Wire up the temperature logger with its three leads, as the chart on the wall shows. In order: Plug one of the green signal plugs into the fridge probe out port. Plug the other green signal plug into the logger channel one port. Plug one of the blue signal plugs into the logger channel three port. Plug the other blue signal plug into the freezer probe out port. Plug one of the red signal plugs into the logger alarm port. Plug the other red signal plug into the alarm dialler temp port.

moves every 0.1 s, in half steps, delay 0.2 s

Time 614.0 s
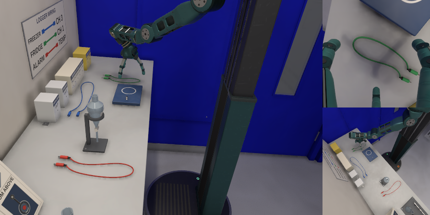C532 R464665603500600500400500501148t500416653i573542653m427542653e495594560

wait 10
R500494500e500494500
R500480500e500480500
R500464500e500466500
R500452500e501460498
R501452498e501460498
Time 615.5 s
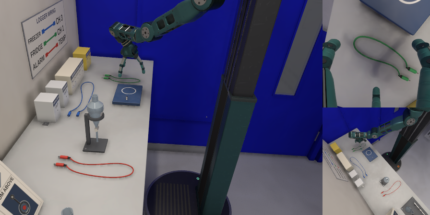C532 R464663603500600500400500501148t500416653i573542653m427542653e495592560

R501458498e500458500
R501472498e499460502
hold
hold
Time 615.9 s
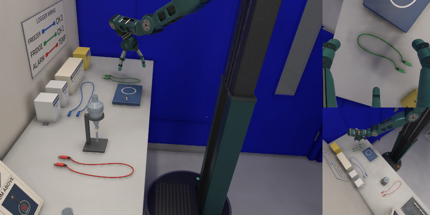C532 R464653603500600500400500501148t500416653i573542653m427542653e495584560

hold
hold
hold
B501500498
B505500490
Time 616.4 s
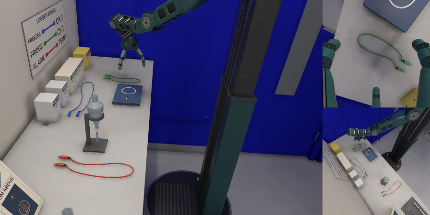C532 R464652602500600500400500501148t500416653i573542653m427542653e495581560

B511500476
R498502504 B518499461
B524499448
B529498438
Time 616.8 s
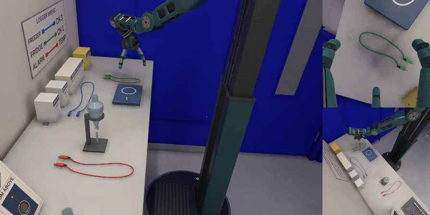C532 R466652607500600500400500505148t500416653i573542653m427542653e494581565

R499502502 B533498431
B535498426
B536498425
B535497425
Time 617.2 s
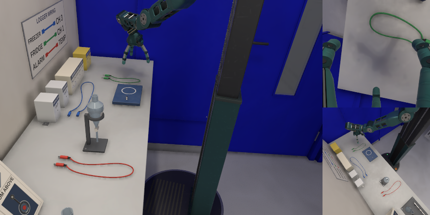C532 R471653624500600500402500522148t500416653i573542653m427542653e492581576

B533498429
B530498437
B525498447
B520499457
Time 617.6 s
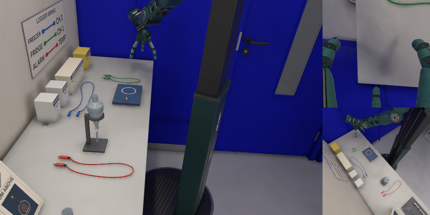C532 R483653644500600500410500543148t500416653i573542653m427542653e493581592

R501498498 B514499472
B507499485
R497498497
R500498496
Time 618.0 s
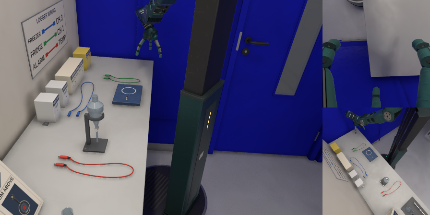C532 R491653655500600500416500554148t500416653i573542653m427542653e495581602

hold
hold
hold
R497502501501500503500 B500500500
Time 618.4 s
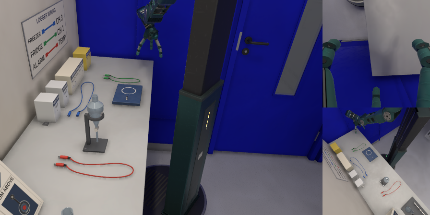C532 R492652654500600500416500555148t500416653i573542653m427542653e495581602

R487510499503496514500t500506500i495497500m505497500
R474516495505492528500t500512500i490494500m510494500
R449522481509486541500t500511500i490494500m510494500
R426522464512482549500t500508500i491495500m509495500
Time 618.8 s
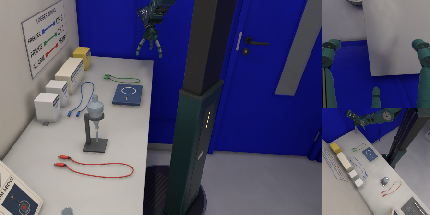C532 R491653655496600501416496554148t500418653i571541653m429541653e496583601

R407518448514480545500t500506500i491495500m509495500
R401510436512482538500t500505500i491495500m509495500
R400502427511482531500t500506500i491495500m509495500
R405496423512482523500t500507500i491495500m509495500
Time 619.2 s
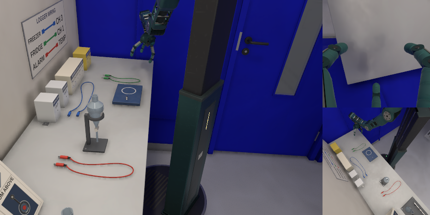C532 R473658647462592507416463540116t500432653i557533653m443533653e499599584

R410492416513482516500t500508500i490494500m510494500
R414494411511480511500t500508500i490494500m510494500
R417500408508478501500t500508500i490494498m510494498
R421508410508476492500t500508499i490494492m510494492
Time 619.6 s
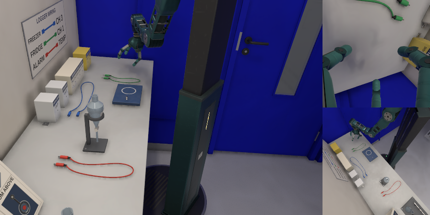C532 R454657632449585509419448527096t500439653i547527653m453527653e497606572

R432524419505476483500t500508500i490494488m510494488
R446538432501478477500t500510498i490494487m510494487
R463538454499484476500t500512492i490494491m510494491
R479532474500488480500t500512489i491495496m509495496
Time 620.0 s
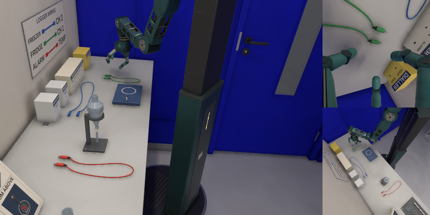C532 R438659613452588505413452510068t500450652i533519645m467519645e492609562

R489518489t500512487
R497506497499498497500t500511491m504498499
Rt500508495
Rt500506499
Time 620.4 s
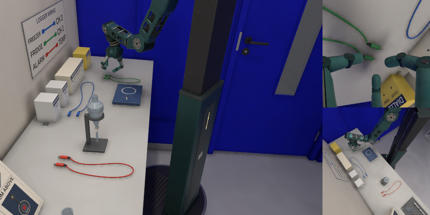C532 R432666606464593501407464502038t500468639i522513637m478513637e485607562

Rt500498502i499499499
Rt500501500i489494493m510494494
Rt500503499i500500499m500500501
Rt500504499i502501502m498501502
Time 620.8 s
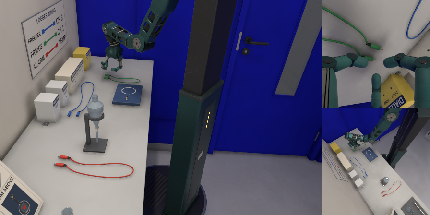C532 R432666606464593501407464502033t500474637i521512637m479512636e485607562

Rm495503503
hold
hold
Rt500500503
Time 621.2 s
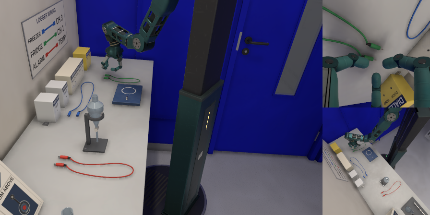C532 R432666606464593501407464502029t500476637i519511636m481511637e485607562

Rt500513509
Rt500517505
Rt500526492
Rt500530478
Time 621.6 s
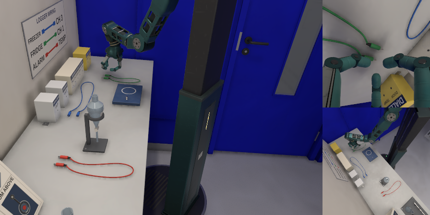C532 R432666606464593501407464502023t500487644i520511637m479512637e485607562

Rt500528476
Rt500523474
Rt500514483
Rt500507490
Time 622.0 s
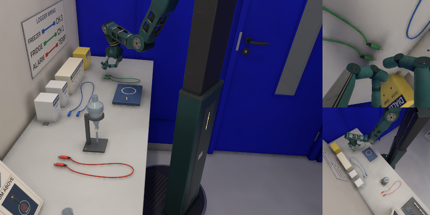C532 R432666606464593501407464502030t500523616i520511637m479512637e485607562

hold
hold
R504520491
R507538483500498500500
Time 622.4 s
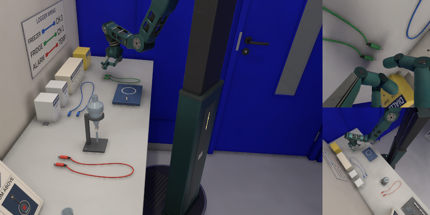C532 R432666606464593501407464502034t500530607i520511637m479512637e485607562

R509546480500496500500
R506542485
R506532492500498500500
R501518498
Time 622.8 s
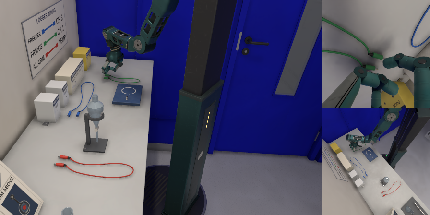C532 R434673603464593500407464500034t500530606i520511637m479512637e487608560

R500510500
hold
hold
hold
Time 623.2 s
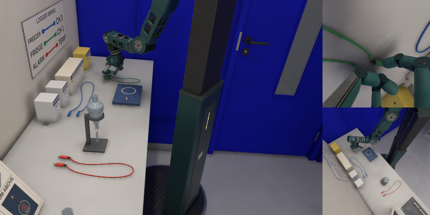C532 R434677603464593500407464500034t500530606i520511637m479512637e487608559

R500508500500500496500
R500518500500500489500
R500520500500500489500
R500516500499500491500
R500510500500500494500
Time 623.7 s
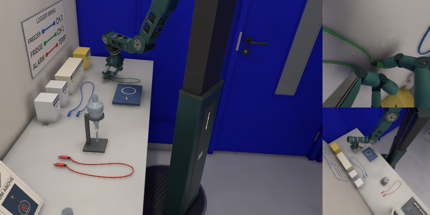C532 R434679603467595500405467500034t500530607i520511637m479512637e485607560

R500506500500500496500
hold
hold
hold
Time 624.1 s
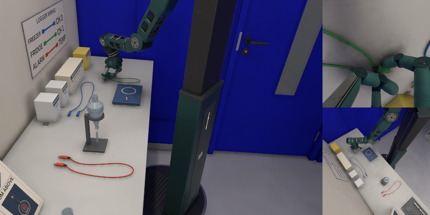C532 R434681603472596500404472500034t500530606i520511637m480512636e482605562

Ri489494503m511494503
Ri487493499
Ri484491492m511494502
Ri483490486m514492494
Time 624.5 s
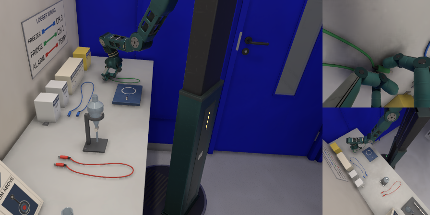C532 R434681603472596500404472499027t500530607i515509639m484509638e482605562

Ri483490484m518490484
Ri483490484
hold
Rm515491487
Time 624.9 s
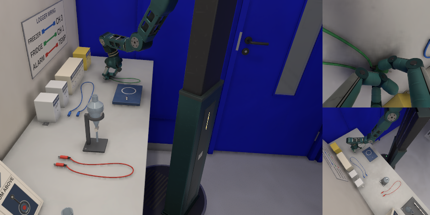C532 R434681603472596500404472499020t500530607i511506638m489507638e483605562

Ri483490484
hold
hold
hold
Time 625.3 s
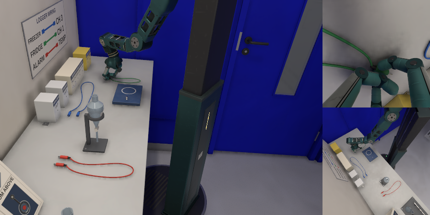C532 R434681603472596500404472499020t500530606i511506637m489506637e483605562

R498482488497500512500
R494458474497500523500
R488440447496500529500
R483438423496498531500
R479448406495498526500
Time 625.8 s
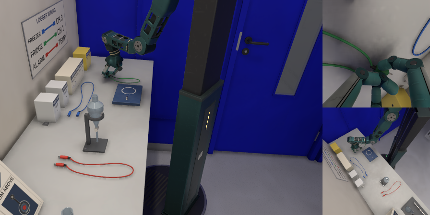C532 R432675599462593499407462500020t500530607i510506637m489507637e487608558

R475460400494498519500
R471472394495498513500
R470482396496498509500
R470488396495498507500
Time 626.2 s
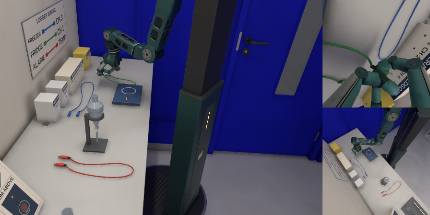C532 R426664576447584496415447500020t500530606i510506637m489507637e499614545

R471492394
R469498394496498498500
R469506394496498494500
R466514396496498490500
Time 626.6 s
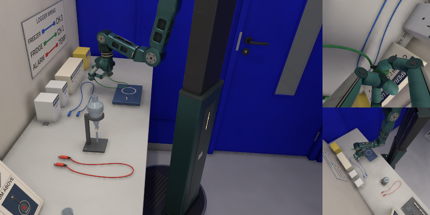C532 R420662557445583494417444501020t500530607i510506637m489507637e500614541

R466522401495496485500
R469532413495496481500
R475538431497498477500
R483536452496500479500
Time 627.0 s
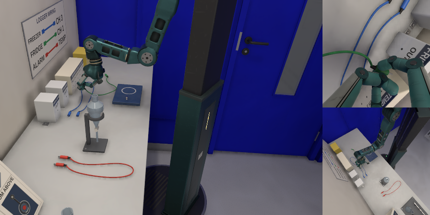C532 R413667533454589491411454500020t500530606i510506637m489507637e489612536

R491528470497500481500
R497516488
R499504497
hold
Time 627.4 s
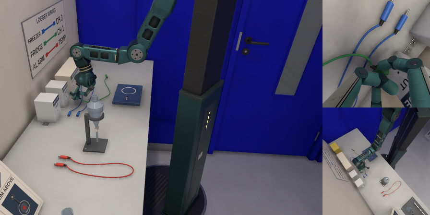C532 R410673525466593490406466501020t500530606i510506637m489507637e480609535

hold
hold
hold
hold
R494502498506500500500
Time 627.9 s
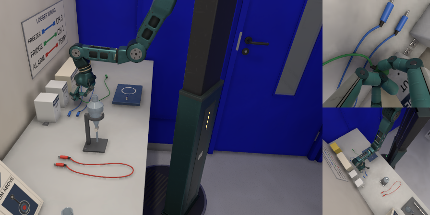C532 R411674525466593489406466501020t500530607i510506637m489507637e479608534

R489502495513500501500
R488500493515502500500
R489498495513502501500
R488500497
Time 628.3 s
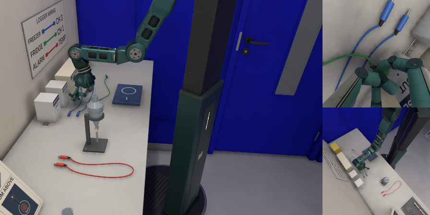C532 R409674525466594495406466499020t500530606i510506637m489507637e477607533

R489500500502500501500
R487500501
R487498501
R491496501
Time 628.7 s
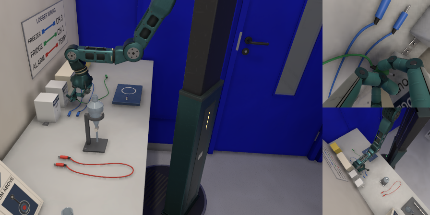C532 R407674525465594499406465498020t500529607i510506637m489507637e476607532

R496494498
R494490500
R492490499
R491492501
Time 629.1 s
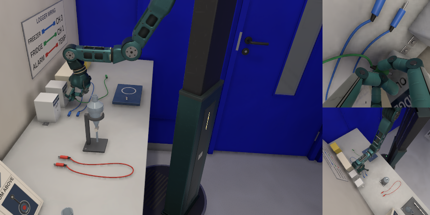C532 R406673525466594499406466498020t500530606i510506637m489507637e474606532

R489494500
hold
hold
hold
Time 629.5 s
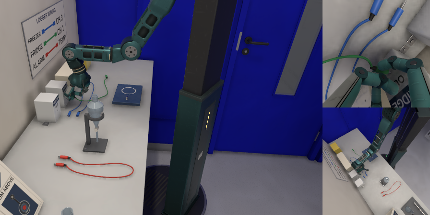C532 R405673525466594499406466498020t500530606i510506637m489507637e473605532

hold
hold
R494496500500500504500
R490494498
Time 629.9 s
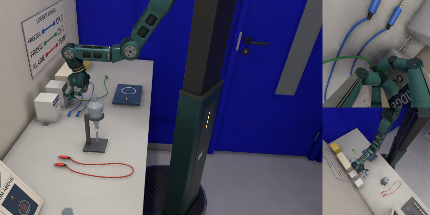C532 R404672525466594499406466498020t500530606i510506637m488507637e473605532

R483494499500500506500
R477496499500500506500
R472496499500500506500
R468494498500500506500
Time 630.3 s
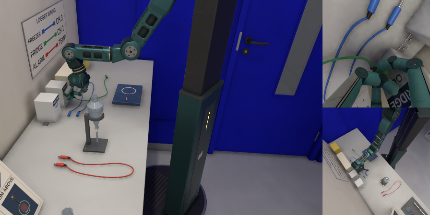C532 R404672525465593500407465498020t500530606i510506637m488507637e473605532

R466494499500500506500
R470496498
Rt500499494
R470494498t500497496
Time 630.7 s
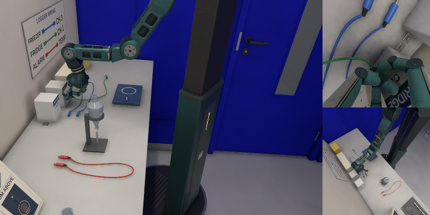C532 R402672525463593499407463498020t500529606i510506636m488507637e472604531

Rt500497495
Rt500500501
R472494499t500502503
R480494500
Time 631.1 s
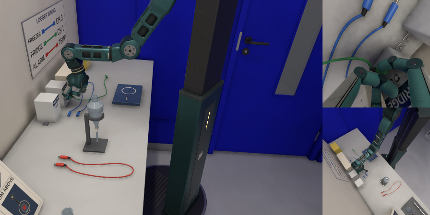C532 R402672525463593499407463498018t500527601i510506636m488507636e471604531

R489494500
R496494500
R502494501
R504494500
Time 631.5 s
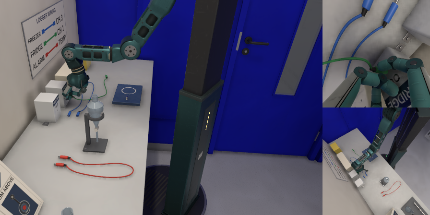C532 R402672525462592499408462498019t500529604i510506636m488507637e473605532

R504496500
R504496500
hold
hold
Rt500501502i515509506m487508504
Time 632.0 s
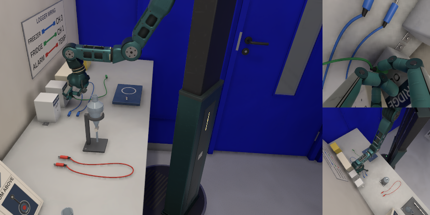C532 R403672525461592499408461498020t500529604i510506637m488507637e474606532

Ri517510510m486508509
Ri518510510m486508509
Ri503502506m499500506
Ri497498504m509495503
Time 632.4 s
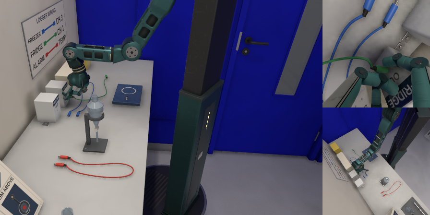C532 R403672525461592499408461498037t500530606i523513644m479512643e474606532

Ri493496502m511494502
Ri495497501m511494502
Ri495497501m501499502
Ri495497501m497502501
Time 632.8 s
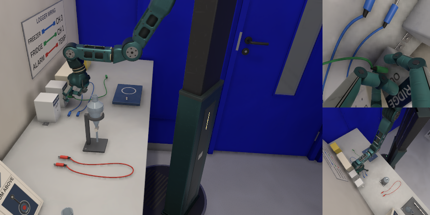C532 R403672525461592499408461498032t500530606i521512649m485509648e475606532

Ri498499500m495503500
Ri499500501m497502501
Ri500500502m499501502
R502498501t500489511i502501493m498501493
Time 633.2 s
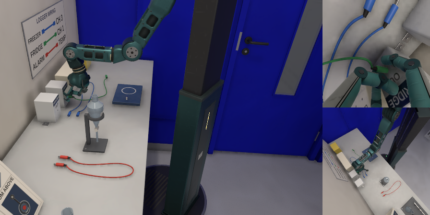C532 R403672525461592499408461498029t500530606i517510650m483510649e475606532

R506482500500500504500t500463526i503502485m498501486
R511466500500500511500t500451528i503502487
R515450500500500522500t500462517m497502494
R519442501500502530500t500480505
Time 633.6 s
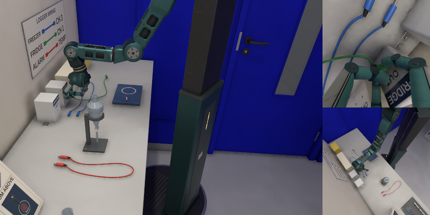C532 R404669525459591499409459498015t500506626i518510640m482510640e476607532

R519448512505512528500t500493501
R516460529510524522500
R515464552512536518500
R518466575511546520500
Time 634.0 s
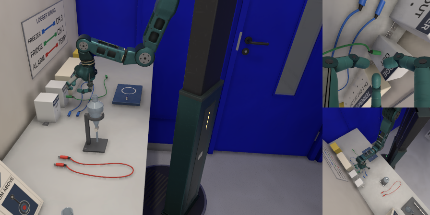C532 R407658527443582505418443502030t500477637i520512636m480512637e489612533

R525470595506550518500
R528476608501550513500
R530484613497546512500
R532492615494544508500
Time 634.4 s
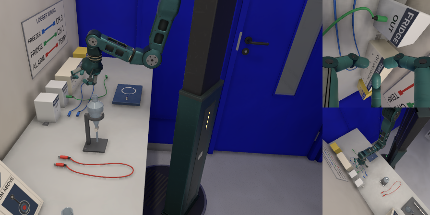C532 R411651544439574529430433524031t500476637i520512636m480512637e497614535

R530500613491542505500
R530506613488542502500
R530514613486540498500
R533520612483542495500
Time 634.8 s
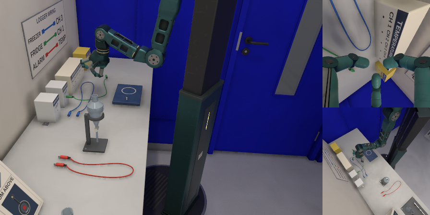C532 R419650569447573544445431548031t500476637i520512636m480512637e501615538

R535532608479544489500
R531540600478544484500
R526544583477540482500
R520544561480534481500
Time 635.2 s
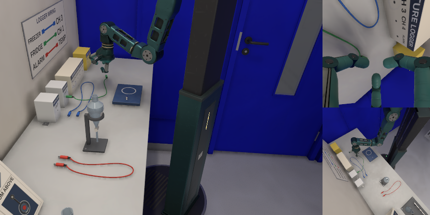C532 R427655592465581546461442572031t500476637i520512636m480512637e497614545

R512536538485524485500
R509526521489516489500
R505512509494508493500
hold
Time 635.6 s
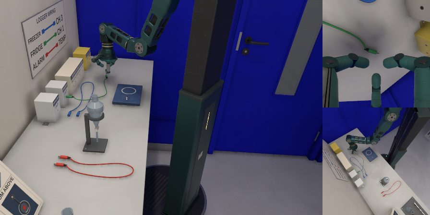C532 R431664604485590540472457586031t500476637i520512636m480512637e488609555

R500500500
hold
Rt500502506
Rt500512510
Rt500520501
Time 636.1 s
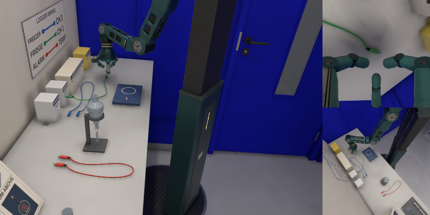C532 R432665604488591539473459587031t500476637i520512636m480512637e486608557

Rt500529486
Rt500530477
Rt500527475
Rt500521476
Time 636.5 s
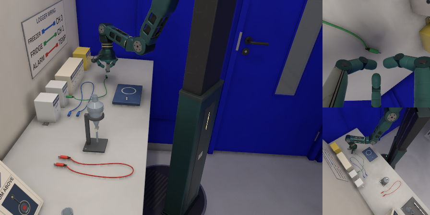C532 R431665604488591539473459587016t500498639i520512636m480512637e486608557

hold
hold
hold
R498526499494500498500
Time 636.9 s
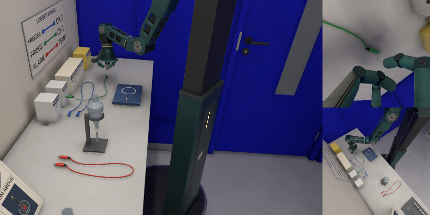C532 R431665604488591539473459587033t500528609i520512636m480512637e486608557

R498550499489500495500
R497558501484498496500
R497554501486498496500
R497542501490500498500
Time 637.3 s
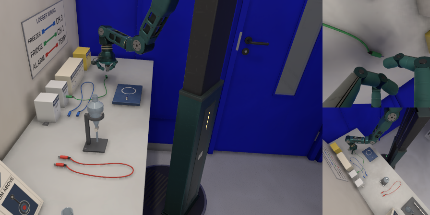C532 R431670604489593535472463589034t500529606i520512636m480512637e485607559

R500530500493500497500
R500518500
R500510500496500498500
hold
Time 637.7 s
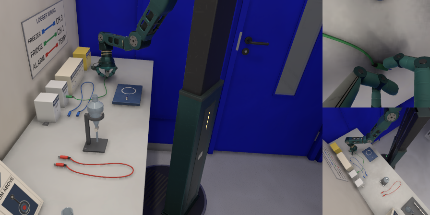C532 R431680604492596528471471591034t500529606i520512636m480512637e480604563

R500502500
hold
hold
Ri490494503m510494503
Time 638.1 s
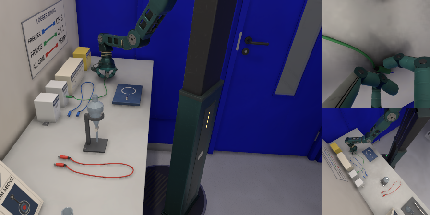C532 R431681604492596526471473592034t500529606i520512636m480512637e479603565

Ri489494503m511494503
Ri485491493m516491493
Ri483490485m518490485
Ri483490484m517490484
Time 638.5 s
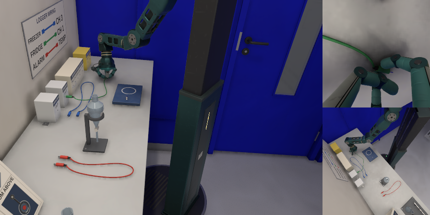C532 R431681604492596526471472592022t500529606i512507639m488507639e479603565

Ri483490483m517490483
hold
hold
hold
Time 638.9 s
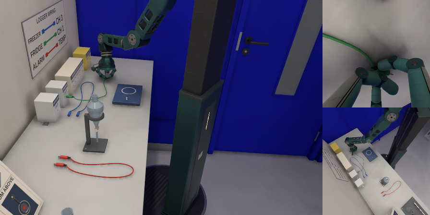C532 R431682604492596526471473592020t500529606i511506636m489506636e479603565

hold
R494478489505490509500
R489454476510480517500
R485436459517470522500
R479428448520464524500
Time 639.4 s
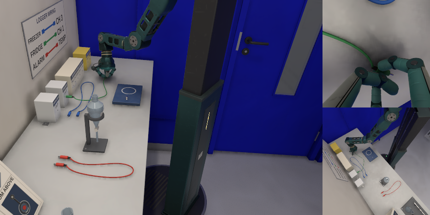C532 R430679603487595528468470590020t500529606i511506636m489506636e481604563

R476432440522458520500
R474444439523456516500
R473458436524454510500
R473472434523454503500
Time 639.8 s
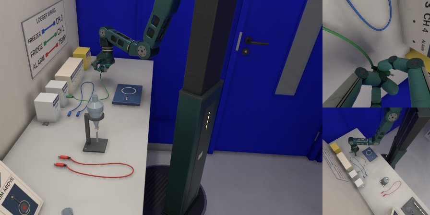C532 R425664592464587535451451573020t500529606i511506636m489506636e491611551

R472486432520452498500
R473498430518452493500
R474510433514452487500
R475522435510454482500
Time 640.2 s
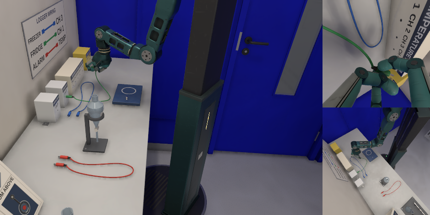C532 R418659578451581533432441543020t500529606i511506636m489506636e495613544

R476532438506456476500
R479540441503456473500
R483542452498462473500
R489542460495468476500
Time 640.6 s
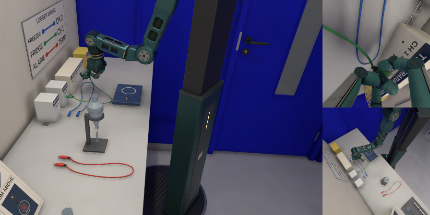C532 R413664564454586523414451513020t500529606i511506636m489506636e491612541

R492534473493478480500
R494524482495486485500
R499512493497492492500
hold
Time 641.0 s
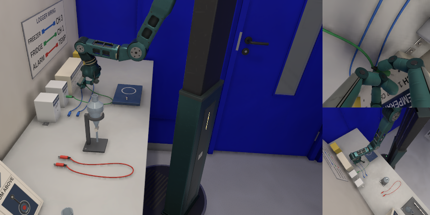C532 R411673555466594511406467495020t500529606i511506636m489506636e479608540

hold
hold
R492502499493502497500
R485502500486502496500
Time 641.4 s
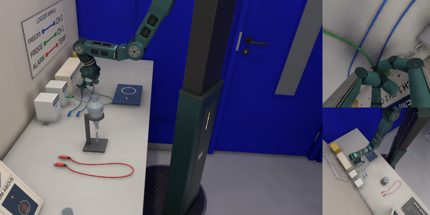C532 R411674555467594509406468494020t500529606i511506636m489506636e479608540

R482502501484502496500
R487502501487502495500
R488500502493502497500
R489498500
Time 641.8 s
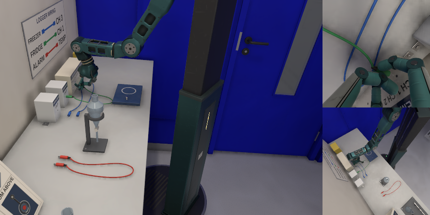C532 R408674555470595501405470498020t500529606i511506636m489506636e474606542

R488498497
R487498499
R491498501
R493494501
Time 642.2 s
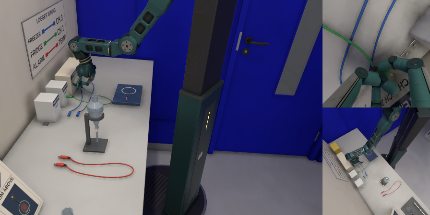C532 R406674555471596500404471499020t500529606i511506636m489506636e470603544

R491490501
R491490501
R489492500
R487494499
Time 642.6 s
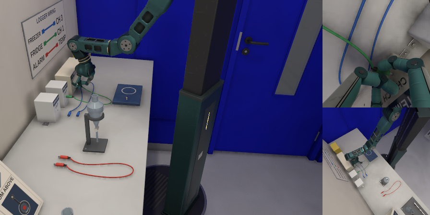C532 R406673555471596500404471499020t500529606i511506636m489506636e469603544

hold
hold
hold
hold
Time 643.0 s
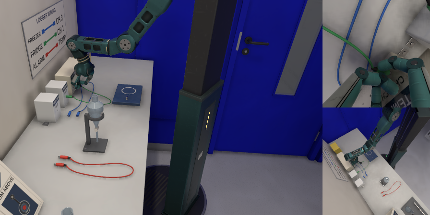C532 R405673555471596500404471499020t500529606i511506636m489506636e468602544

hold
R491496501500500506500
R487496501500500511500
R482494501501500513500
R476494501501500513500
R470496500501500513500
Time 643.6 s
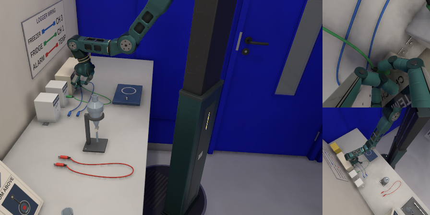C532 R404673555469595499405469499020t500529606i511506636m489506636e470603544

R467494501500500511500
R463492500
R470494500
R470494500
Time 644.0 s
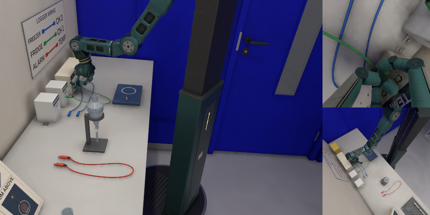C532 R402673555463593500407463499020t500529606i511506635m489506635e471604543

hold
hold
R478494501
R488492502
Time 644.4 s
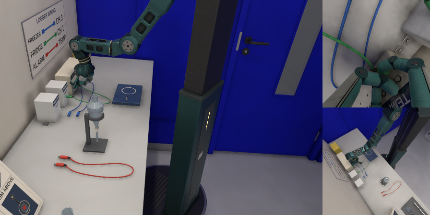C532 R402673555463593499407463499020t500529606i511506634m489506634e471604543

R496494500
R500494500
R504494502
R504494502
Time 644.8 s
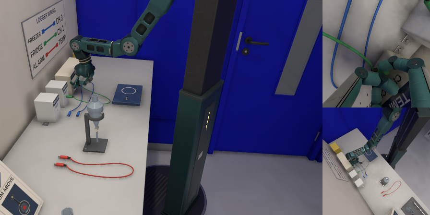C532 R402673555462592500408462499020t500529606i511506635m489506635e473605543

R504496502
hold
hold
Ri514508504m486508504
Ri516509510m485509510
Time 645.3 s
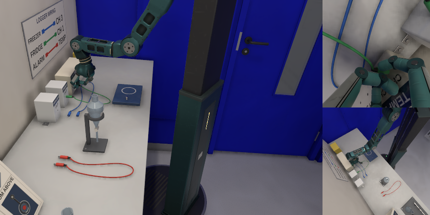C532 R403673555461592500408461499020t500529606i511506635m489506635e473605543

hold
R503500499i500500506m500500506
Ri492495504m509495504
Ri491495504m511494503
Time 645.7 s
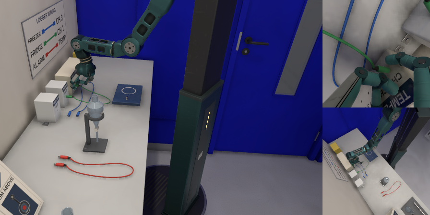C532 R403672555461592500408461499041t500529606i525515645m476514644e474605543

Rt500500499i495497504m506497504
Ri499499505m500500505
Rt500500501i500500503
Rt500500501
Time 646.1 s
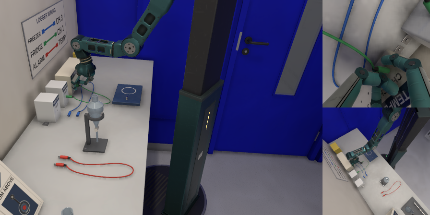C532 R403672555461592500408461499028t500529606i517510650m485509649e474606543

hold
hold
R504482500t500477520i504502486m496503486
R508464501500500504500t500448531
R514448502499500517500t500454524i503502487m496502487
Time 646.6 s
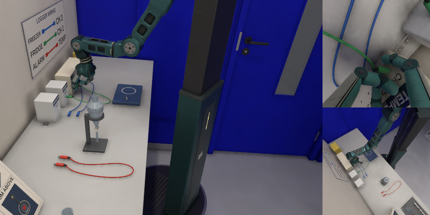C532 R403672555461592500408461499029t500528608i517510652m483510652e474606543

R520442500498498530500t500471510i502501495m498501495
R518452493499486528500
R511466483499472517500
R506474470500456511500t500499500
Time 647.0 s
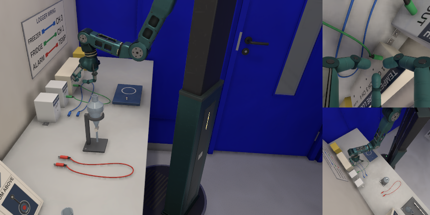C532 R406661555449586499414449498029t500478637i520511636m480512637e483610542

R506476459502448510500
R509480447506444507500
R515484439507442505500
R518490432510442502500
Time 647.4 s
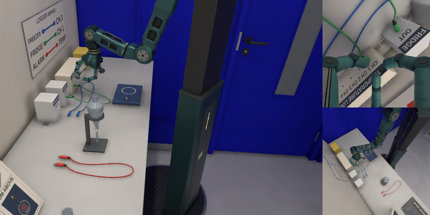C532 R408655547445581482424442470030t500477637i520512636m480512637e489612541

R520494428511444500500
R519500425512444498500
R517506425514444497500
R516512426515444495500
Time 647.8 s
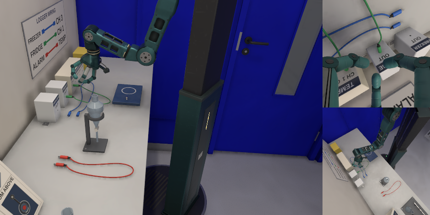C532 R412653530457583465448446435030t500477637i520512636m480512637e491613537

R513516427514446493500
R511522433514446488500
R508530440514446487500
R502534453512450488500
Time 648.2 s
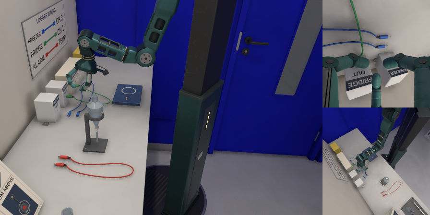C532 R415656516474588461473455415030t500477637i520512636m480512637e490612533

R500534465507458488500
R498528480507470490500
R498520488506480492500
R500512496502490496500
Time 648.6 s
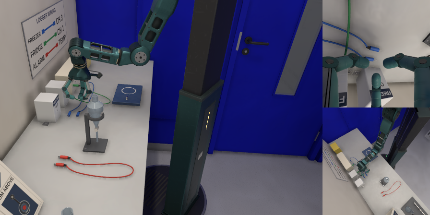C532 R416664506498593463501463407030t500477637i520512636m480512637e482609528

R500504500
R499500502500500500500
hold
hold
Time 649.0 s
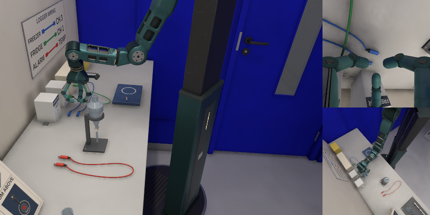C532 R416665506502593464505464407030t500477637i520512636m480512637e480608527

Rt500503506
Rt500513509
Rt500521500
Rt500529485
Rt500530477
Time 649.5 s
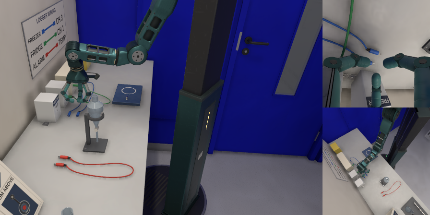C532 R416665506502593464505464407027t500481643i520512636m480512637e480608527

Rt500526474
Rt500520477
hold
hold
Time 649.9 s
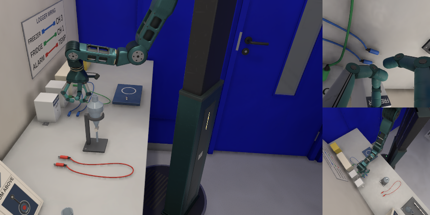C532 R416665506502593464505464407026t500518621i520512636m480512637e480608527

R500524500504500500500
R501550503506500500500
R501558503508500501500
R499552502508500501500
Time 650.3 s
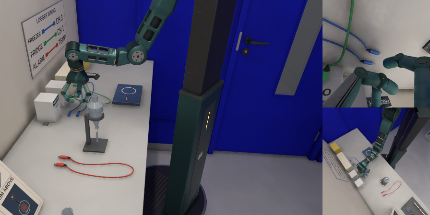C532 R416667506502594466505466406034t500529606i520512636m480512637e480608527

R498542499508500501500
R500530500
R502520501
R500512500502500501500
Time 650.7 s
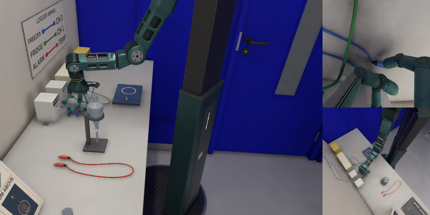C532 R416679506501596471505471404034t500530606i520512636m480512637e478607525

hold
hold
hold
hold
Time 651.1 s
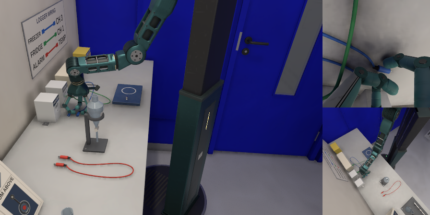C532 R416681507501596472505472404034t500529606i520512636m480511636e478607525

Ri489494503m511494503
Ri486492497
Ri485491493m511494502
Ri484491488m516491490
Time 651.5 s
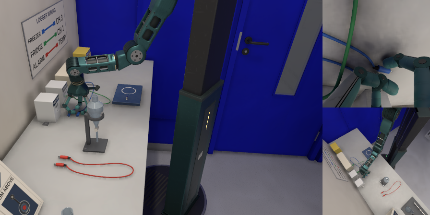C532 R416681506501596472505472404031t500530606i518510637m482510637e478607525

Ri483490484m518490483
Rm517490484
hold
Rm515492488
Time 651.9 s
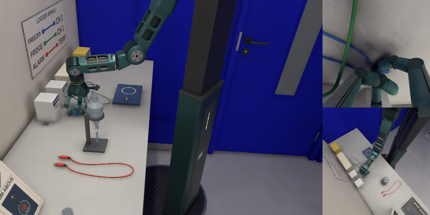C532 R416681506500596472505472404021t500529606i512507638m489506639e478607525

hold
Ri483490484m515492488
hold
hold
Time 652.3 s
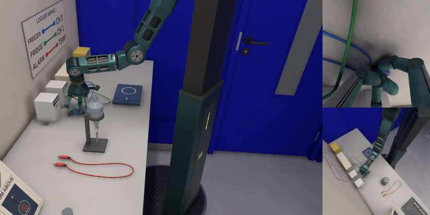C532 R416681506501596472505472404020t500529606i512507637m490506637e478607525

hold
hold
R495480513499510508500
R491454527497522516500
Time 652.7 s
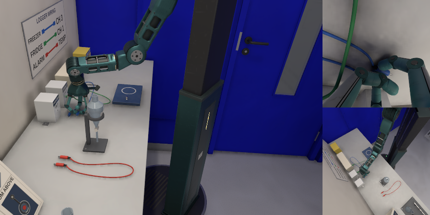C532 R416681506501596472505472404020t500529606i511507637m490506637e478607525

R488434543494532524500
R488426558493540527500
R490430570490546524500
R491438579488548519500
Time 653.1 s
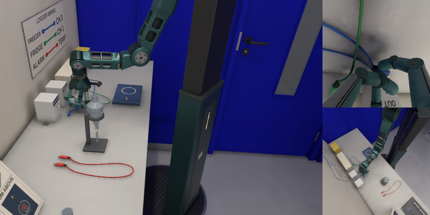C532 R414673512487595471495470405020t500529606i511507637m490506637e485610528

R491452587487550514500
R493464593487550510500
R495478598486550503500
R496490602486550496500
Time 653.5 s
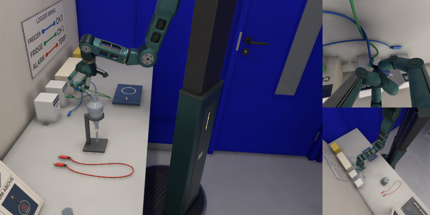C532 R412659528463589473468460414020t500529606i511507637m490506637e492613534

R494502602489550491500
R494514597490550487500
R493524593490548483500
R494532586492548477500
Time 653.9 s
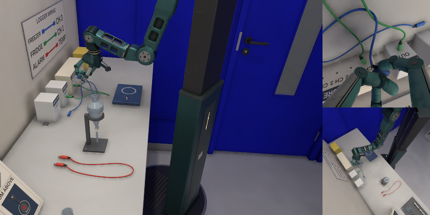C532 R411657552455587481436453439020t500529606i511507637m490506637e488611541

R495538574496546472500
R498540562500542470500
R501538548502538470500
R501536533503532473500
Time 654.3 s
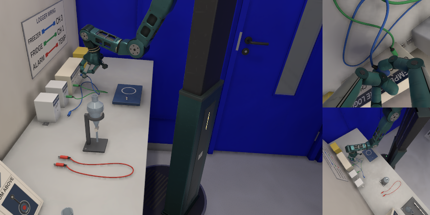C532 R410663568463592489415462465020t500529606i511507637m490506637e479607548

R502528520503522477500
R504520510503514484500
R503510503503508493500
R502502501
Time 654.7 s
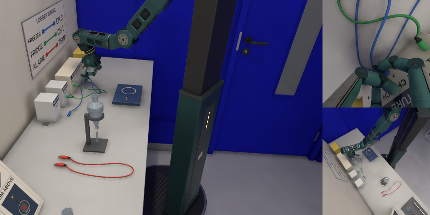C532 R411671576480598497403480486020t500529606i511507637m490506637e466599553

hold
hold
hold
hold
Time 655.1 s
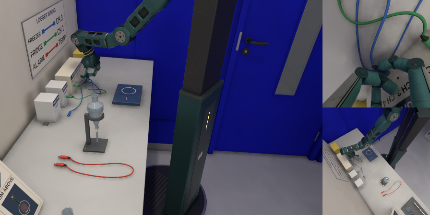C532 R411672577483599499402483489020t500529606i511507637m490506637e464597554

hold
R489502500
R481500499498502499500
R479498498
R486500498
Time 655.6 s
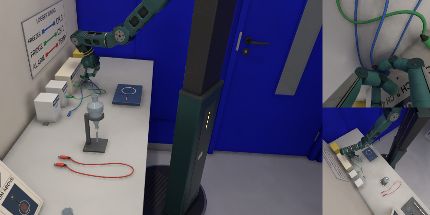C532 R409672577484599498402483490020t500529606i511507637m490506637e461595555

R487500499
R487498501
R491498501
R492498499
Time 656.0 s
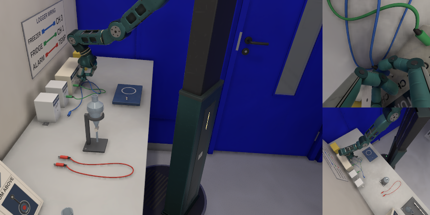C532 R406672577484599498402484490020t500529606i511507637m490506637e458592555

R489498500
R487498499
hold
hold
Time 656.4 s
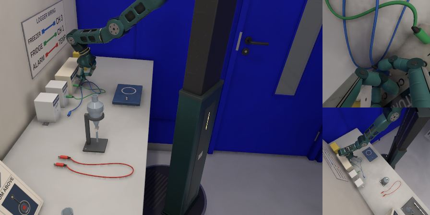C532 R406672577484599498402484490020t500529606i511507637m490506637e455589556

hold
R494498500
R494498500501500503500
R491498501500500511500
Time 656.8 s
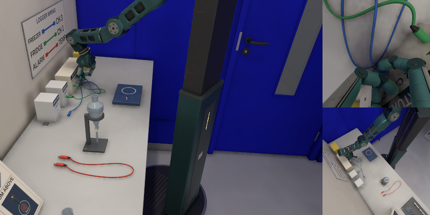C532 R405672577484599498402484491020t500530606i511507637m490506637e455589556

R487496501500498520500
R482496501500498526500
R476496501500500526500
R471496501501500522500
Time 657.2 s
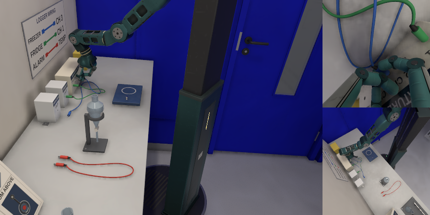C532 R404672577475597498404475490020t500529606i511507637m490506637e460594555

R465496500501498518500
R463494500501498513500
R463494500
hold
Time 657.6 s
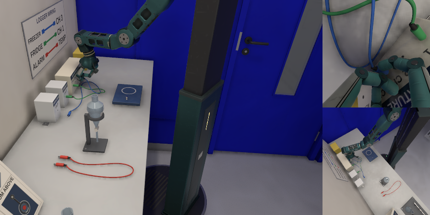C532 R402672577463593498407463490020t500530606i511507636m490506636e467599554

R470494500
hold
hold
R478494500
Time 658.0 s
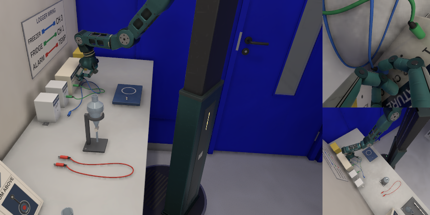C532 R402673577462593498408462491020t500529606i511507636m490506636e467600553

R487494499
R496494500
R500494500
R504494500
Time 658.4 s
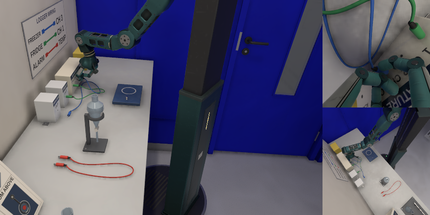C532 R402672577461592498408461490020t500529606i512507636m490506636e468601553

R504496500500500500500
R504496500
hold
hold
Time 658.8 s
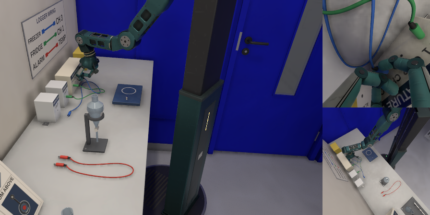C532 R403672577461592498408461490020t500530606i512507636m490506637e470602553

Ri513508504m485509505
Ri514508510m483510510
Ri514508509m483510509
R500500500i502501506m495503506
Ri498499504m504498504
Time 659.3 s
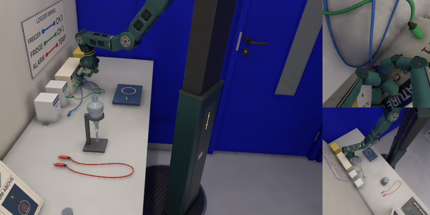C532 R403672577462592498408462490036t500529606i522513643m479512643e470602553

Ri495497502m511494502
Rm511494502
Rm509495502
Ri498499502m500500502
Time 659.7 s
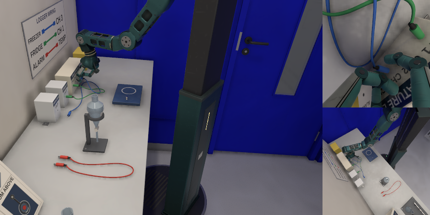C532 R403672577461592498408461491035t500529606i522513648m481511648e470602553

Ri498499503m497502502
Ri498499503m496503502
Ri498499503
R500498500t500489511i500500493m497502493
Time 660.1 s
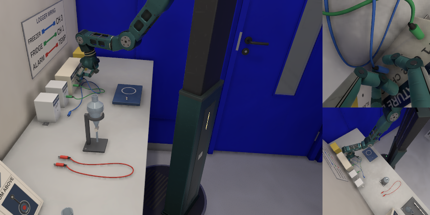C532 R403672577461592498408461490029t500530606i519511650m486508650e470602553

R504482500t500463527i502501485m495503486
R509464499499500502500t500452526m496502487
R515448500499500508500t500462517
R519440497498498514500t500480506
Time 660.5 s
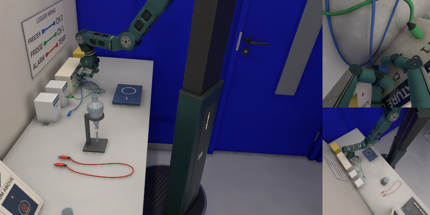C532 R403670577461592498408461490020t500515620i517510644m483510644e471602553

R516448487500490520500
R512460471501478524500
R509464443504466526500t500499500
R506462418506456526500
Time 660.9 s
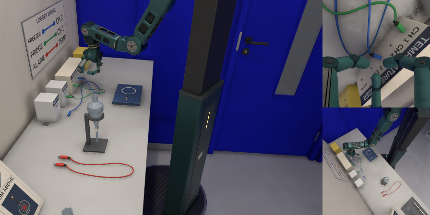C532 R406659576453588497413453488030t500477637i520512637m480512637e479607550

R506466398510454522500
R506474388512454514500
R503482384513456505500
R503492384513458501500
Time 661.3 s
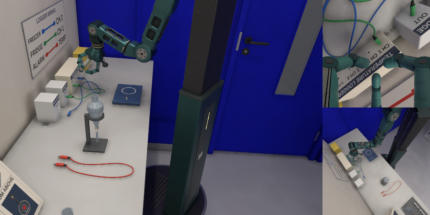C532 R408651559441579485430440462030t500476637i520512637m480512637e490612543

R504502382511458494500
R503512384512458488500
R500526387512456481500
R497542394511456474500
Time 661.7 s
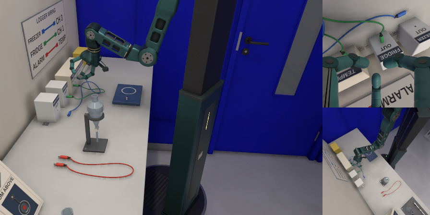C532 R409649534447581474446444437030t500476637i520512637m480512637e493613536

R491552414508462471500
R488556436505468472500
R489548459501476477500
R494536478501484483500
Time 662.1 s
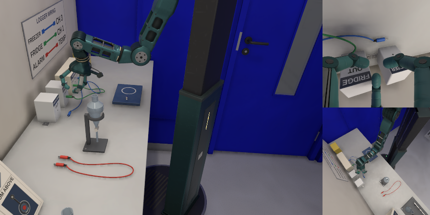C532 R408657512470590468460458418030t500476637i520512637m480512637e482609529

R498518490499492491500
hold
hold
hold
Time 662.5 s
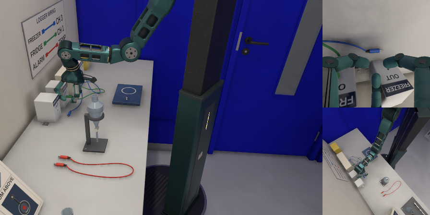C532 R407665505487593466466464413030t500476637i520512637m480512637e473604525

Rt500503506
Rt500513510
Rt500520501
Rt500529486
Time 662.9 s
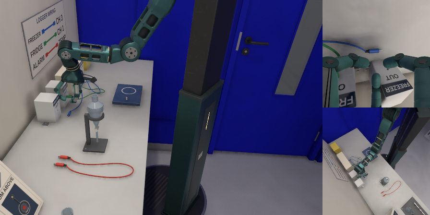C532 R407665506487593466466464413030t500477638i520512637m480512637e473604526

Rt500530477
Rt500527475
Rt500521477
Rt500512485
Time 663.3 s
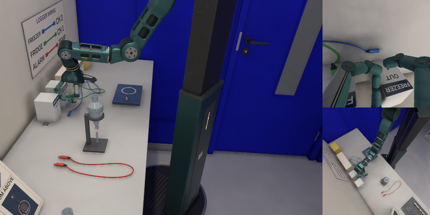C532 R407665506487593466466464413021t500509630i520512637m480512637e473604526

Rt500505492
hold
hold
R499526502
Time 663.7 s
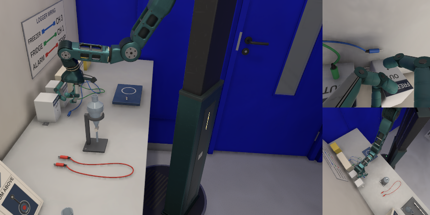C532 R407665506487593466466464413034t500529608i520512637m480512637e473604526

R497552501
R497560501
R497554501502498501500
R499542502
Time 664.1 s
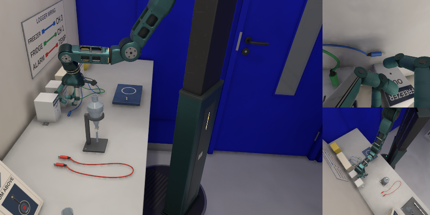C532 R407672506487593466466464413034t500530607i520512637m480512637e472604525

R502530501
R500520500500500500500
R500512500
hold
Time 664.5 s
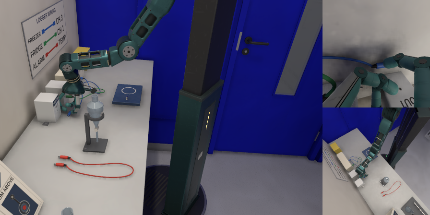C532 R407680506487593467467464413034t500529607i520512637m480512637e470603525

R500502500
hold
hold
Ri490494503m510494503
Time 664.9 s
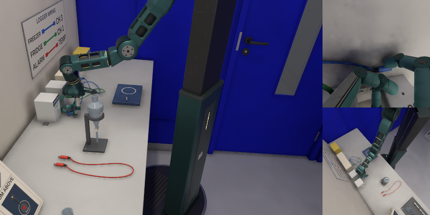C532 R407682506487593467467464413034t500530607i520512637m480512637e470602525

Ri489494503m511494503
Ri483490490m511494503
Ri485491484m514492495
Rm518490484
Ri488493486
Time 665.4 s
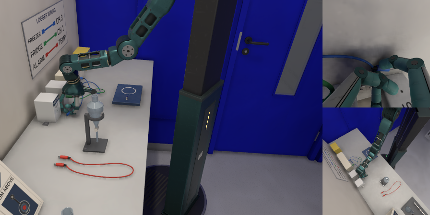C532 R406681506487593467467464413022t500530607i512507639m488507640e469602525

hold
Rt500500499i486492487m514492489
Rm513493490
hold
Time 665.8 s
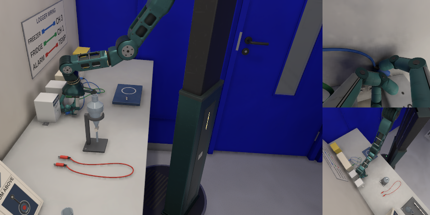C532 R406682506487593467467464413020t500529607i513507635m491505636e470602525

Rt500500501
hold
hold
R505490498499512502500
R509476493498526506500
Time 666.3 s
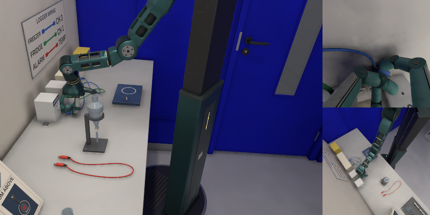C532 R407682506487593467467464413020t500530607i513507635m491505636e470602525

R512466488498538506500
R513464484496544505500
R511468479497548501500
R508472477499548497500
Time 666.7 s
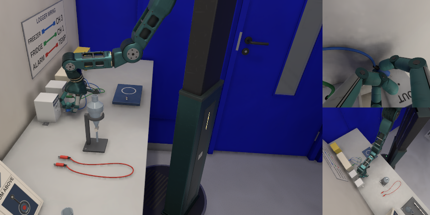C532 R408676504478593469451462422020t500529607i513508635m491505636e475605525

R503480477500548496500
R503488477501548492500
R503496477502548490500
R502500479505548489500
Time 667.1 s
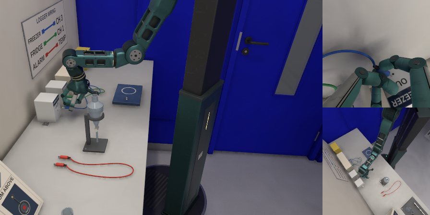C532 R410671500469593479426463444020t500530607i513507635m491505636e477606524

R503504484505542487500
R505508487505536487500
R505510489505526489500
R503506493503518493500
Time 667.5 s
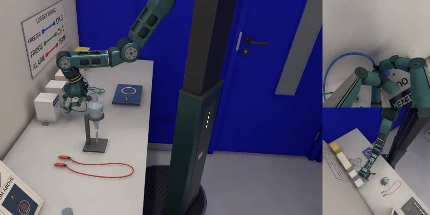C532 R410672496473596491409471470020t500529607i513507635m491505636e472603520

R501502498502510496500
hold
hold
hold
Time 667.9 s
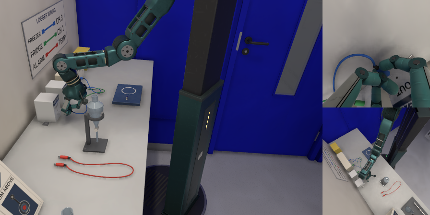C532 R411673495476597497405476481020t500530607i513507635m491505636e468600517

R500500500
hold
R496500498501498498500
R486498496500498496500
R482496497499498493500
R484498497500500496500
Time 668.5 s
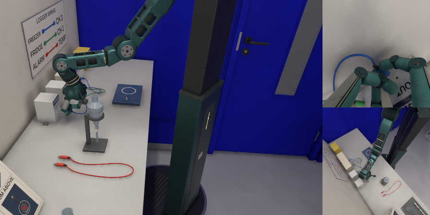C532 R411673495477597497405477480020t500529607i513507635m491505636e466598517

R487500499
R489500500
R489498500
R491498501
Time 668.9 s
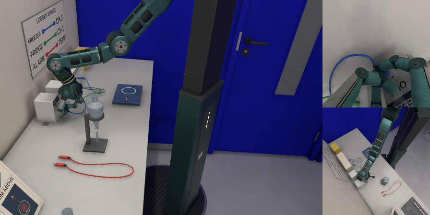C532 R407673494480598496404480480020t500530607i513507635m491505636e461594515

R491498501
R489498500
R489498500
R494500500
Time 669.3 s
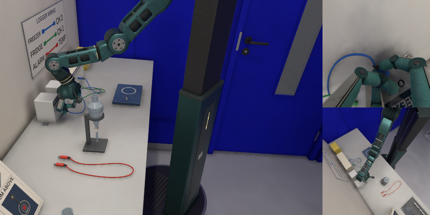C532 R406673494480598496404480480020t500530607i513507635m491505636e459593515

hold
hold
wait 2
R494500500501500509500
R489500500499500517500
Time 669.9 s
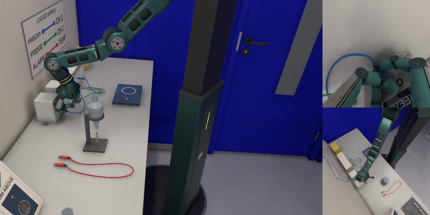C532 R405673494480598496404479480020t500530607i513508635m491505636e458592515

R483498499500500522500
R478498500499500523500
R473498497499500519500
R470496498498500514500
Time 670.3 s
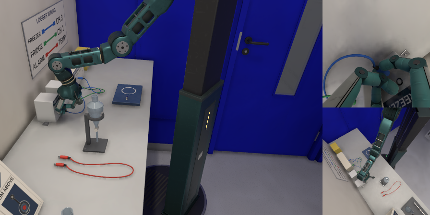C532 R404673494471596496407471480020t500530607i513508635m491505635e464597516

R468496498
R467496497
R467494497t500500499
hold
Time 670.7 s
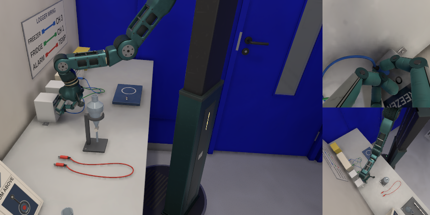C532 R403673495462593496410462480020t500529607i514508635m493504634e468600517

hold
R465494496
R462494497
R460494496
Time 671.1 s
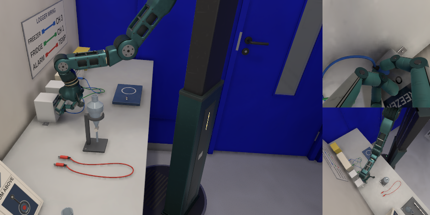C532 R403673495462592496410462481020t500530606i514508635m493504634e468600517

R458494495
R458494495499498502500
hold
hold
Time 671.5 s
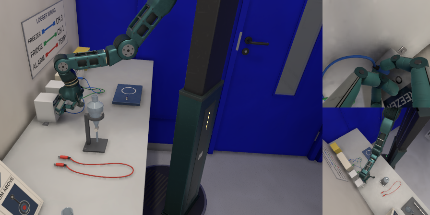C532 R403673495462592497410462481019t500529606i515509635m494504634e467599517

R469494496
R480494496
R490494498
R499494497
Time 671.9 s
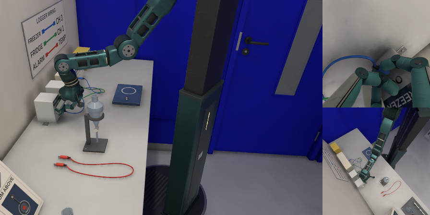C532 R403673495461592497410461481019t500529606i515509635m494504634e468600517

R496494498
R490494498
R483496499
R477496499
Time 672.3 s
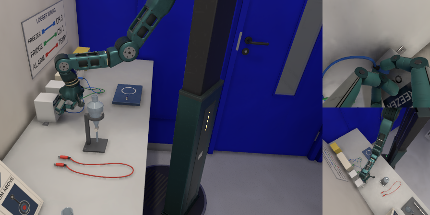C532 R403673495461592496410461480020t500530606i515509635m493504634e470601518

R470496498
R468496498
hold
hold
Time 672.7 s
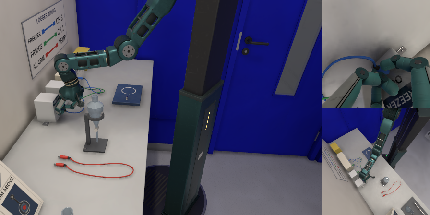C532 R403673495461592497410462481020t500529606i515509635m494504634e468600517

R467494497
R463494495
R460496496
hold
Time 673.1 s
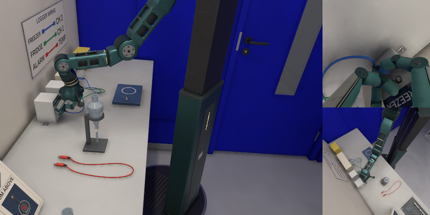C532 R403673495461592497410461481020t500530606i515509635m494504634e468600517

R460494496
hold
hold
R471496496
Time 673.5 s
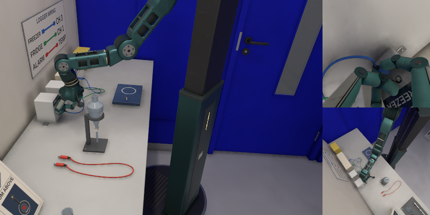C532 R403673495461592497410461481019t500529606i515509635m494503634e468600517

R482494497
R493494497
R499494497
R503496499
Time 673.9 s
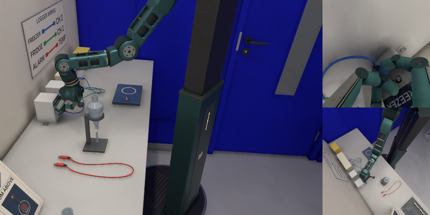C532 R403673495460592497410460481020t500529606i515509635m494504634e469601518

R504496500
R504496500
Rt500500501
hold
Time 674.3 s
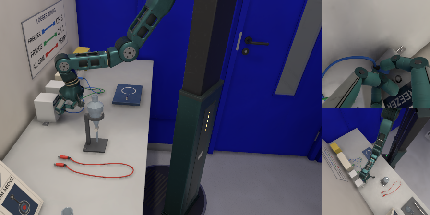C532 R403673495460592496410460481020t500530606i515509635m493504635e470602518

hold
Ri512507500m484509507
Rt500500499i514508509m479512511
Ri506503508
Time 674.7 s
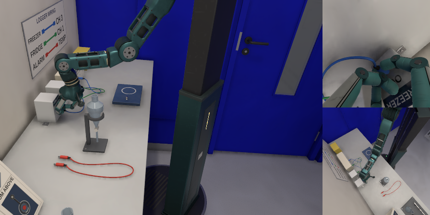C532 R403672495461592496410461480020t500529607i515509635m493504635e470602518

Ri496498505m487508508
Rt500500501i495497505m495503506
Rt500500501m502499505
Rm507496503
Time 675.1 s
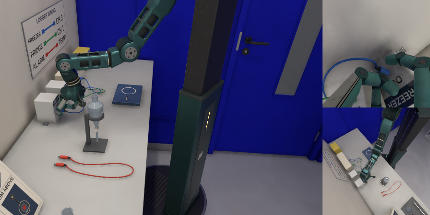C532 R405672494461592496410461480036t500530606i523513643m479512644e471602518

R494502500500498500500m509495503
Rm505497503
R498500499m499500503
Rm495503500
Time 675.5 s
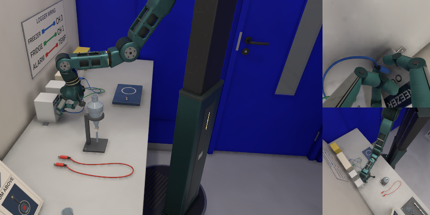C532 R404672495461592496410461480030t500530607i520512647m485508649e471602518

Rm489506498
R500496500t500489511i492495489m501499485
R502482501t500463527i496498490m498501483
R504466500499500502500t500452526i502501492m494504484
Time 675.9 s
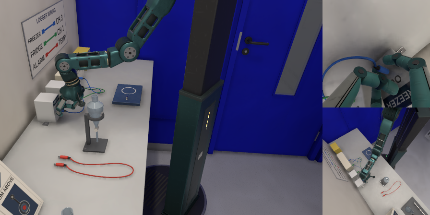C532 R404672494461592496410461480030t500530607i520512647m485509649e471602518

R513452499497500512500t500463516m493504497
R520442500496500524500t500480505m495503503
R517450505498512525500i502501500m499501505
R510464513498526521500
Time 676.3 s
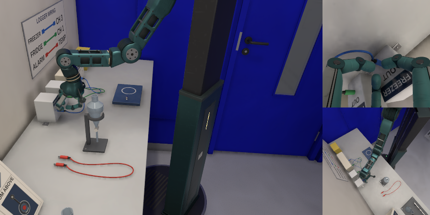C532 R405666494458590495412458480023t500484635i518510637m481511631e475604519

R506472526499540519500
R512472544499548519500
R523472564498552521500
R536474580498554521500
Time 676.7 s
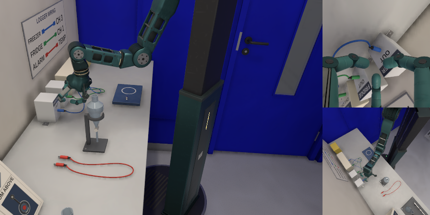C532 R407656498442581505419442499030t500477636i520512637m480512636e487610523

R547478594497552518500
R555482601496550516500
R556488604497548512500
R554492603496544509500
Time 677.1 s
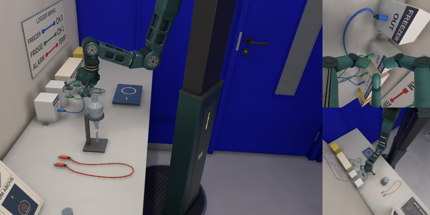C532 R414651514437574525431433526030t500477636i520512637m480512636e497614529

R555494601496540509500
R560494599497540507500
R563496598496538505500
R565498599496538505500
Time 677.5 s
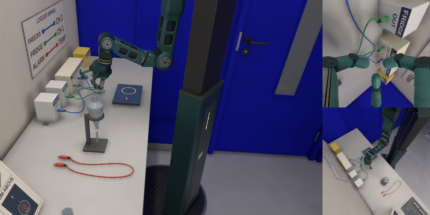C532 R426648536443570542449429548030t500477636i520512637m480512636e512616535

R567500598497536503500
R568500596497536501500
R571502593496536500500
R575504590496536500500
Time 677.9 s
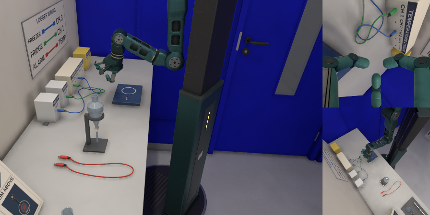C532 R441648558454570554467430563030t500477636i520512637m480512636e525615536

R579504586496536498500
R583504581497536497500
R588504574496536494500
R592506569497538492500
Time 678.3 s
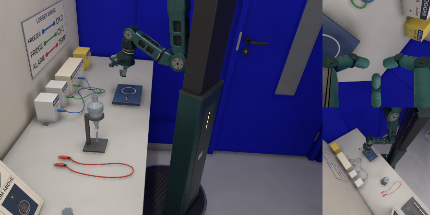C532 R458648577469573561485433572030t500477636i520512637m480512636e531614529

R597506558497536492500
R605506549498536490500
R609504535498534488500
R614506522497532486500
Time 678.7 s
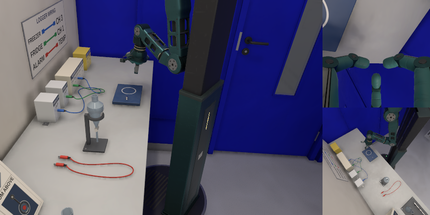C532 R478650591489576564502435576030t500477636i520512637m480512636e528613521

R616506508497530486500
R618504498499528487500
R617504486500526485500
R615504479500524485500
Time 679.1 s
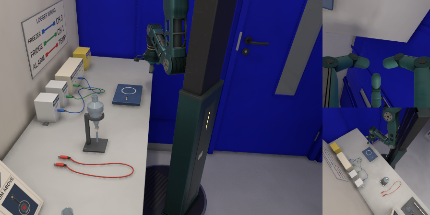C532 R503651596510577563514436576030t500477636i520512637m480512636e523612514

R616504473500520485500
R613502470500518485500
R602502469500516485500
R589502470499514487500
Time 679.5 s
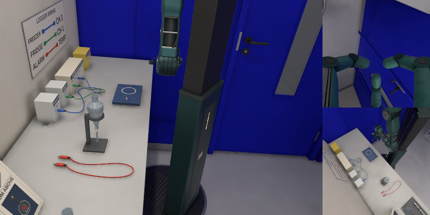C532 R528651592528576559521435573030t500477636i520512637m480512636e512610506

R567502476500510489500
R544502484
R523502492500502496500
hold
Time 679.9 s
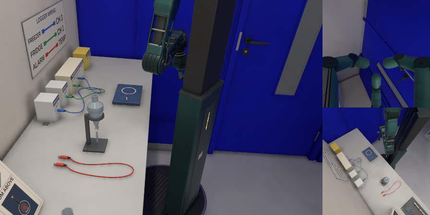C532 R547651585540573556523433571030t500477636i520512637m480512636e500609507

hold
hold
B499500502
B498500506
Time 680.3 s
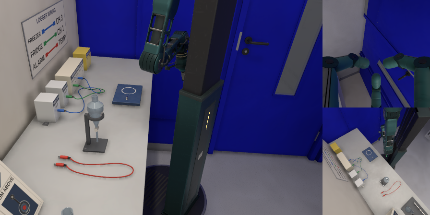C532 R550652584541572556522433571030t500477636i520512637m480512636e498609507

B496500514
B493500522
B490500530
B487500537
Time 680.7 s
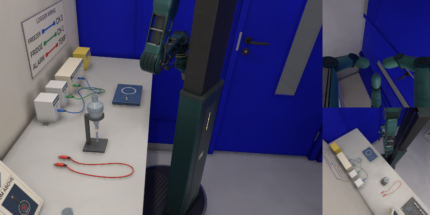C532 R549652584540572557520433571030t500477636i520512637m480512636e500609505

B485499544
B483499549
B482499555
B480499560
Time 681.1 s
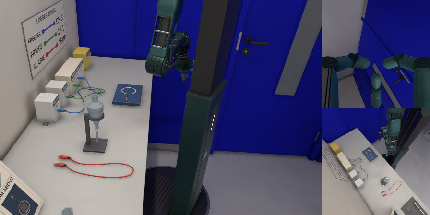C532 R548652583534572560513433573030t500477636i520512637m480512636e506609501

R500500500 B478499566
B476498570
B475498575
R500500500 B473498578
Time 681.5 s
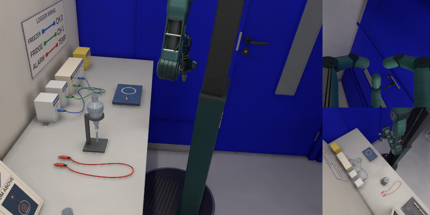C532 R545652581523572565500433574030t500477636i520512637m480512636e518609493

B472498580
B472498583
B472498585
B471497585
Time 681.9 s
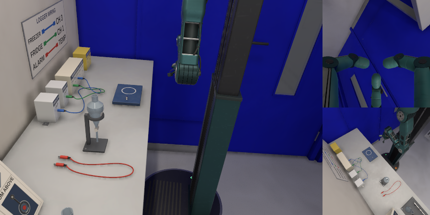C532 R541652578508572569484433572030t500477636i520512637m480512636e536609486

B471497586
B471497584
B472497582
B472498581
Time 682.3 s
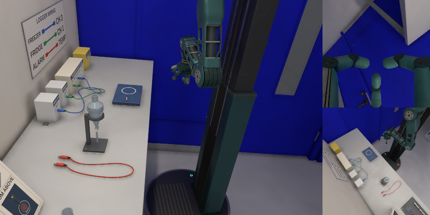C532 R538652572488572568464433564030t500477636i520512637m480512636e562609483

B473498579
B474498577
B475498575
B476498569
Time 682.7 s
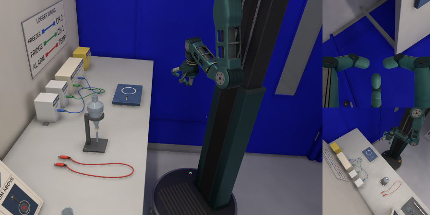C532 R538652568474572564451433555030t500477636i520512637m480512636e577609485

B478498564
B480498560
B482498554
B483499548
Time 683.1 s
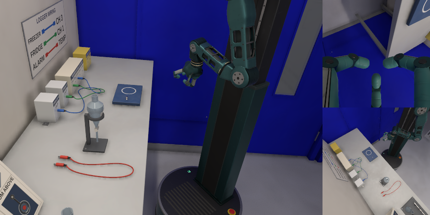C532 R538652564461572557440433544030t500477636i520512637m480512636e594609491

R500500500 B486499541
B488499535
B491499529
B493499522
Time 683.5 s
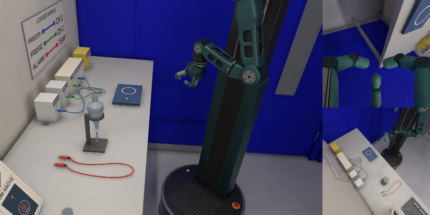C532 R538652562453572551435433535030t500477636i520512637m480512636e604609497

B496499515
hold
B503499504
B511499506
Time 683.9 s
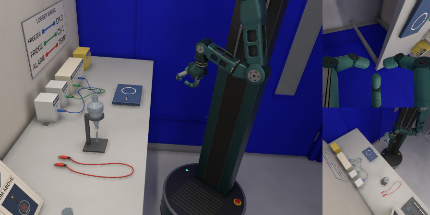C532 R539652560449572548433433530030t500477636i520512637m480512636e609609500

R498500499 B522499511
B533500518
B541501525
B549501528
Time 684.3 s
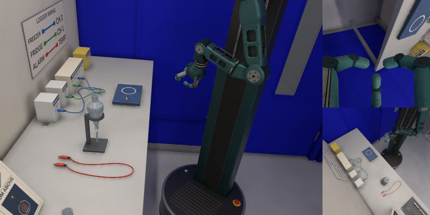C532 R536652557449572547433433530030t500477636i520512637m480512636e606609497

B556501529
B562502531
B566503533
B569503533
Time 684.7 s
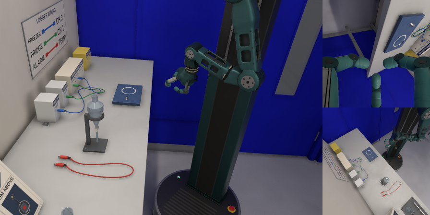C532 R520652534446572544430433525030t500477636i520512637m480512636e593609477

B569503531
B570503531
B568503530
B565503527
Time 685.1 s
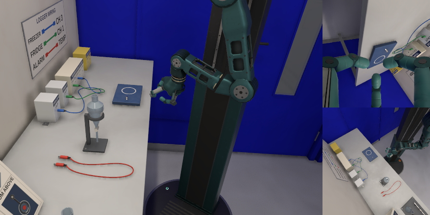C532 R504652508443572539429433519030t500477636i520512637m480512636e583609460

B561503524
B554502521
B547502517
B539502514
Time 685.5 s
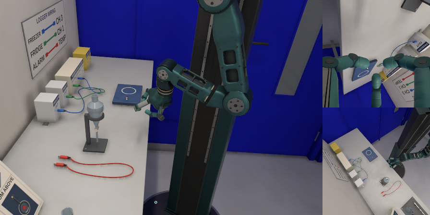C532 R490652478440572534427433513030t500477636i520512637m480512636e572609437

B530501510
B519501505
B509501502
hold
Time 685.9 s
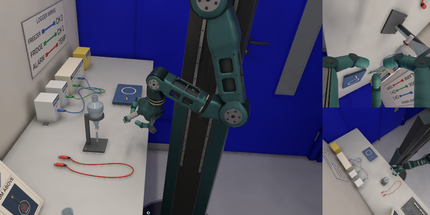C532 R481652458438572531427433509030t500477636i520512637m480512636e566609421

B501501501
B502501502
B503501502
B504501502
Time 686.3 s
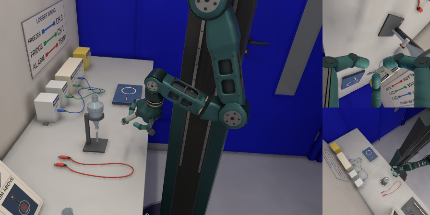C532 R481652458438572531427433510030t500477636i520512637m480512636e566609420

B505501502
B506501502
B506501502
B507501502
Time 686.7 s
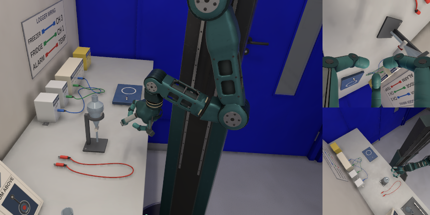C532 R480652455438572531427433509030t500477636i520512637m480512636e565609419

B508501503
B509501503
B509501502
B510501502
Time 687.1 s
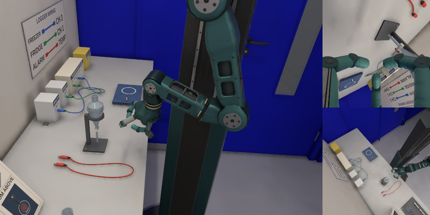C532 R479652452437572530427433508030t500477636i520512637m480512636e564609416

B510501503
B510501503
B510501503
B511501504
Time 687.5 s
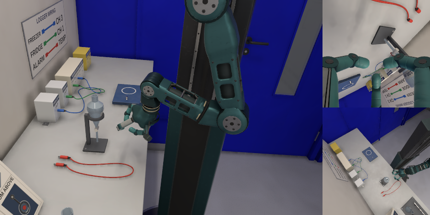C532 R477652447437572529426433507030t500477636i520512637m480512636e563609412

B511501504
B511501503
B511501503
B511501503
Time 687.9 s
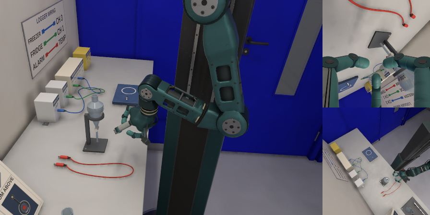C532 R476652442437572528426433506030t500477636i520512637m480512636e562609408

B511501502
B510501502
B510501502
B509501503
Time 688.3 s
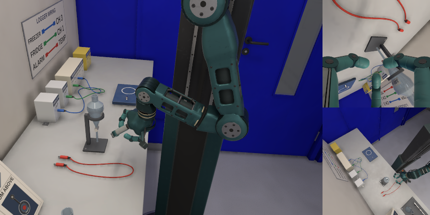C532 R474652437436572527426433505030t500477636i520512637m480512636e561609405

B509501502
B508501502
B508501501
B507501501
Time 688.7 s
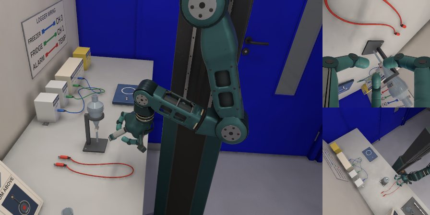C532 R473652433436572527426433504030t500477636i520512637m480512636e560609401

B506501501
B505501502
B504501502
B503501502
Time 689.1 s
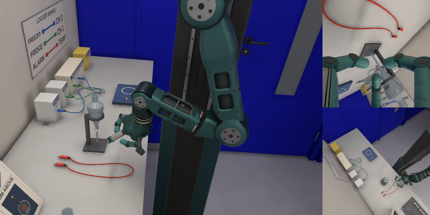C532 R472652429436572527426433504030t500477636i520512637m480512636e559609398

B502501502
hold
hold
hold
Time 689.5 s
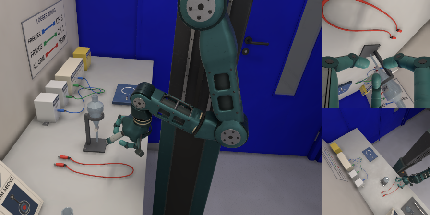C532 R471652428436572526426433504030t500477636i520512637m480512636e558609397

B500500500
hold
hold
hold
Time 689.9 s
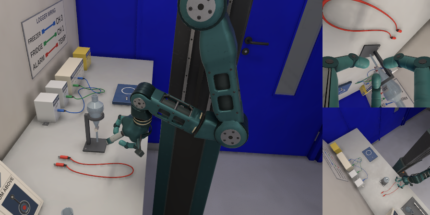C532 R471652428436572526426433504030t500477636i520512637m480512636e558609397

hold
hold
hold
hold
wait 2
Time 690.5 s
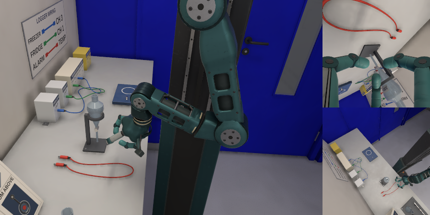C532 R471652428436572526426433504030t500477636i520512637m480512636e558609397

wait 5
R480484496499498508500
R458468491497498516500
R436456486497496523500
R421452482495494526500
R410460482492490523500
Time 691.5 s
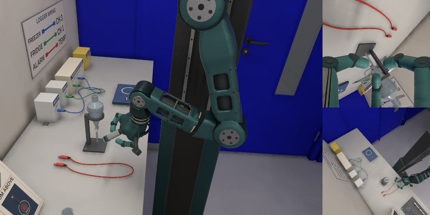C532 R467648427432568525430429504030t500477636i520512637m480512636e557610398

R408482481492486514500
R409518490491486496500
R416548499490486478500
R423568513490490467500
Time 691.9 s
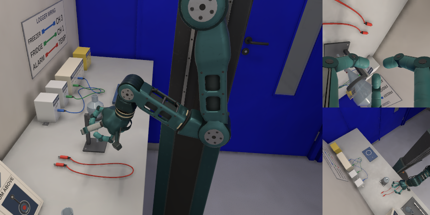C532 R449641423421558518441419503030t500477636i520512637m480512636e546614401

R432574523490492461500
R446570531492494462500
R459560530494496467500
R474548526496496474500
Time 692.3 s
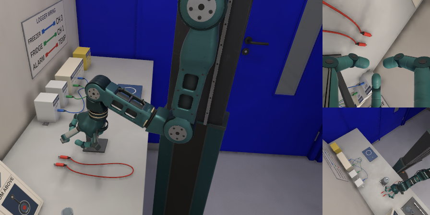C532 R432654425433574507426433503030t500477636i520512637m480512636e520615407

R484532517497498481500
R493516510
hold
hold
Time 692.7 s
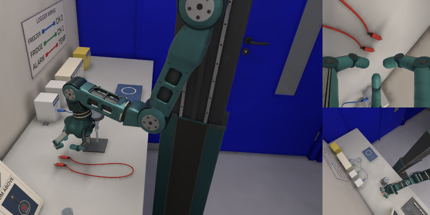C532 R426665431449586502414449504030t500477636i520512637m480512636e503612412

hold
Rt500514507
Rt500516507
Rt500523495
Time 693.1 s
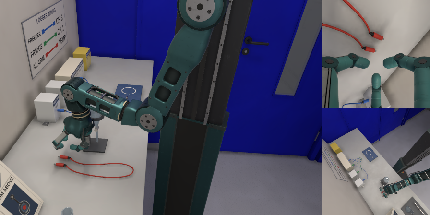C532 R426665431449586502414449504030t500477636i520512637m480512636e503612412

Rt500530478
Rt500528476
Rt500523475
Rt500514483
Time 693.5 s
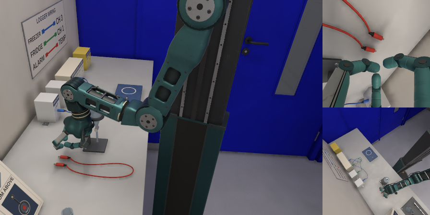C532 R426665431449586502414449504017t500505633i520512637m480512636e503612412

Rt500508490
hold
hold
R503524499499500487500
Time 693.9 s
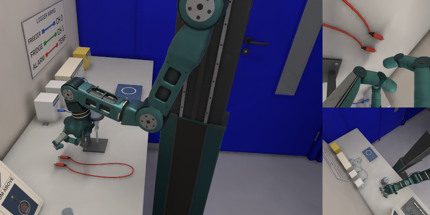C532 R426665431449586502414449504033t500528608i520512637m480512636e503612412

R506550496499500476500
R503558497500500474500
R501552498499500476500
R501542498500500480500
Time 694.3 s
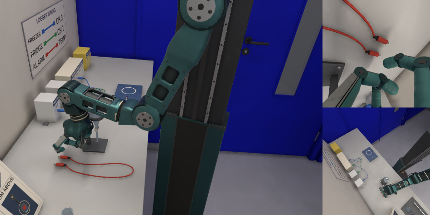C532 R427671431457590502410457504034t500530607i520512637m480512636e499611413

R500530500499500487500
R502518501499500491500
R502510501
R500504500501500498500
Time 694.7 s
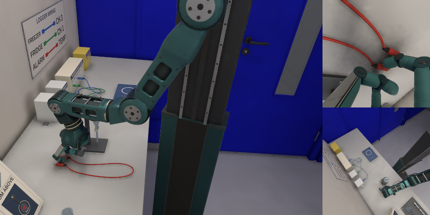C532 R427680430470595501405470504034t500530607i520512637m480512636e490607414

hold
hold
Ri490494503m511494503
Ri489494503
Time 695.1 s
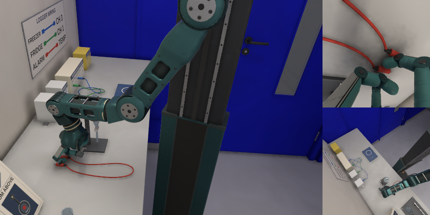C532 R427681431473596501404472504034t500530607i520511636m480512636e489606415

Ri489494502m515491493
Ri488493500m517490487
Ri482490484m517490484
Rm517490484
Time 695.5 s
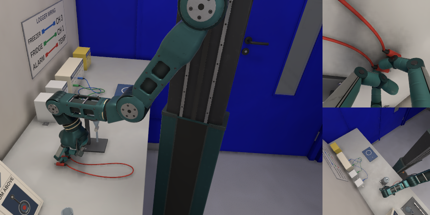C532 R427681430472596501404472504022t500530607i512507640m488507639e489606415

Rm518490483
Ri485491487
hold
Rt500500499
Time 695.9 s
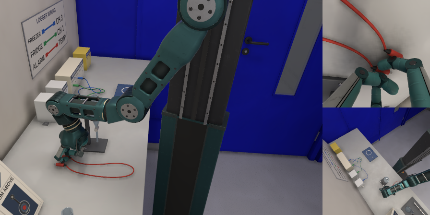C532 R427681430472596501404472504020t500530607i510506638m489507638e489606415

hold
hold
R486478498503500508500
R468452498509500519500
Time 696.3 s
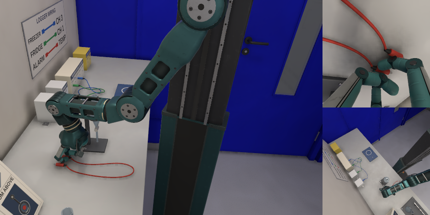C532 R427681430473596501404473504020t500530606i511506638m489506638e489606415

R453426498514502530500
R448412500514504534500
R447404508515504537500
R452402517515502537500
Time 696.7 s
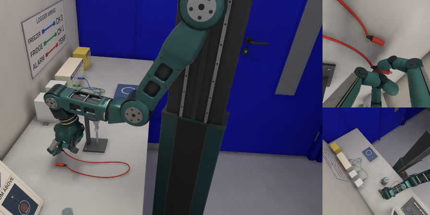C532 R420670430458591508409458503020t500530606i510506638m489506638e492608413

R456400527516504535500
R461402536514504534500
R468406550513504531500
R476410562512506529500
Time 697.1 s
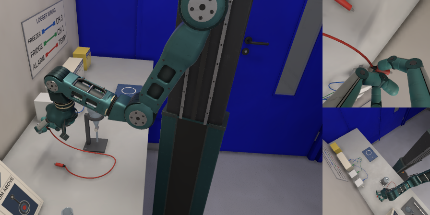C532 R409648435437575519423436499020t500530606i510506638m489506638e495609411

R482416573510506524500
R488426584507506518500
R493440595505506513500
R498454601504506510500
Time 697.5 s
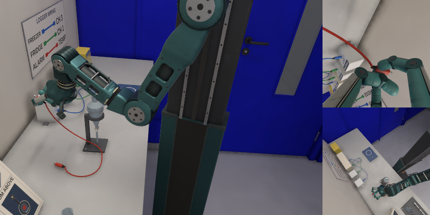C532 R404629449425560527436423496020t500530606i510506638m489506638e494609414

R502474607501508503500
R506496609498508495500
R512526605495508487500
R515554593493508480500
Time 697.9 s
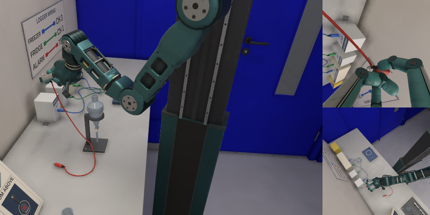C532 R404621474424557532439421498020t500530606i510506638m489506638e489604426

R517578572492508473500
R519592552491506470500
R519592532492504473500
R516580518493504475500
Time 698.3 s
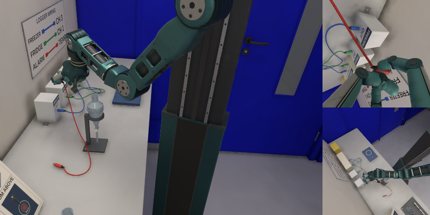C532 R408637490437572531426433506020t500530606i510506638m489506638e484598436

R514562508495504481500
R510544502497502488500
R506522500499500493500
hold
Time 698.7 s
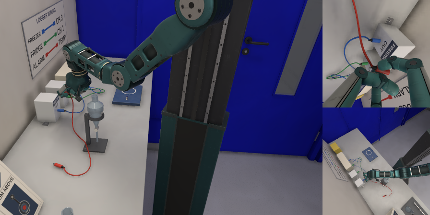C532 R411650493448580529418443510020t500530606i510506638m489506638e481594439

hold
R501500498
hold
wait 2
B497500501
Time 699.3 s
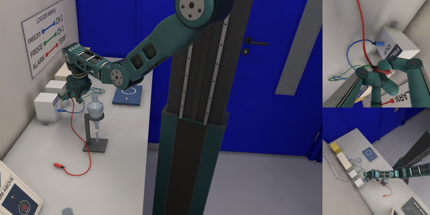C532 R412652493450581529417445510020t500530606i510506638m489506638e480593439

B491500503
B483500506
B476500510
B469500513
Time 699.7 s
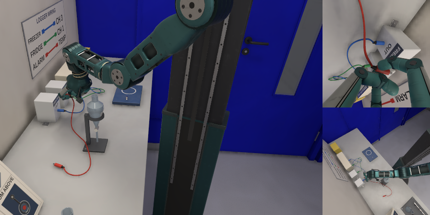C532 R412652494450581529417445510020t500530606i510506638m489506638e480593441

B463499515
B457499517
B451499518
B446499519
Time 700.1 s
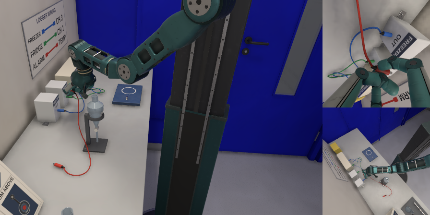C532 R414652503448581527417445507020t500530606i511506638m489506638e484593451

R499500502 B440499521
B437499522
B433498524
B431498526
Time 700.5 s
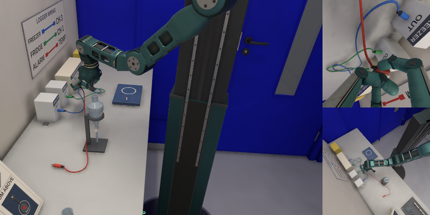C532 R417652521447581523416445501020t500530606i511506638m489506638e490593475

B428498525
B427498524
B426498526
B426498526
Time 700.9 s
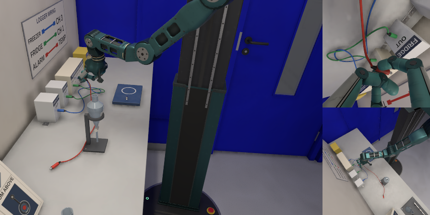C532 R418652538445581520417445496020t500530606i511506638m489506638e494593494

B427498525
B428498525
B430498524
B433498523
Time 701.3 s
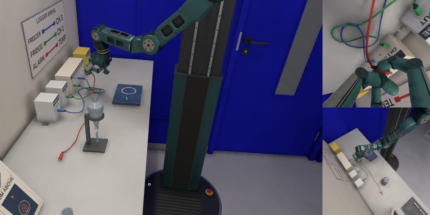C532 R419652559444581515417445489020t500530606i511506638m489506638e498593521

B436499522
B441499520
B445499519
B450499519
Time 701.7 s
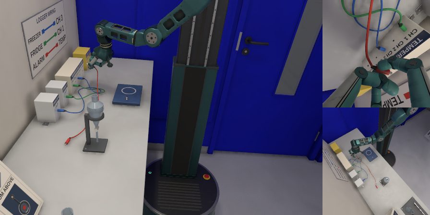C532 R418652578443581511418445484020t500530606i511506638m489506638e499593546

R501500498 B456499516
B462499513
B469499510
B475499508
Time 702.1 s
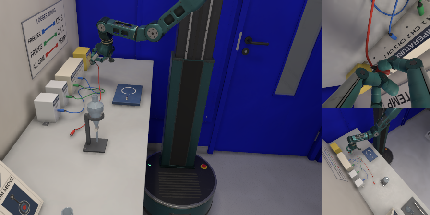C532 R416652593442581508419445479020t500530606i511506638m489506638e499593568

B482500505
B490500502
hold
hold
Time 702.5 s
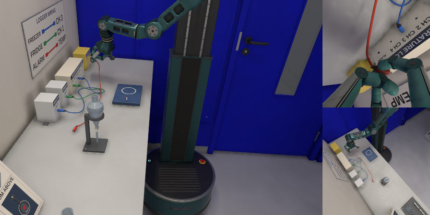C532 R415652599442581507420445478020t500530606i511506638m489506638e498593575

B500500500
hold
hold
hold
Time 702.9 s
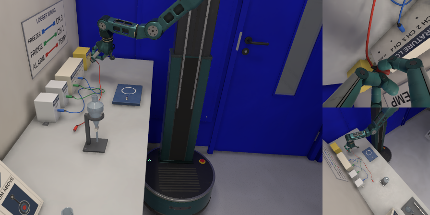C532 R415652598442581507420445477020t500530606i511506638m489506638e498593575

hold
hold
hold
hold
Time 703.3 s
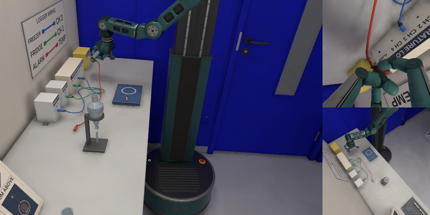C532 R415652599442581507420445478020t500530606i511506638m489506638e498593575

hold
hold
hold
hold
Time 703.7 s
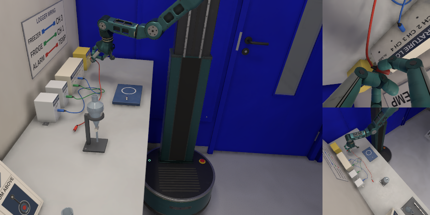C532 R415652598442581507420445477020t500530606i511506638m489506638e498593575

hold
hold
hold
hold
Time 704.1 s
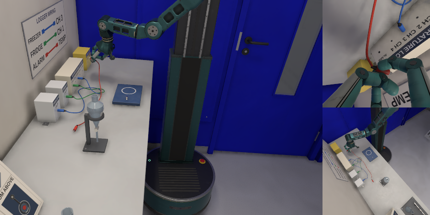C532 R415652598442581507420445477020t500530606i511506638m489506638e498593575

hold
R501500498
B500500499
hold
B501500498
B501500497
R498500499500498500500 B501500496
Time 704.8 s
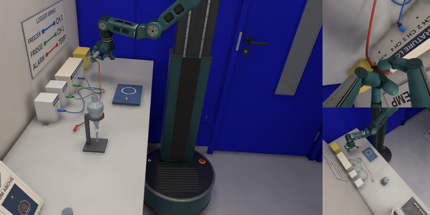C532 R415652598442581507420445478020t500530606i511506638m489506638e498593575

R499498497 B501500496
R499498497 B501500496
R500500496 B501500495
R500500496500498500500 B501500495
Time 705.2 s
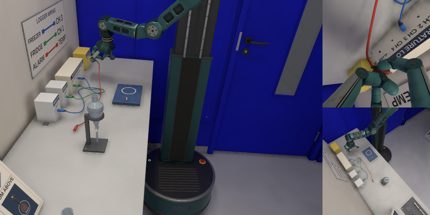C532 R415652599442581507420445478020t500530606i511506638m489506638e498593575

R500500494 B502500494
R499500493500498500500 B502500494
R499500493500498500500 B502500493
R499500491500496500500 B502500493
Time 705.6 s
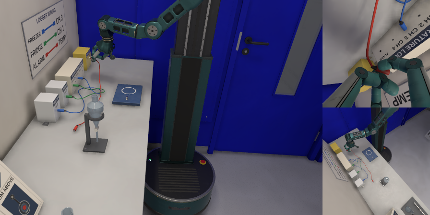C532 R415652600443581508419445478020t500530606i511506638m489506638e498593575

R499500491 B502500492
R498500490500498500500 B502500491
R498498490500498500500 B502500491
R498498490500496500500 B502500491
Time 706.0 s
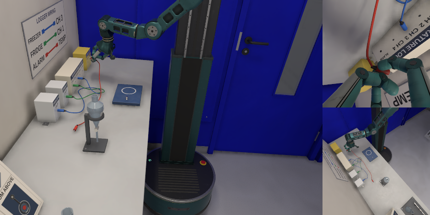C532 R415652600443582508419445478020t500530606i511506638m489506638e498593575

R498500488500496500500 B503500490
R498500488500496500500 B503500489
R498500488500496500500 B503500489
R497500486500496500500 B503500489
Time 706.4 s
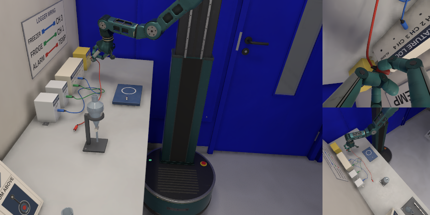C532 R415652601443582508419445479020t500530606i511506638m489506638e498593574

R497500486500496500500 B503500488
R497500486500496500500 B503500487
R498500484500496500500 B503500487
R498500484500494500500 B504500487
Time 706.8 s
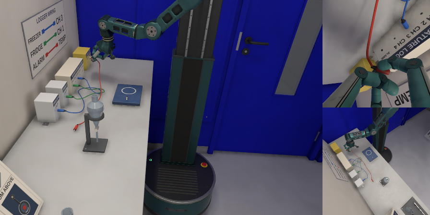C532 R415652601443582508419445479020t500530606i511506638m489506638e498594574

R497500481500494500500 B504500486
R497500481500494500500 B504500485
R497500481500494500500 B504500485
R496500483500494500500 B504500485
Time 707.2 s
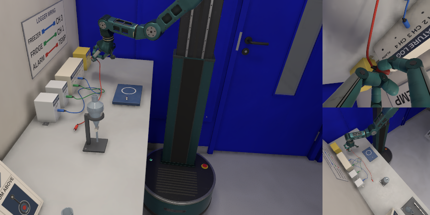C532 R416652602443582508419445479020t500530606i511506638m489506638e497594573

R495500481500494500500 B504500485
R496498479499494502500 B504500484
R496498479499494502500 B504500483
R497500481500494500500 B505500483
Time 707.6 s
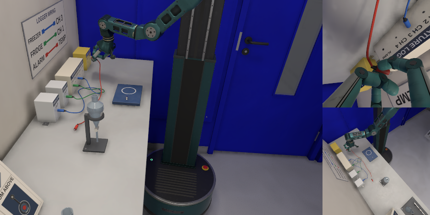C532 R416652602443582509419445479020t500530606i511506638m489506638e497594572

R496500479500494500500 B505500483
R497500477500494500500 B505500482
R495500476500494500500 B504500481
R496500479500492500500 B505500481
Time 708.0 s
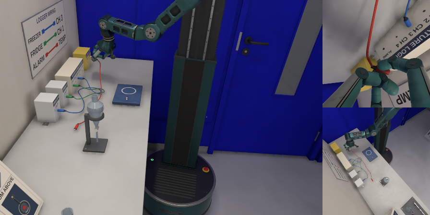C532 R416652602442581509419445480020t500530606i511506638m489506638e497595572

R497500477500492500500 B505500481
R496500474500492500500 B505500481
R495500472500492500500 B505500480
R496498474500492500500 B506500480
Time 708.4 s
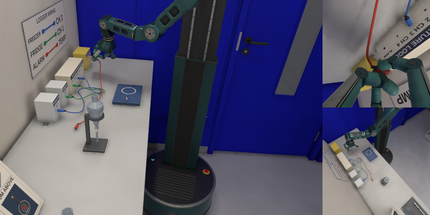C532 R416652603442581509419445480020t500530606i511506638m489506638e497596571

R496498474500492500500 B506500480
R494500474500492500500 B505500479
R494500474500492500500 B505500479
R496500474500492500500 B506500478
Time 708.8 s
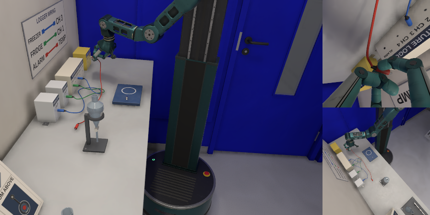C532 R416652603442581509419445480020t500530606i511506638m489506638e496597569

R496500472500492500500 B506500478
R495500470500492500500 B506500478
R493500471500492500500 B506500478
R495500472500492500500 B506500477
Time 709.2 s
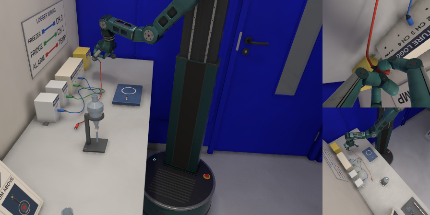C532 R417652604443581510419445480020t500530606i511506638m489506638e496597568

R494500469500490500500 B506500477
R494500469498490499500 B506500477
R493498471500492500500 B506500476
R495498470500492500500 B506500476
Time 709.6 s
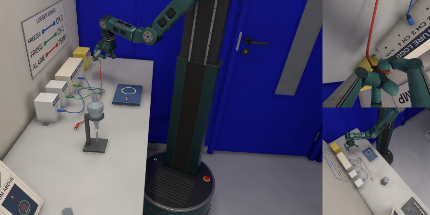C532 R417652604443581510419445481020t500530606i511506638m489506638e495598567

R495500470500490500500 B507500476
R494500467500490500500 B507500476
R492500466500490500500 B507500475
R494500467500490500500 B506500475
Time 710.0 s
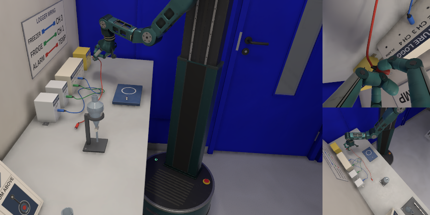C532 R417652605443582510418445481020t500530606i511506638m489506638e494599566

R494500469499490502500 B506500475
R494500469499490502500 B507500475
R494500467500490500500 B507500475
R493500465500490500500 B507500475
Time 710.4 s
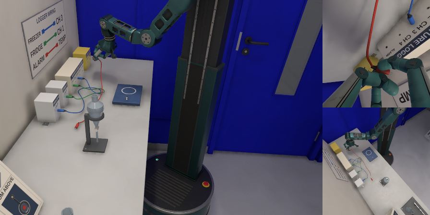C532 R417652605443581510419445481020t500530606i511506638m489506638e494601565

R491500464500490500500 B507500475
R492500466500490500500 B507500474
R492500466500490500500 B507500474
R494500467498490499500 B507500474
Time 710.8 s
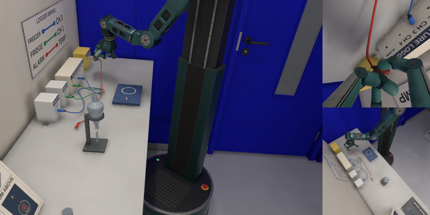C532 R417652605443581510419445481020t500530606i511506638m489506638e493602563

R492500466498490499500 B507500474
R492500466500490500500 B506500474
R493500465500490500500 B507500474
R493498465500490500500 B507500474
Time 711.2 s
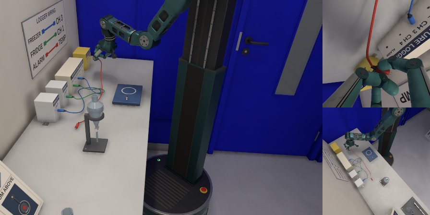C532 R417652605443582510418445482020t500530606i511506638m489506638e492603562

R493498465500490500500 B507500473
R493500465500488500500 B507500473
R492500466500488500500 B507500474
R491500464500490500500 B507500474
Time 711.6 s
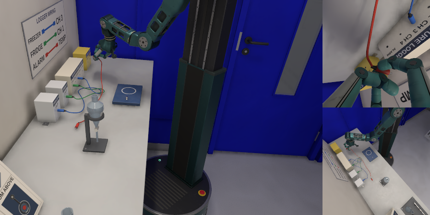C532 R418652605443582510418445482020t500530606i511506638m489506638e491604561

R491500464500490500500 B507500474
R493500465500490500500 B507500473
R493500465499490502500 B507500473
R493500465499490502500 B507500474
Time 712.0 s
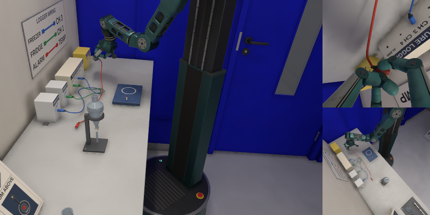C532 R418652605443582510418445482020t500530606i511506638m489506638e490605560

R493500465500488500500 B507500474
R493500465500488500500 B507500474
R491500466500490500500 B507500474
R491500466500490500500 B507500474
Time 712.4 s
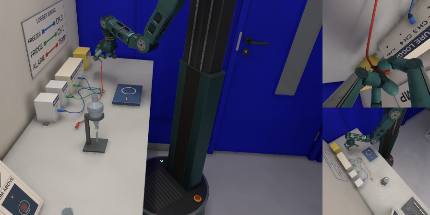C532 R418652605443581510418445482020t500530606i511506638m489506638e490607558

R493500465500490500500 B507500473
R493500465500490500500 B507500473
R493500465500490500500 B507500474
R491500464500488500500 B507500475
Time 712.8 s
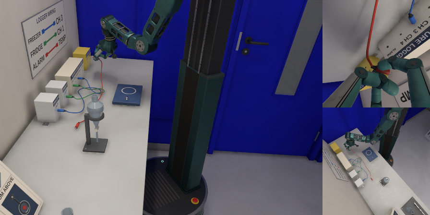C532 R418652605443581510419445482020t500530606i511506638m489506638e489608558

R493500465498490499500 B507500475
R493500465498490499500 B507500474
R492498466500490500500 B507500474
R492500466500490500500 B507500475
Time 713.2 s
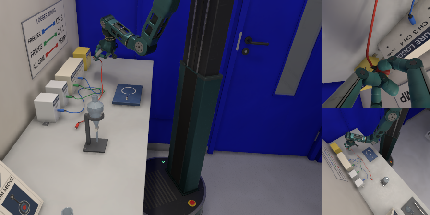C532 R418652605443582510418445482020t500530606i511506638m489506638e488609557

R492500466500490500500 B507500475
R492500466500490500500 B506500475
R492500466500490500500 B506500475
R492500466499490502500 B507500476
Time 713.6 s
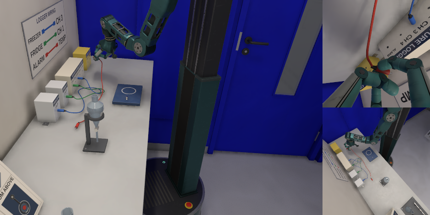C532 R418652605443582510418445482020t500530606i511506638m489506638e487610556

R492500466499490502500 B507500476
R492500466500490500500 B506500476
R492500468500490500500 B506500476
R494500469500490500500 B507500477
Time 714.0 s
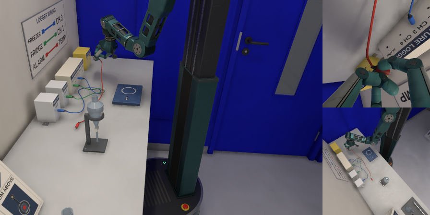C532 R418652605443581510419445482020t500530606i511506638m489506638e486611555

R494500467500490500500 B507500477
R492500468500490500500 B506500477
R492500468500490500500 B506500477
R494498469500490500500 B506500477
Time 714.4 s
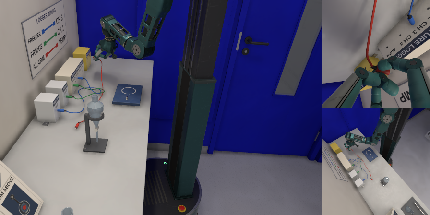C532 R418652605443581510418445482020t500530606i511506638m489506638e485612554

R494500469500492500500 B506500478
R493500471500492500500 B506500478
R493500471500490500500 B506500479
R493500471500490500500 B505500479
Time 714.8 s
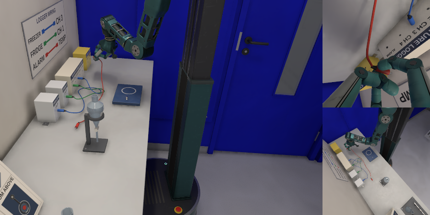C532 R418652604443581510418445482020t500530606i511506638m489506638e485612553

R493500471500492500500 B505500479
R495500472499492502500 B506500479
R495500472497492501500 B506500480
R493500471498492499500 B505500480
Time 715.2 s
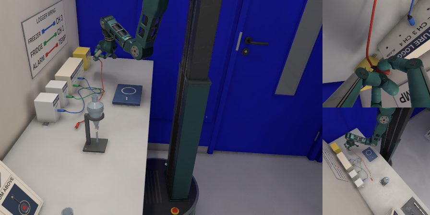C532 R418652604443582510418445481020t500530606i511506638m489506638e484613553

R492500473500492500500 B505500481
R496500474500492500500 B505500481
R496500474500492500500 B505500481
R494500474500492500500 B505500482
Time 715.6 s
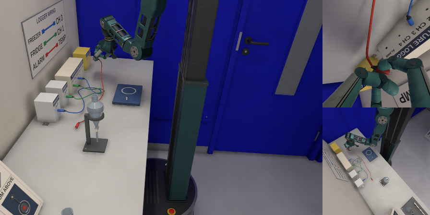C532 R418652604443581510419445482020t500530606i511506638m489506638e484614553

R493500475500492500500 B505500483
R493500475500492500500 B505500483
R495500476500492500500 B505500482
R495500476500494500500 B504500483
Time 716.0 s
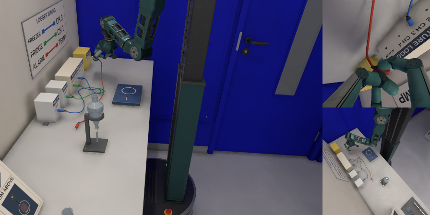C532 R418652604443581510419445481020t500530606i511506638m489506638e483614552

R494498478500494500500 B504500484
R494498478500494500500 B504500485
R494500478500492500500 B504500485
R496502479500494500500 B504500485
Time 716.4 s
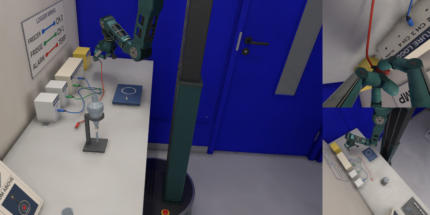C532 R418652604443582510418445481020t500530606i511506638m489506638e483615552

R496500479500494500500 B504500485
R496500479500494500500 B504500486
R495498481499494502500 B504500487
R494500482499494502500 B504500487
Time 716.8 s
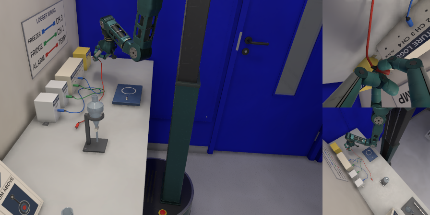C532 R418652603443582510418445481020t500530606i511506638m489506638e483615552

R494500482500494500500 B503500487
R496500483500494500500 B503500488
R496500483500496500500 B503500489
R496500483500496500500 B503500489
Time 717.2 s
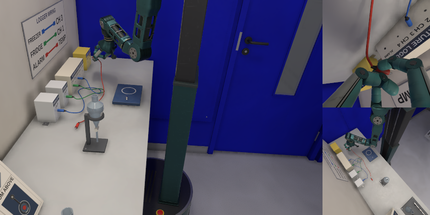C532 R417652603443581510419445481020t500530606i511506638m489506638e482615551

R495500485500496500500 B503500490
R495500485500496500500 B503500490
R495500485500496500500 B502500491
R497500486500494500500 B502500491
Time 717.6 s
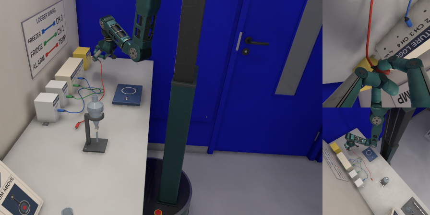C532 R417652603443581510419445481020t500530606i511506638m489506638e482615551

R498500488 B502500492
R498498488500496500500 B502500492
R496500490 B502500493
R496500490500498500500 B502500493
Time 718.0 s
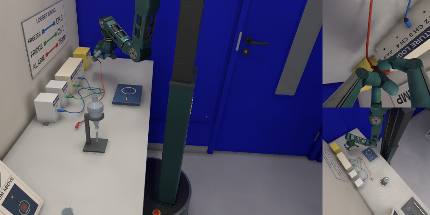C532 R417652602443581509419445480020t500530606i511506638m489506638e482615551

R496500490500496500500 B502500494
R498500490 B502500494
R499500491 B501500495
R499500493500498500500 B501500495
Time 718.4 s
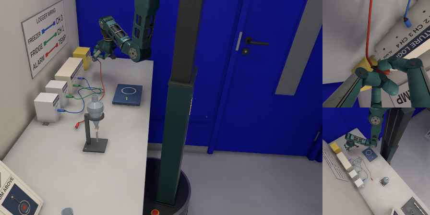C532 R416652602443581509419445480020t500530606i511506638m489506638e482615551

R499498493 B501500496
R499500493500498500500 B501500496
R498500495500498500500
R498500495 B501500498
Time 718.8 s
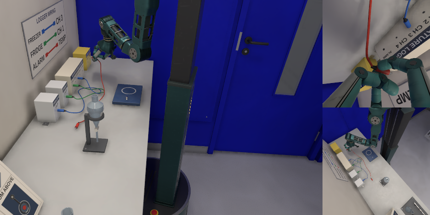C532 R417652602443581509419445480020t500530606i511506638m489506638e482615551

R498500495500498500500 B501500498
hold
R499500497
hold
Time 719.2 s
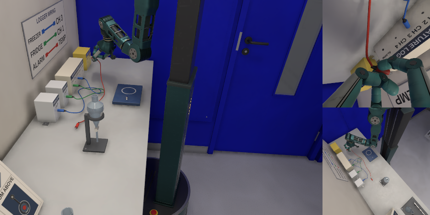C532 R416652601443581509419445479020t500530606i511506638m489506638e482615551

R499500497
hold
hold
hold
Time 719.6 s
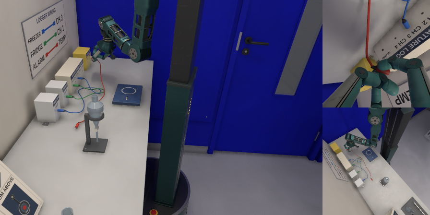C532 R416652601443581509419445479020t500530606i511506638m489506638e482616551

hold
hold
R494516500506508492500
R487536501514514482500
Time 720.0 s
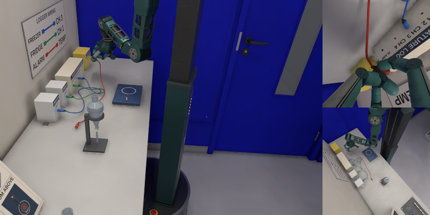C532 R416652601443581509419445479020t500530606i511506638m489506638e482616551

R480552502520520474500
R477560503521526470500
R478560501521526470500
R480554500518522473500
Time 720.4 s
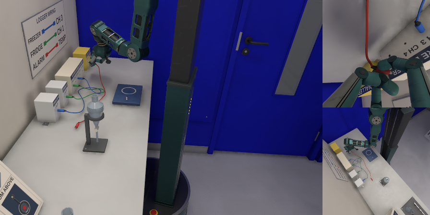C532 R413661602457587523410459484020t500530606i511506638m489506638e479615552

R484540502513516479500
R490526502509510484500
R496514500
R500504500501502498500
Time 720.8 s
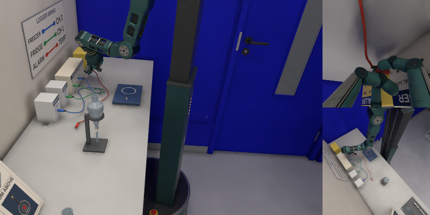C532 R410671603477589539403478494020t500530606i511506638m489506638e468613554

hold
hold
hold
hold
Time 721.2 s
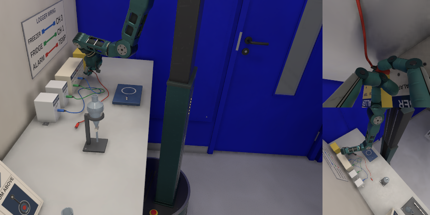C532 R410672603480589540402480496020t500530606i511506638m489506638e466613555

R490500498501502498500
R480500496502502496500
R480498496
R486500498
R487500499
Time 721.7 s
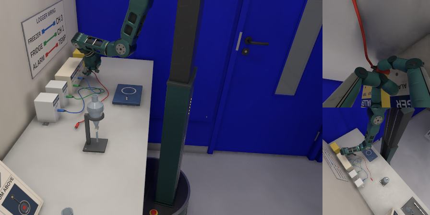C532 R408672602481589541402481496020t500530606i511506638m489506638e463612555

R489500500
R489498500
R490496498
R490496498
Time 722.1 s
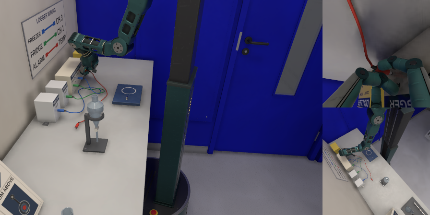C532 R405672602482589541402482497020t500530606i511506638m489506638e460611556

hold
hold
hold
hold
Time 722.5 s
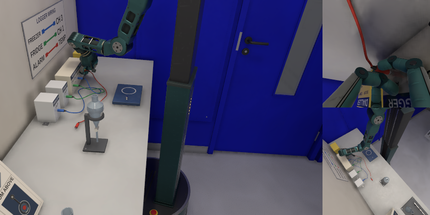C532 R405672602482589541402482497020t500530606i511506638m489506638e459611556

R489498500501496509500
R487498501499492519500
R481498499499490523500
R477498499501490524500
R470496498500490520500
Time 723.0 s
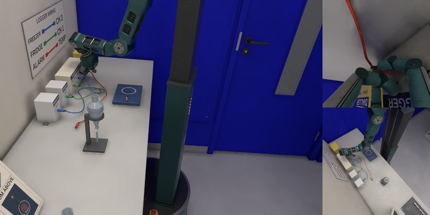C532 R404672602474588540404474494020t500530606i511506638m489506638e464612555

R466496499500492515500
R463494500502494512500
R468496499
hold
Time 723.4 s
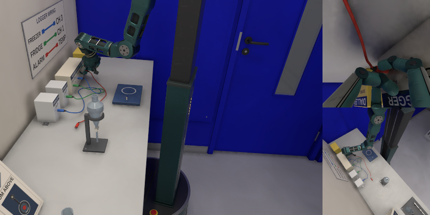C532 R402672602464585538407465490020t500530606i510506637m489507637e467613554

hold
R478494500
R487494499
R496496498
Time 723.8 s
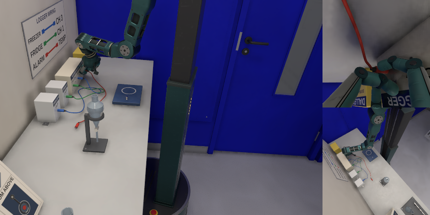C532 R402672602462584538408463489020t500530606i510506637m489507637e468613554

R501496498
R503496497
R504496500
R504496500
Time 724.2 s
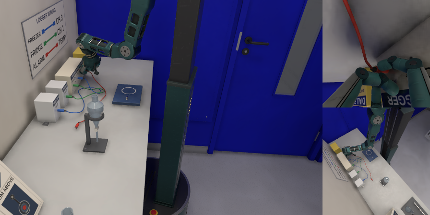C532 R402672602461584538408463488020t500530606i510506637m488507637e470614553

hold
hold
Rt500500501i515509506m487508504
Ri518510510m484509510
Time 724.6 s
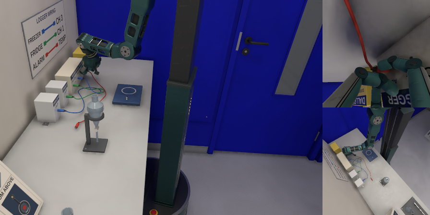C532 R402672602461584538408462488020t500530606i510506638m488507638e470614553

Ri520511509m483510509
Ri503502506m498501506
Rt500500499i492495503m504498504
R496502498i489494503m507496503
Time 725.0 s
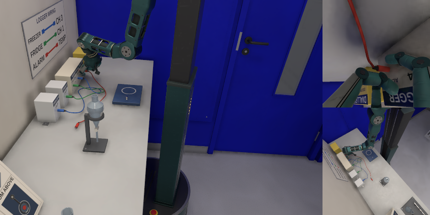C532 R403671602461584538408462488043t500530607i526515646m474515646e471614553

Rt500499500i489494502m505497501
Rt500500501i496498502m504498502
Ri500500502m503498502
Ri502501501m502499502
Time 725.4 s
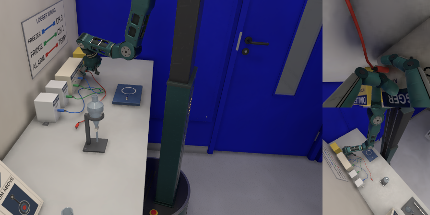C532 R403672602461584538408462488030t500529606i515509651m480511650e471614553

Ri502501501
hold
R500496500t500489511i502501492m499500492
R505484493t500463526i504502484m497502485
R510468487t500452528
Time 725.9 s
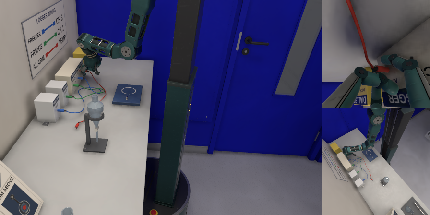C532 R403672602460584538408462488030t500530607i517510652m482510652e471614553

R513450486t500464517m497502493
R517442485497498501500t500479506
R515448480491490505500
R511460468485480509500t500496499
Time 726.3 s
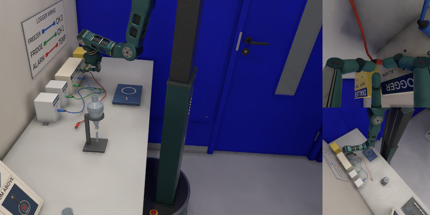C532 R405665600460584538408462488024t500485636i520511637m480511637e473614552

R514462447481470514500t500499499
R517460425478460517500
R519464408478456517500
R519470397480456516500
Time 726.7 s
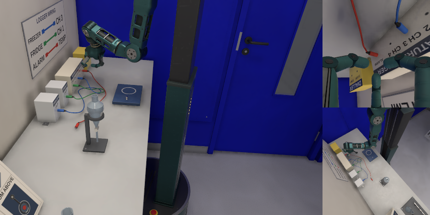C532 R407655592451584524413455480031t500476636i521512636m480512637e479615550

R517478392486458513500
R513484393489460511500
R514490391490462509500
R514494391491462507500
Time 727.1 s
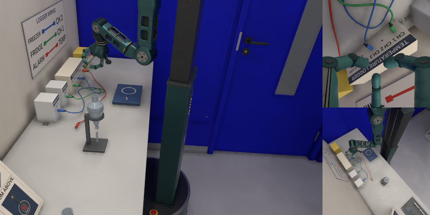C532 R411649570439579496428442461031t500476636i521512636m480512637e491616545

R514498391494462504500
R514500391497462503500
R514502391497462501500
R514506391500462500500
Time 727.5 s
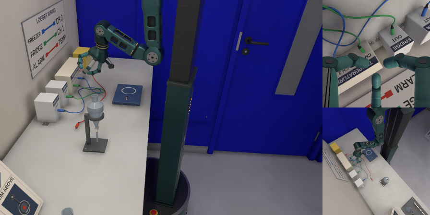C532 R413647546439575474444437447031t500476636i521512636m480512637e500615545

R512512390501462498500
R512514390502460494500
R512520390506460492500
R509526391508458491500
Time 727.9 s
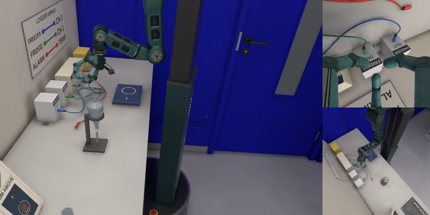C532 R417648522449575459461437433031t500476636i521512636m480512637e500615550

R509534395511456485500
R506542403512454481500
R506546418513458479500
R503546436513466479500
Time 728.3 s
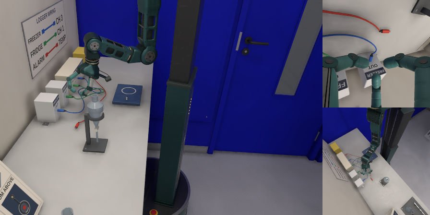C532 R420655496473582450481445419031t500476636i521512636m480512637e483616544

R503538458510474482500
R501526477507482488500
R499512491
R499504497
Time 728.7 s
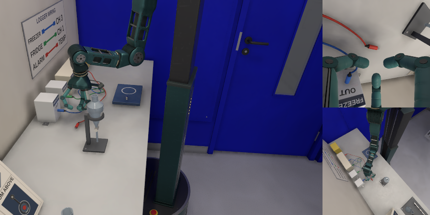C532 R421664484496589454494454412031t500476636i521512636m480512637e473614535

hold
hold
Rt500502506
Rt500512510
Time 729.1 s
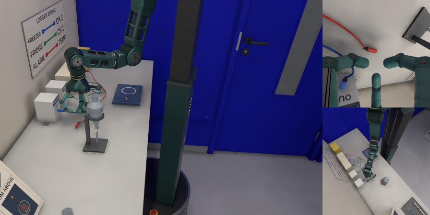C532 R421665483498589455495455411031t500476636i521512636m480512637e473614535

Rt500520501
Rt500529487
Rt500530477
Rt500527475
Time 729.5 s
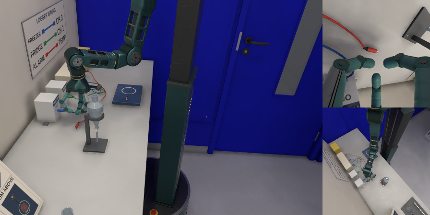C532 R421665483498589455495455411020t500492642i521512636m480512637e473614535

Rt500521476
hold
Rt500506492
hold
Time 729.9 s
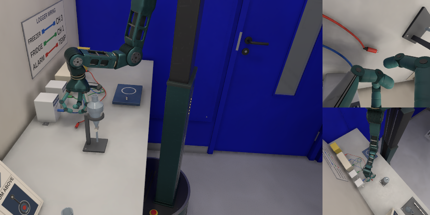C532 R421665483498589455495455411032t500526611i521512636m480512637e473614535

hold
R501524503509498499500
R503548503516498498500
R503558503520498500500
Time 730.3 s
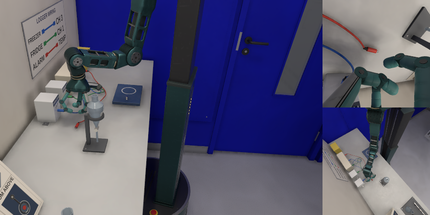C532 R421666484498589455495455411035t500530606i521512636m480512637e473614535

R499552502519498501500
R500542500515498500500
R500530500511498500500
R500520500506498500500
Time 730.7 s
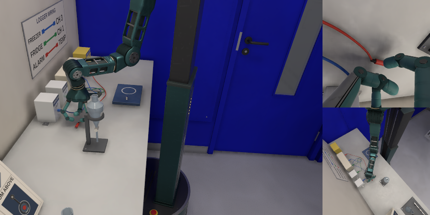C532 R421677484499595468497468405035t500530606i521512636m480512637e470613531

R502512501504500500500
R500504500
hold
hold
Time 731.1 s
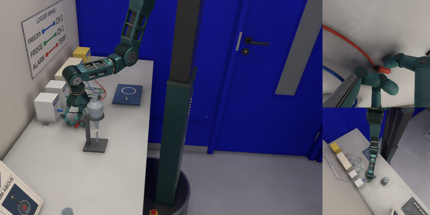C532 R422681485500596472497472404035t500530606i521512636m480512637e469612529

hold
R500500500i489494503m510494503
Rm511494503
Ri485491494m515491493
Ri483490485m518490484
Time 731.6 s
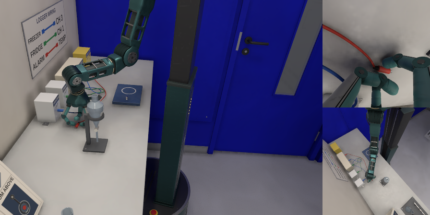C532 R421681484499596472497472404028t500530606i516509639m484509639e469612529

Ri483490484m517490484
Ri483490483m517490483
hold
hold
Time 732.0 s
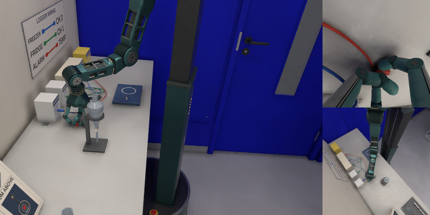C532 R421681485499596472497472404020t500530606i511506636m489506636e469612529

hold
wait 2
R497474516492508508500
R497446538486518518500
R499430565479528524500
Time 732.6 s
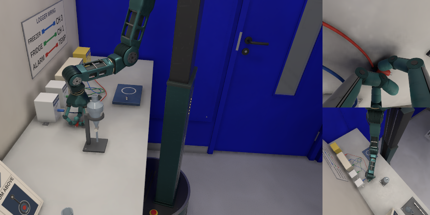C532 R421681485499596472497472404020t500530606i511506636m489506636e470613531

R498426586476534525500
R496432602478536521500
R494444612480536517500
R493456614483532515500
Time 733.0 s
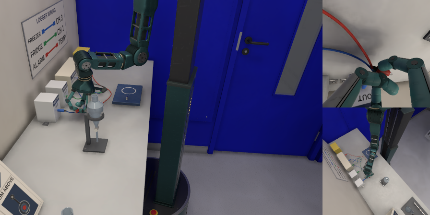C532 R420668496479590462486458410020t500530606i511506636m489506636e482615542

R494466617485532509500
R493472619489530506500
R492478621490530504500
R492484622492528503500
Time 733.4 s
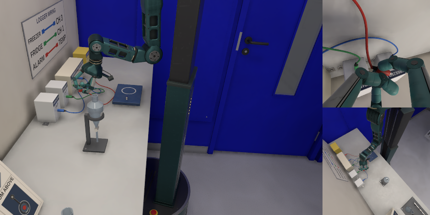C532 R418657520460581458470445422020t500530606i511506636m489506636e498615550

R492488622493528501500
R490490622494528498500
R490492622497526497500
R489496623498526495500
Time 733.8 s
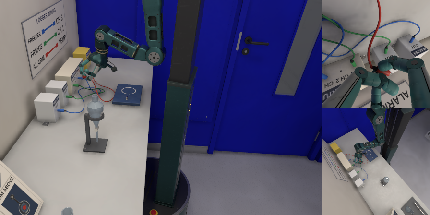C532 R417653546450577461457439434020t500530606i511506636m489506636e501615544

R490498626498528495500
R491498624499528493500
R490500622501526492500
R488504621505526489500
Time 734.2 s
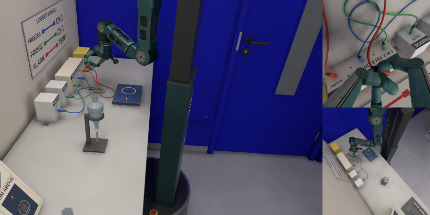C532 R415652572445578469443438446020t500530606i511506636m489506636e489616545

R490506622505528487500
R490510622505528487500
R488514621508530486500
R487518618511532483500
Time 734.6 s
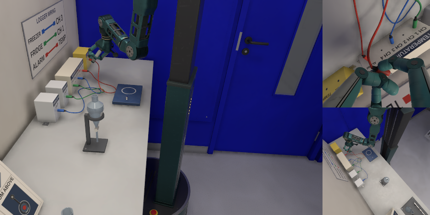C532 R413653599446582480430443458020t500530606i511506636m490506636e477614557

R487524618515532480500
R487536612518534477500
R488546606523534477500
R487552588525532476500
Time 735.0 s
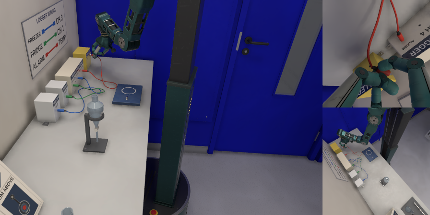C532 R411658628455589500414457473020t500530606i511506636m490506636e463607575

R489554567525530476500
R493546543523522482500
R494534526516514487500
R498518510509508493500
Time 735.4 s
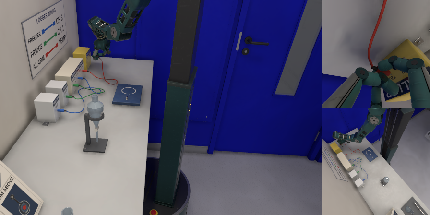C532 R410669646474594523404476489020t500530606i511506636m490506636e452599584

hold
hold
hold
hold
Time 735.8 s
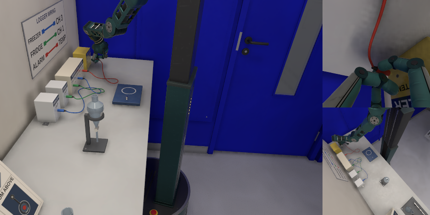C532 R409672649479593530402480492020t500530606i511506636m490506636e449597585

hold
hold
R490500502500498500500
R481500503499496502500
R480500502499496502500
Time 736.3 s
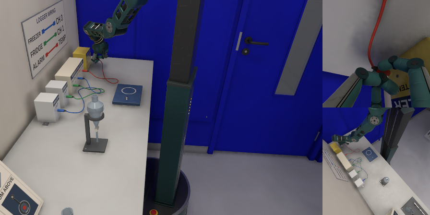C532 R409672649479593530402480492020t500530606i511506636m490506636e448596585

R485502500
R487500499
R488500497
R489498500
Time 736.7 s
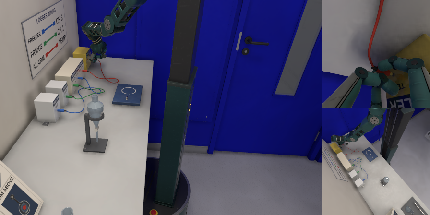C532 R406673649477593529403480490020t500530606i511506636m490506636e446594587

R489496500
hold
R492498499
R492498499
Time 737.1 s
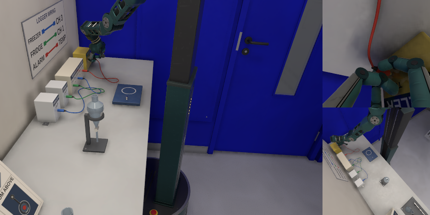C532 R404672649478593529403480490020t500530606i511506636m490506636e444592588

hold
hold
R489496500501496509500
R487496501500494515500
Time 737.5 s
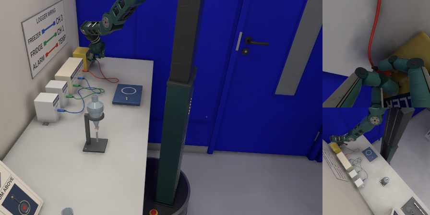C532 R404673649478593529403480490020t500530606i511506636m490506636e444592588

R483498499500494520500
R477496499500494520500
R474496500499494517500
R472496499501496513500
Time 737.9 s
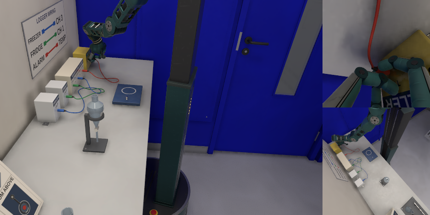C532 R403673649468590528405470487020t500530606i511506636m490506636e448596586

R470494500
R468494499
R468494499
hold
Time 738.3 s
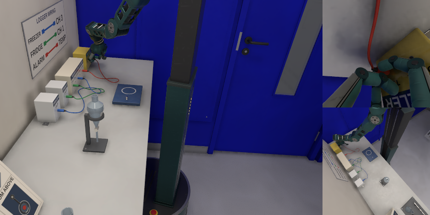C532 R402673649462588527407465486020t500530606i511506635m490506635e450597585

hold
R478492500
R487492499
R496494498
R501494498
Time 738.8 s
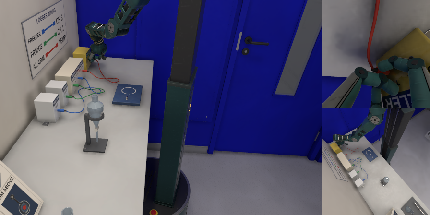C532 R402673649462588527408464486020t500530606i511506635m490506634e451598585

R503494497
R504496500
R504496500
hold
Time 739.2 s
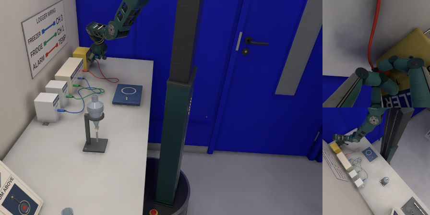C532 R402672649461588528408464485020t500530606i511506635m490506635e452599583

hold
Ri498499499m501500500
Ri518511510m482510510
Ri516509510m484509510
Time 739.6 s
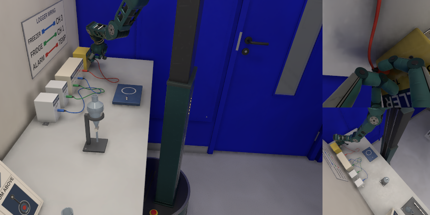C532 R402672649461588528408464485020t500530606i511507635m490506635e452599583

Ri512507508m488507508
Ri496498505m503498505
R498502499i490494504m509495504
Ri490494503m509495503
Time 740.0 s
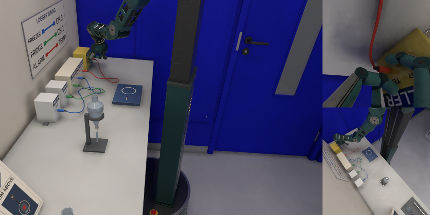C532 R403672649461588528408464485043t500530606i526515645m475515645e453599583

Ri496498504m504498504
R501498498
Ri500500502
hold
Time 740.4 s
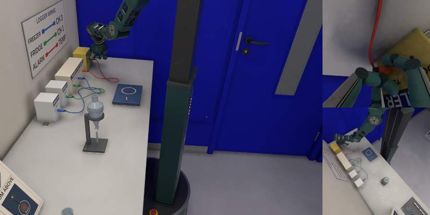C532 R403672649461588528408464485030t500530606i517510650m483510650e453600583

hold
R504484495t500477520i508505486m492505486
R508464491t500448530i512507487m488507487
R514448488t500443530i516509496m485509496
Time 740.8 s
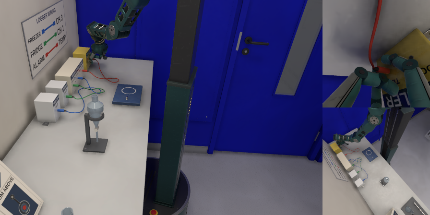C532 R403672649461588528408464485030t500529607i517510652m482510652e453600583

R519440491t500460517
R531448498t500479508
R543456505t500491503i502501501
R553460509
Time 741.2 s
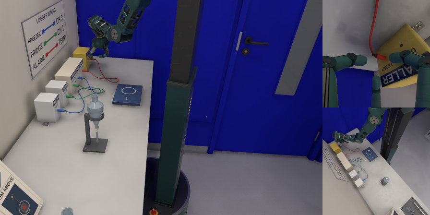C532 R406661647461588528408463485054t500469642i533519644m468519644e457603580

R555458513
R546466509
R532476507t500498501
R516488503
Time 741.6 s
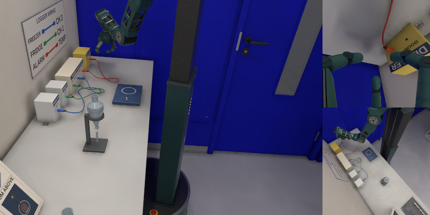C532 R417652649461588528408463485059t500463644i533519645m467519645e463606578

hold
hold
hold
hold
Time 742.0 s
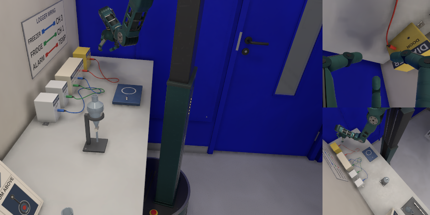C532 R420650649461588528408463485060t500461645i533519645m467519645e465607578

hold
hold
hold
hold
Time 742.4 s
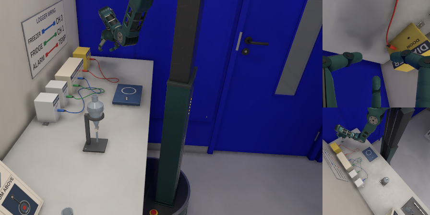C532 R420650649461588528408464485060t500461645i533519645m467519645e464606578

hold
hold
hold
hold
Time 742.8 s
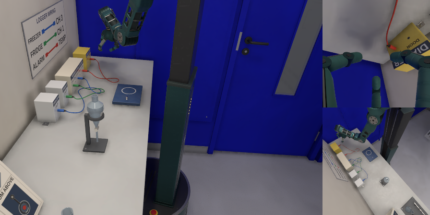C532 R420650649461588528408464485060t500461645i533519645m467519645e464606578

done
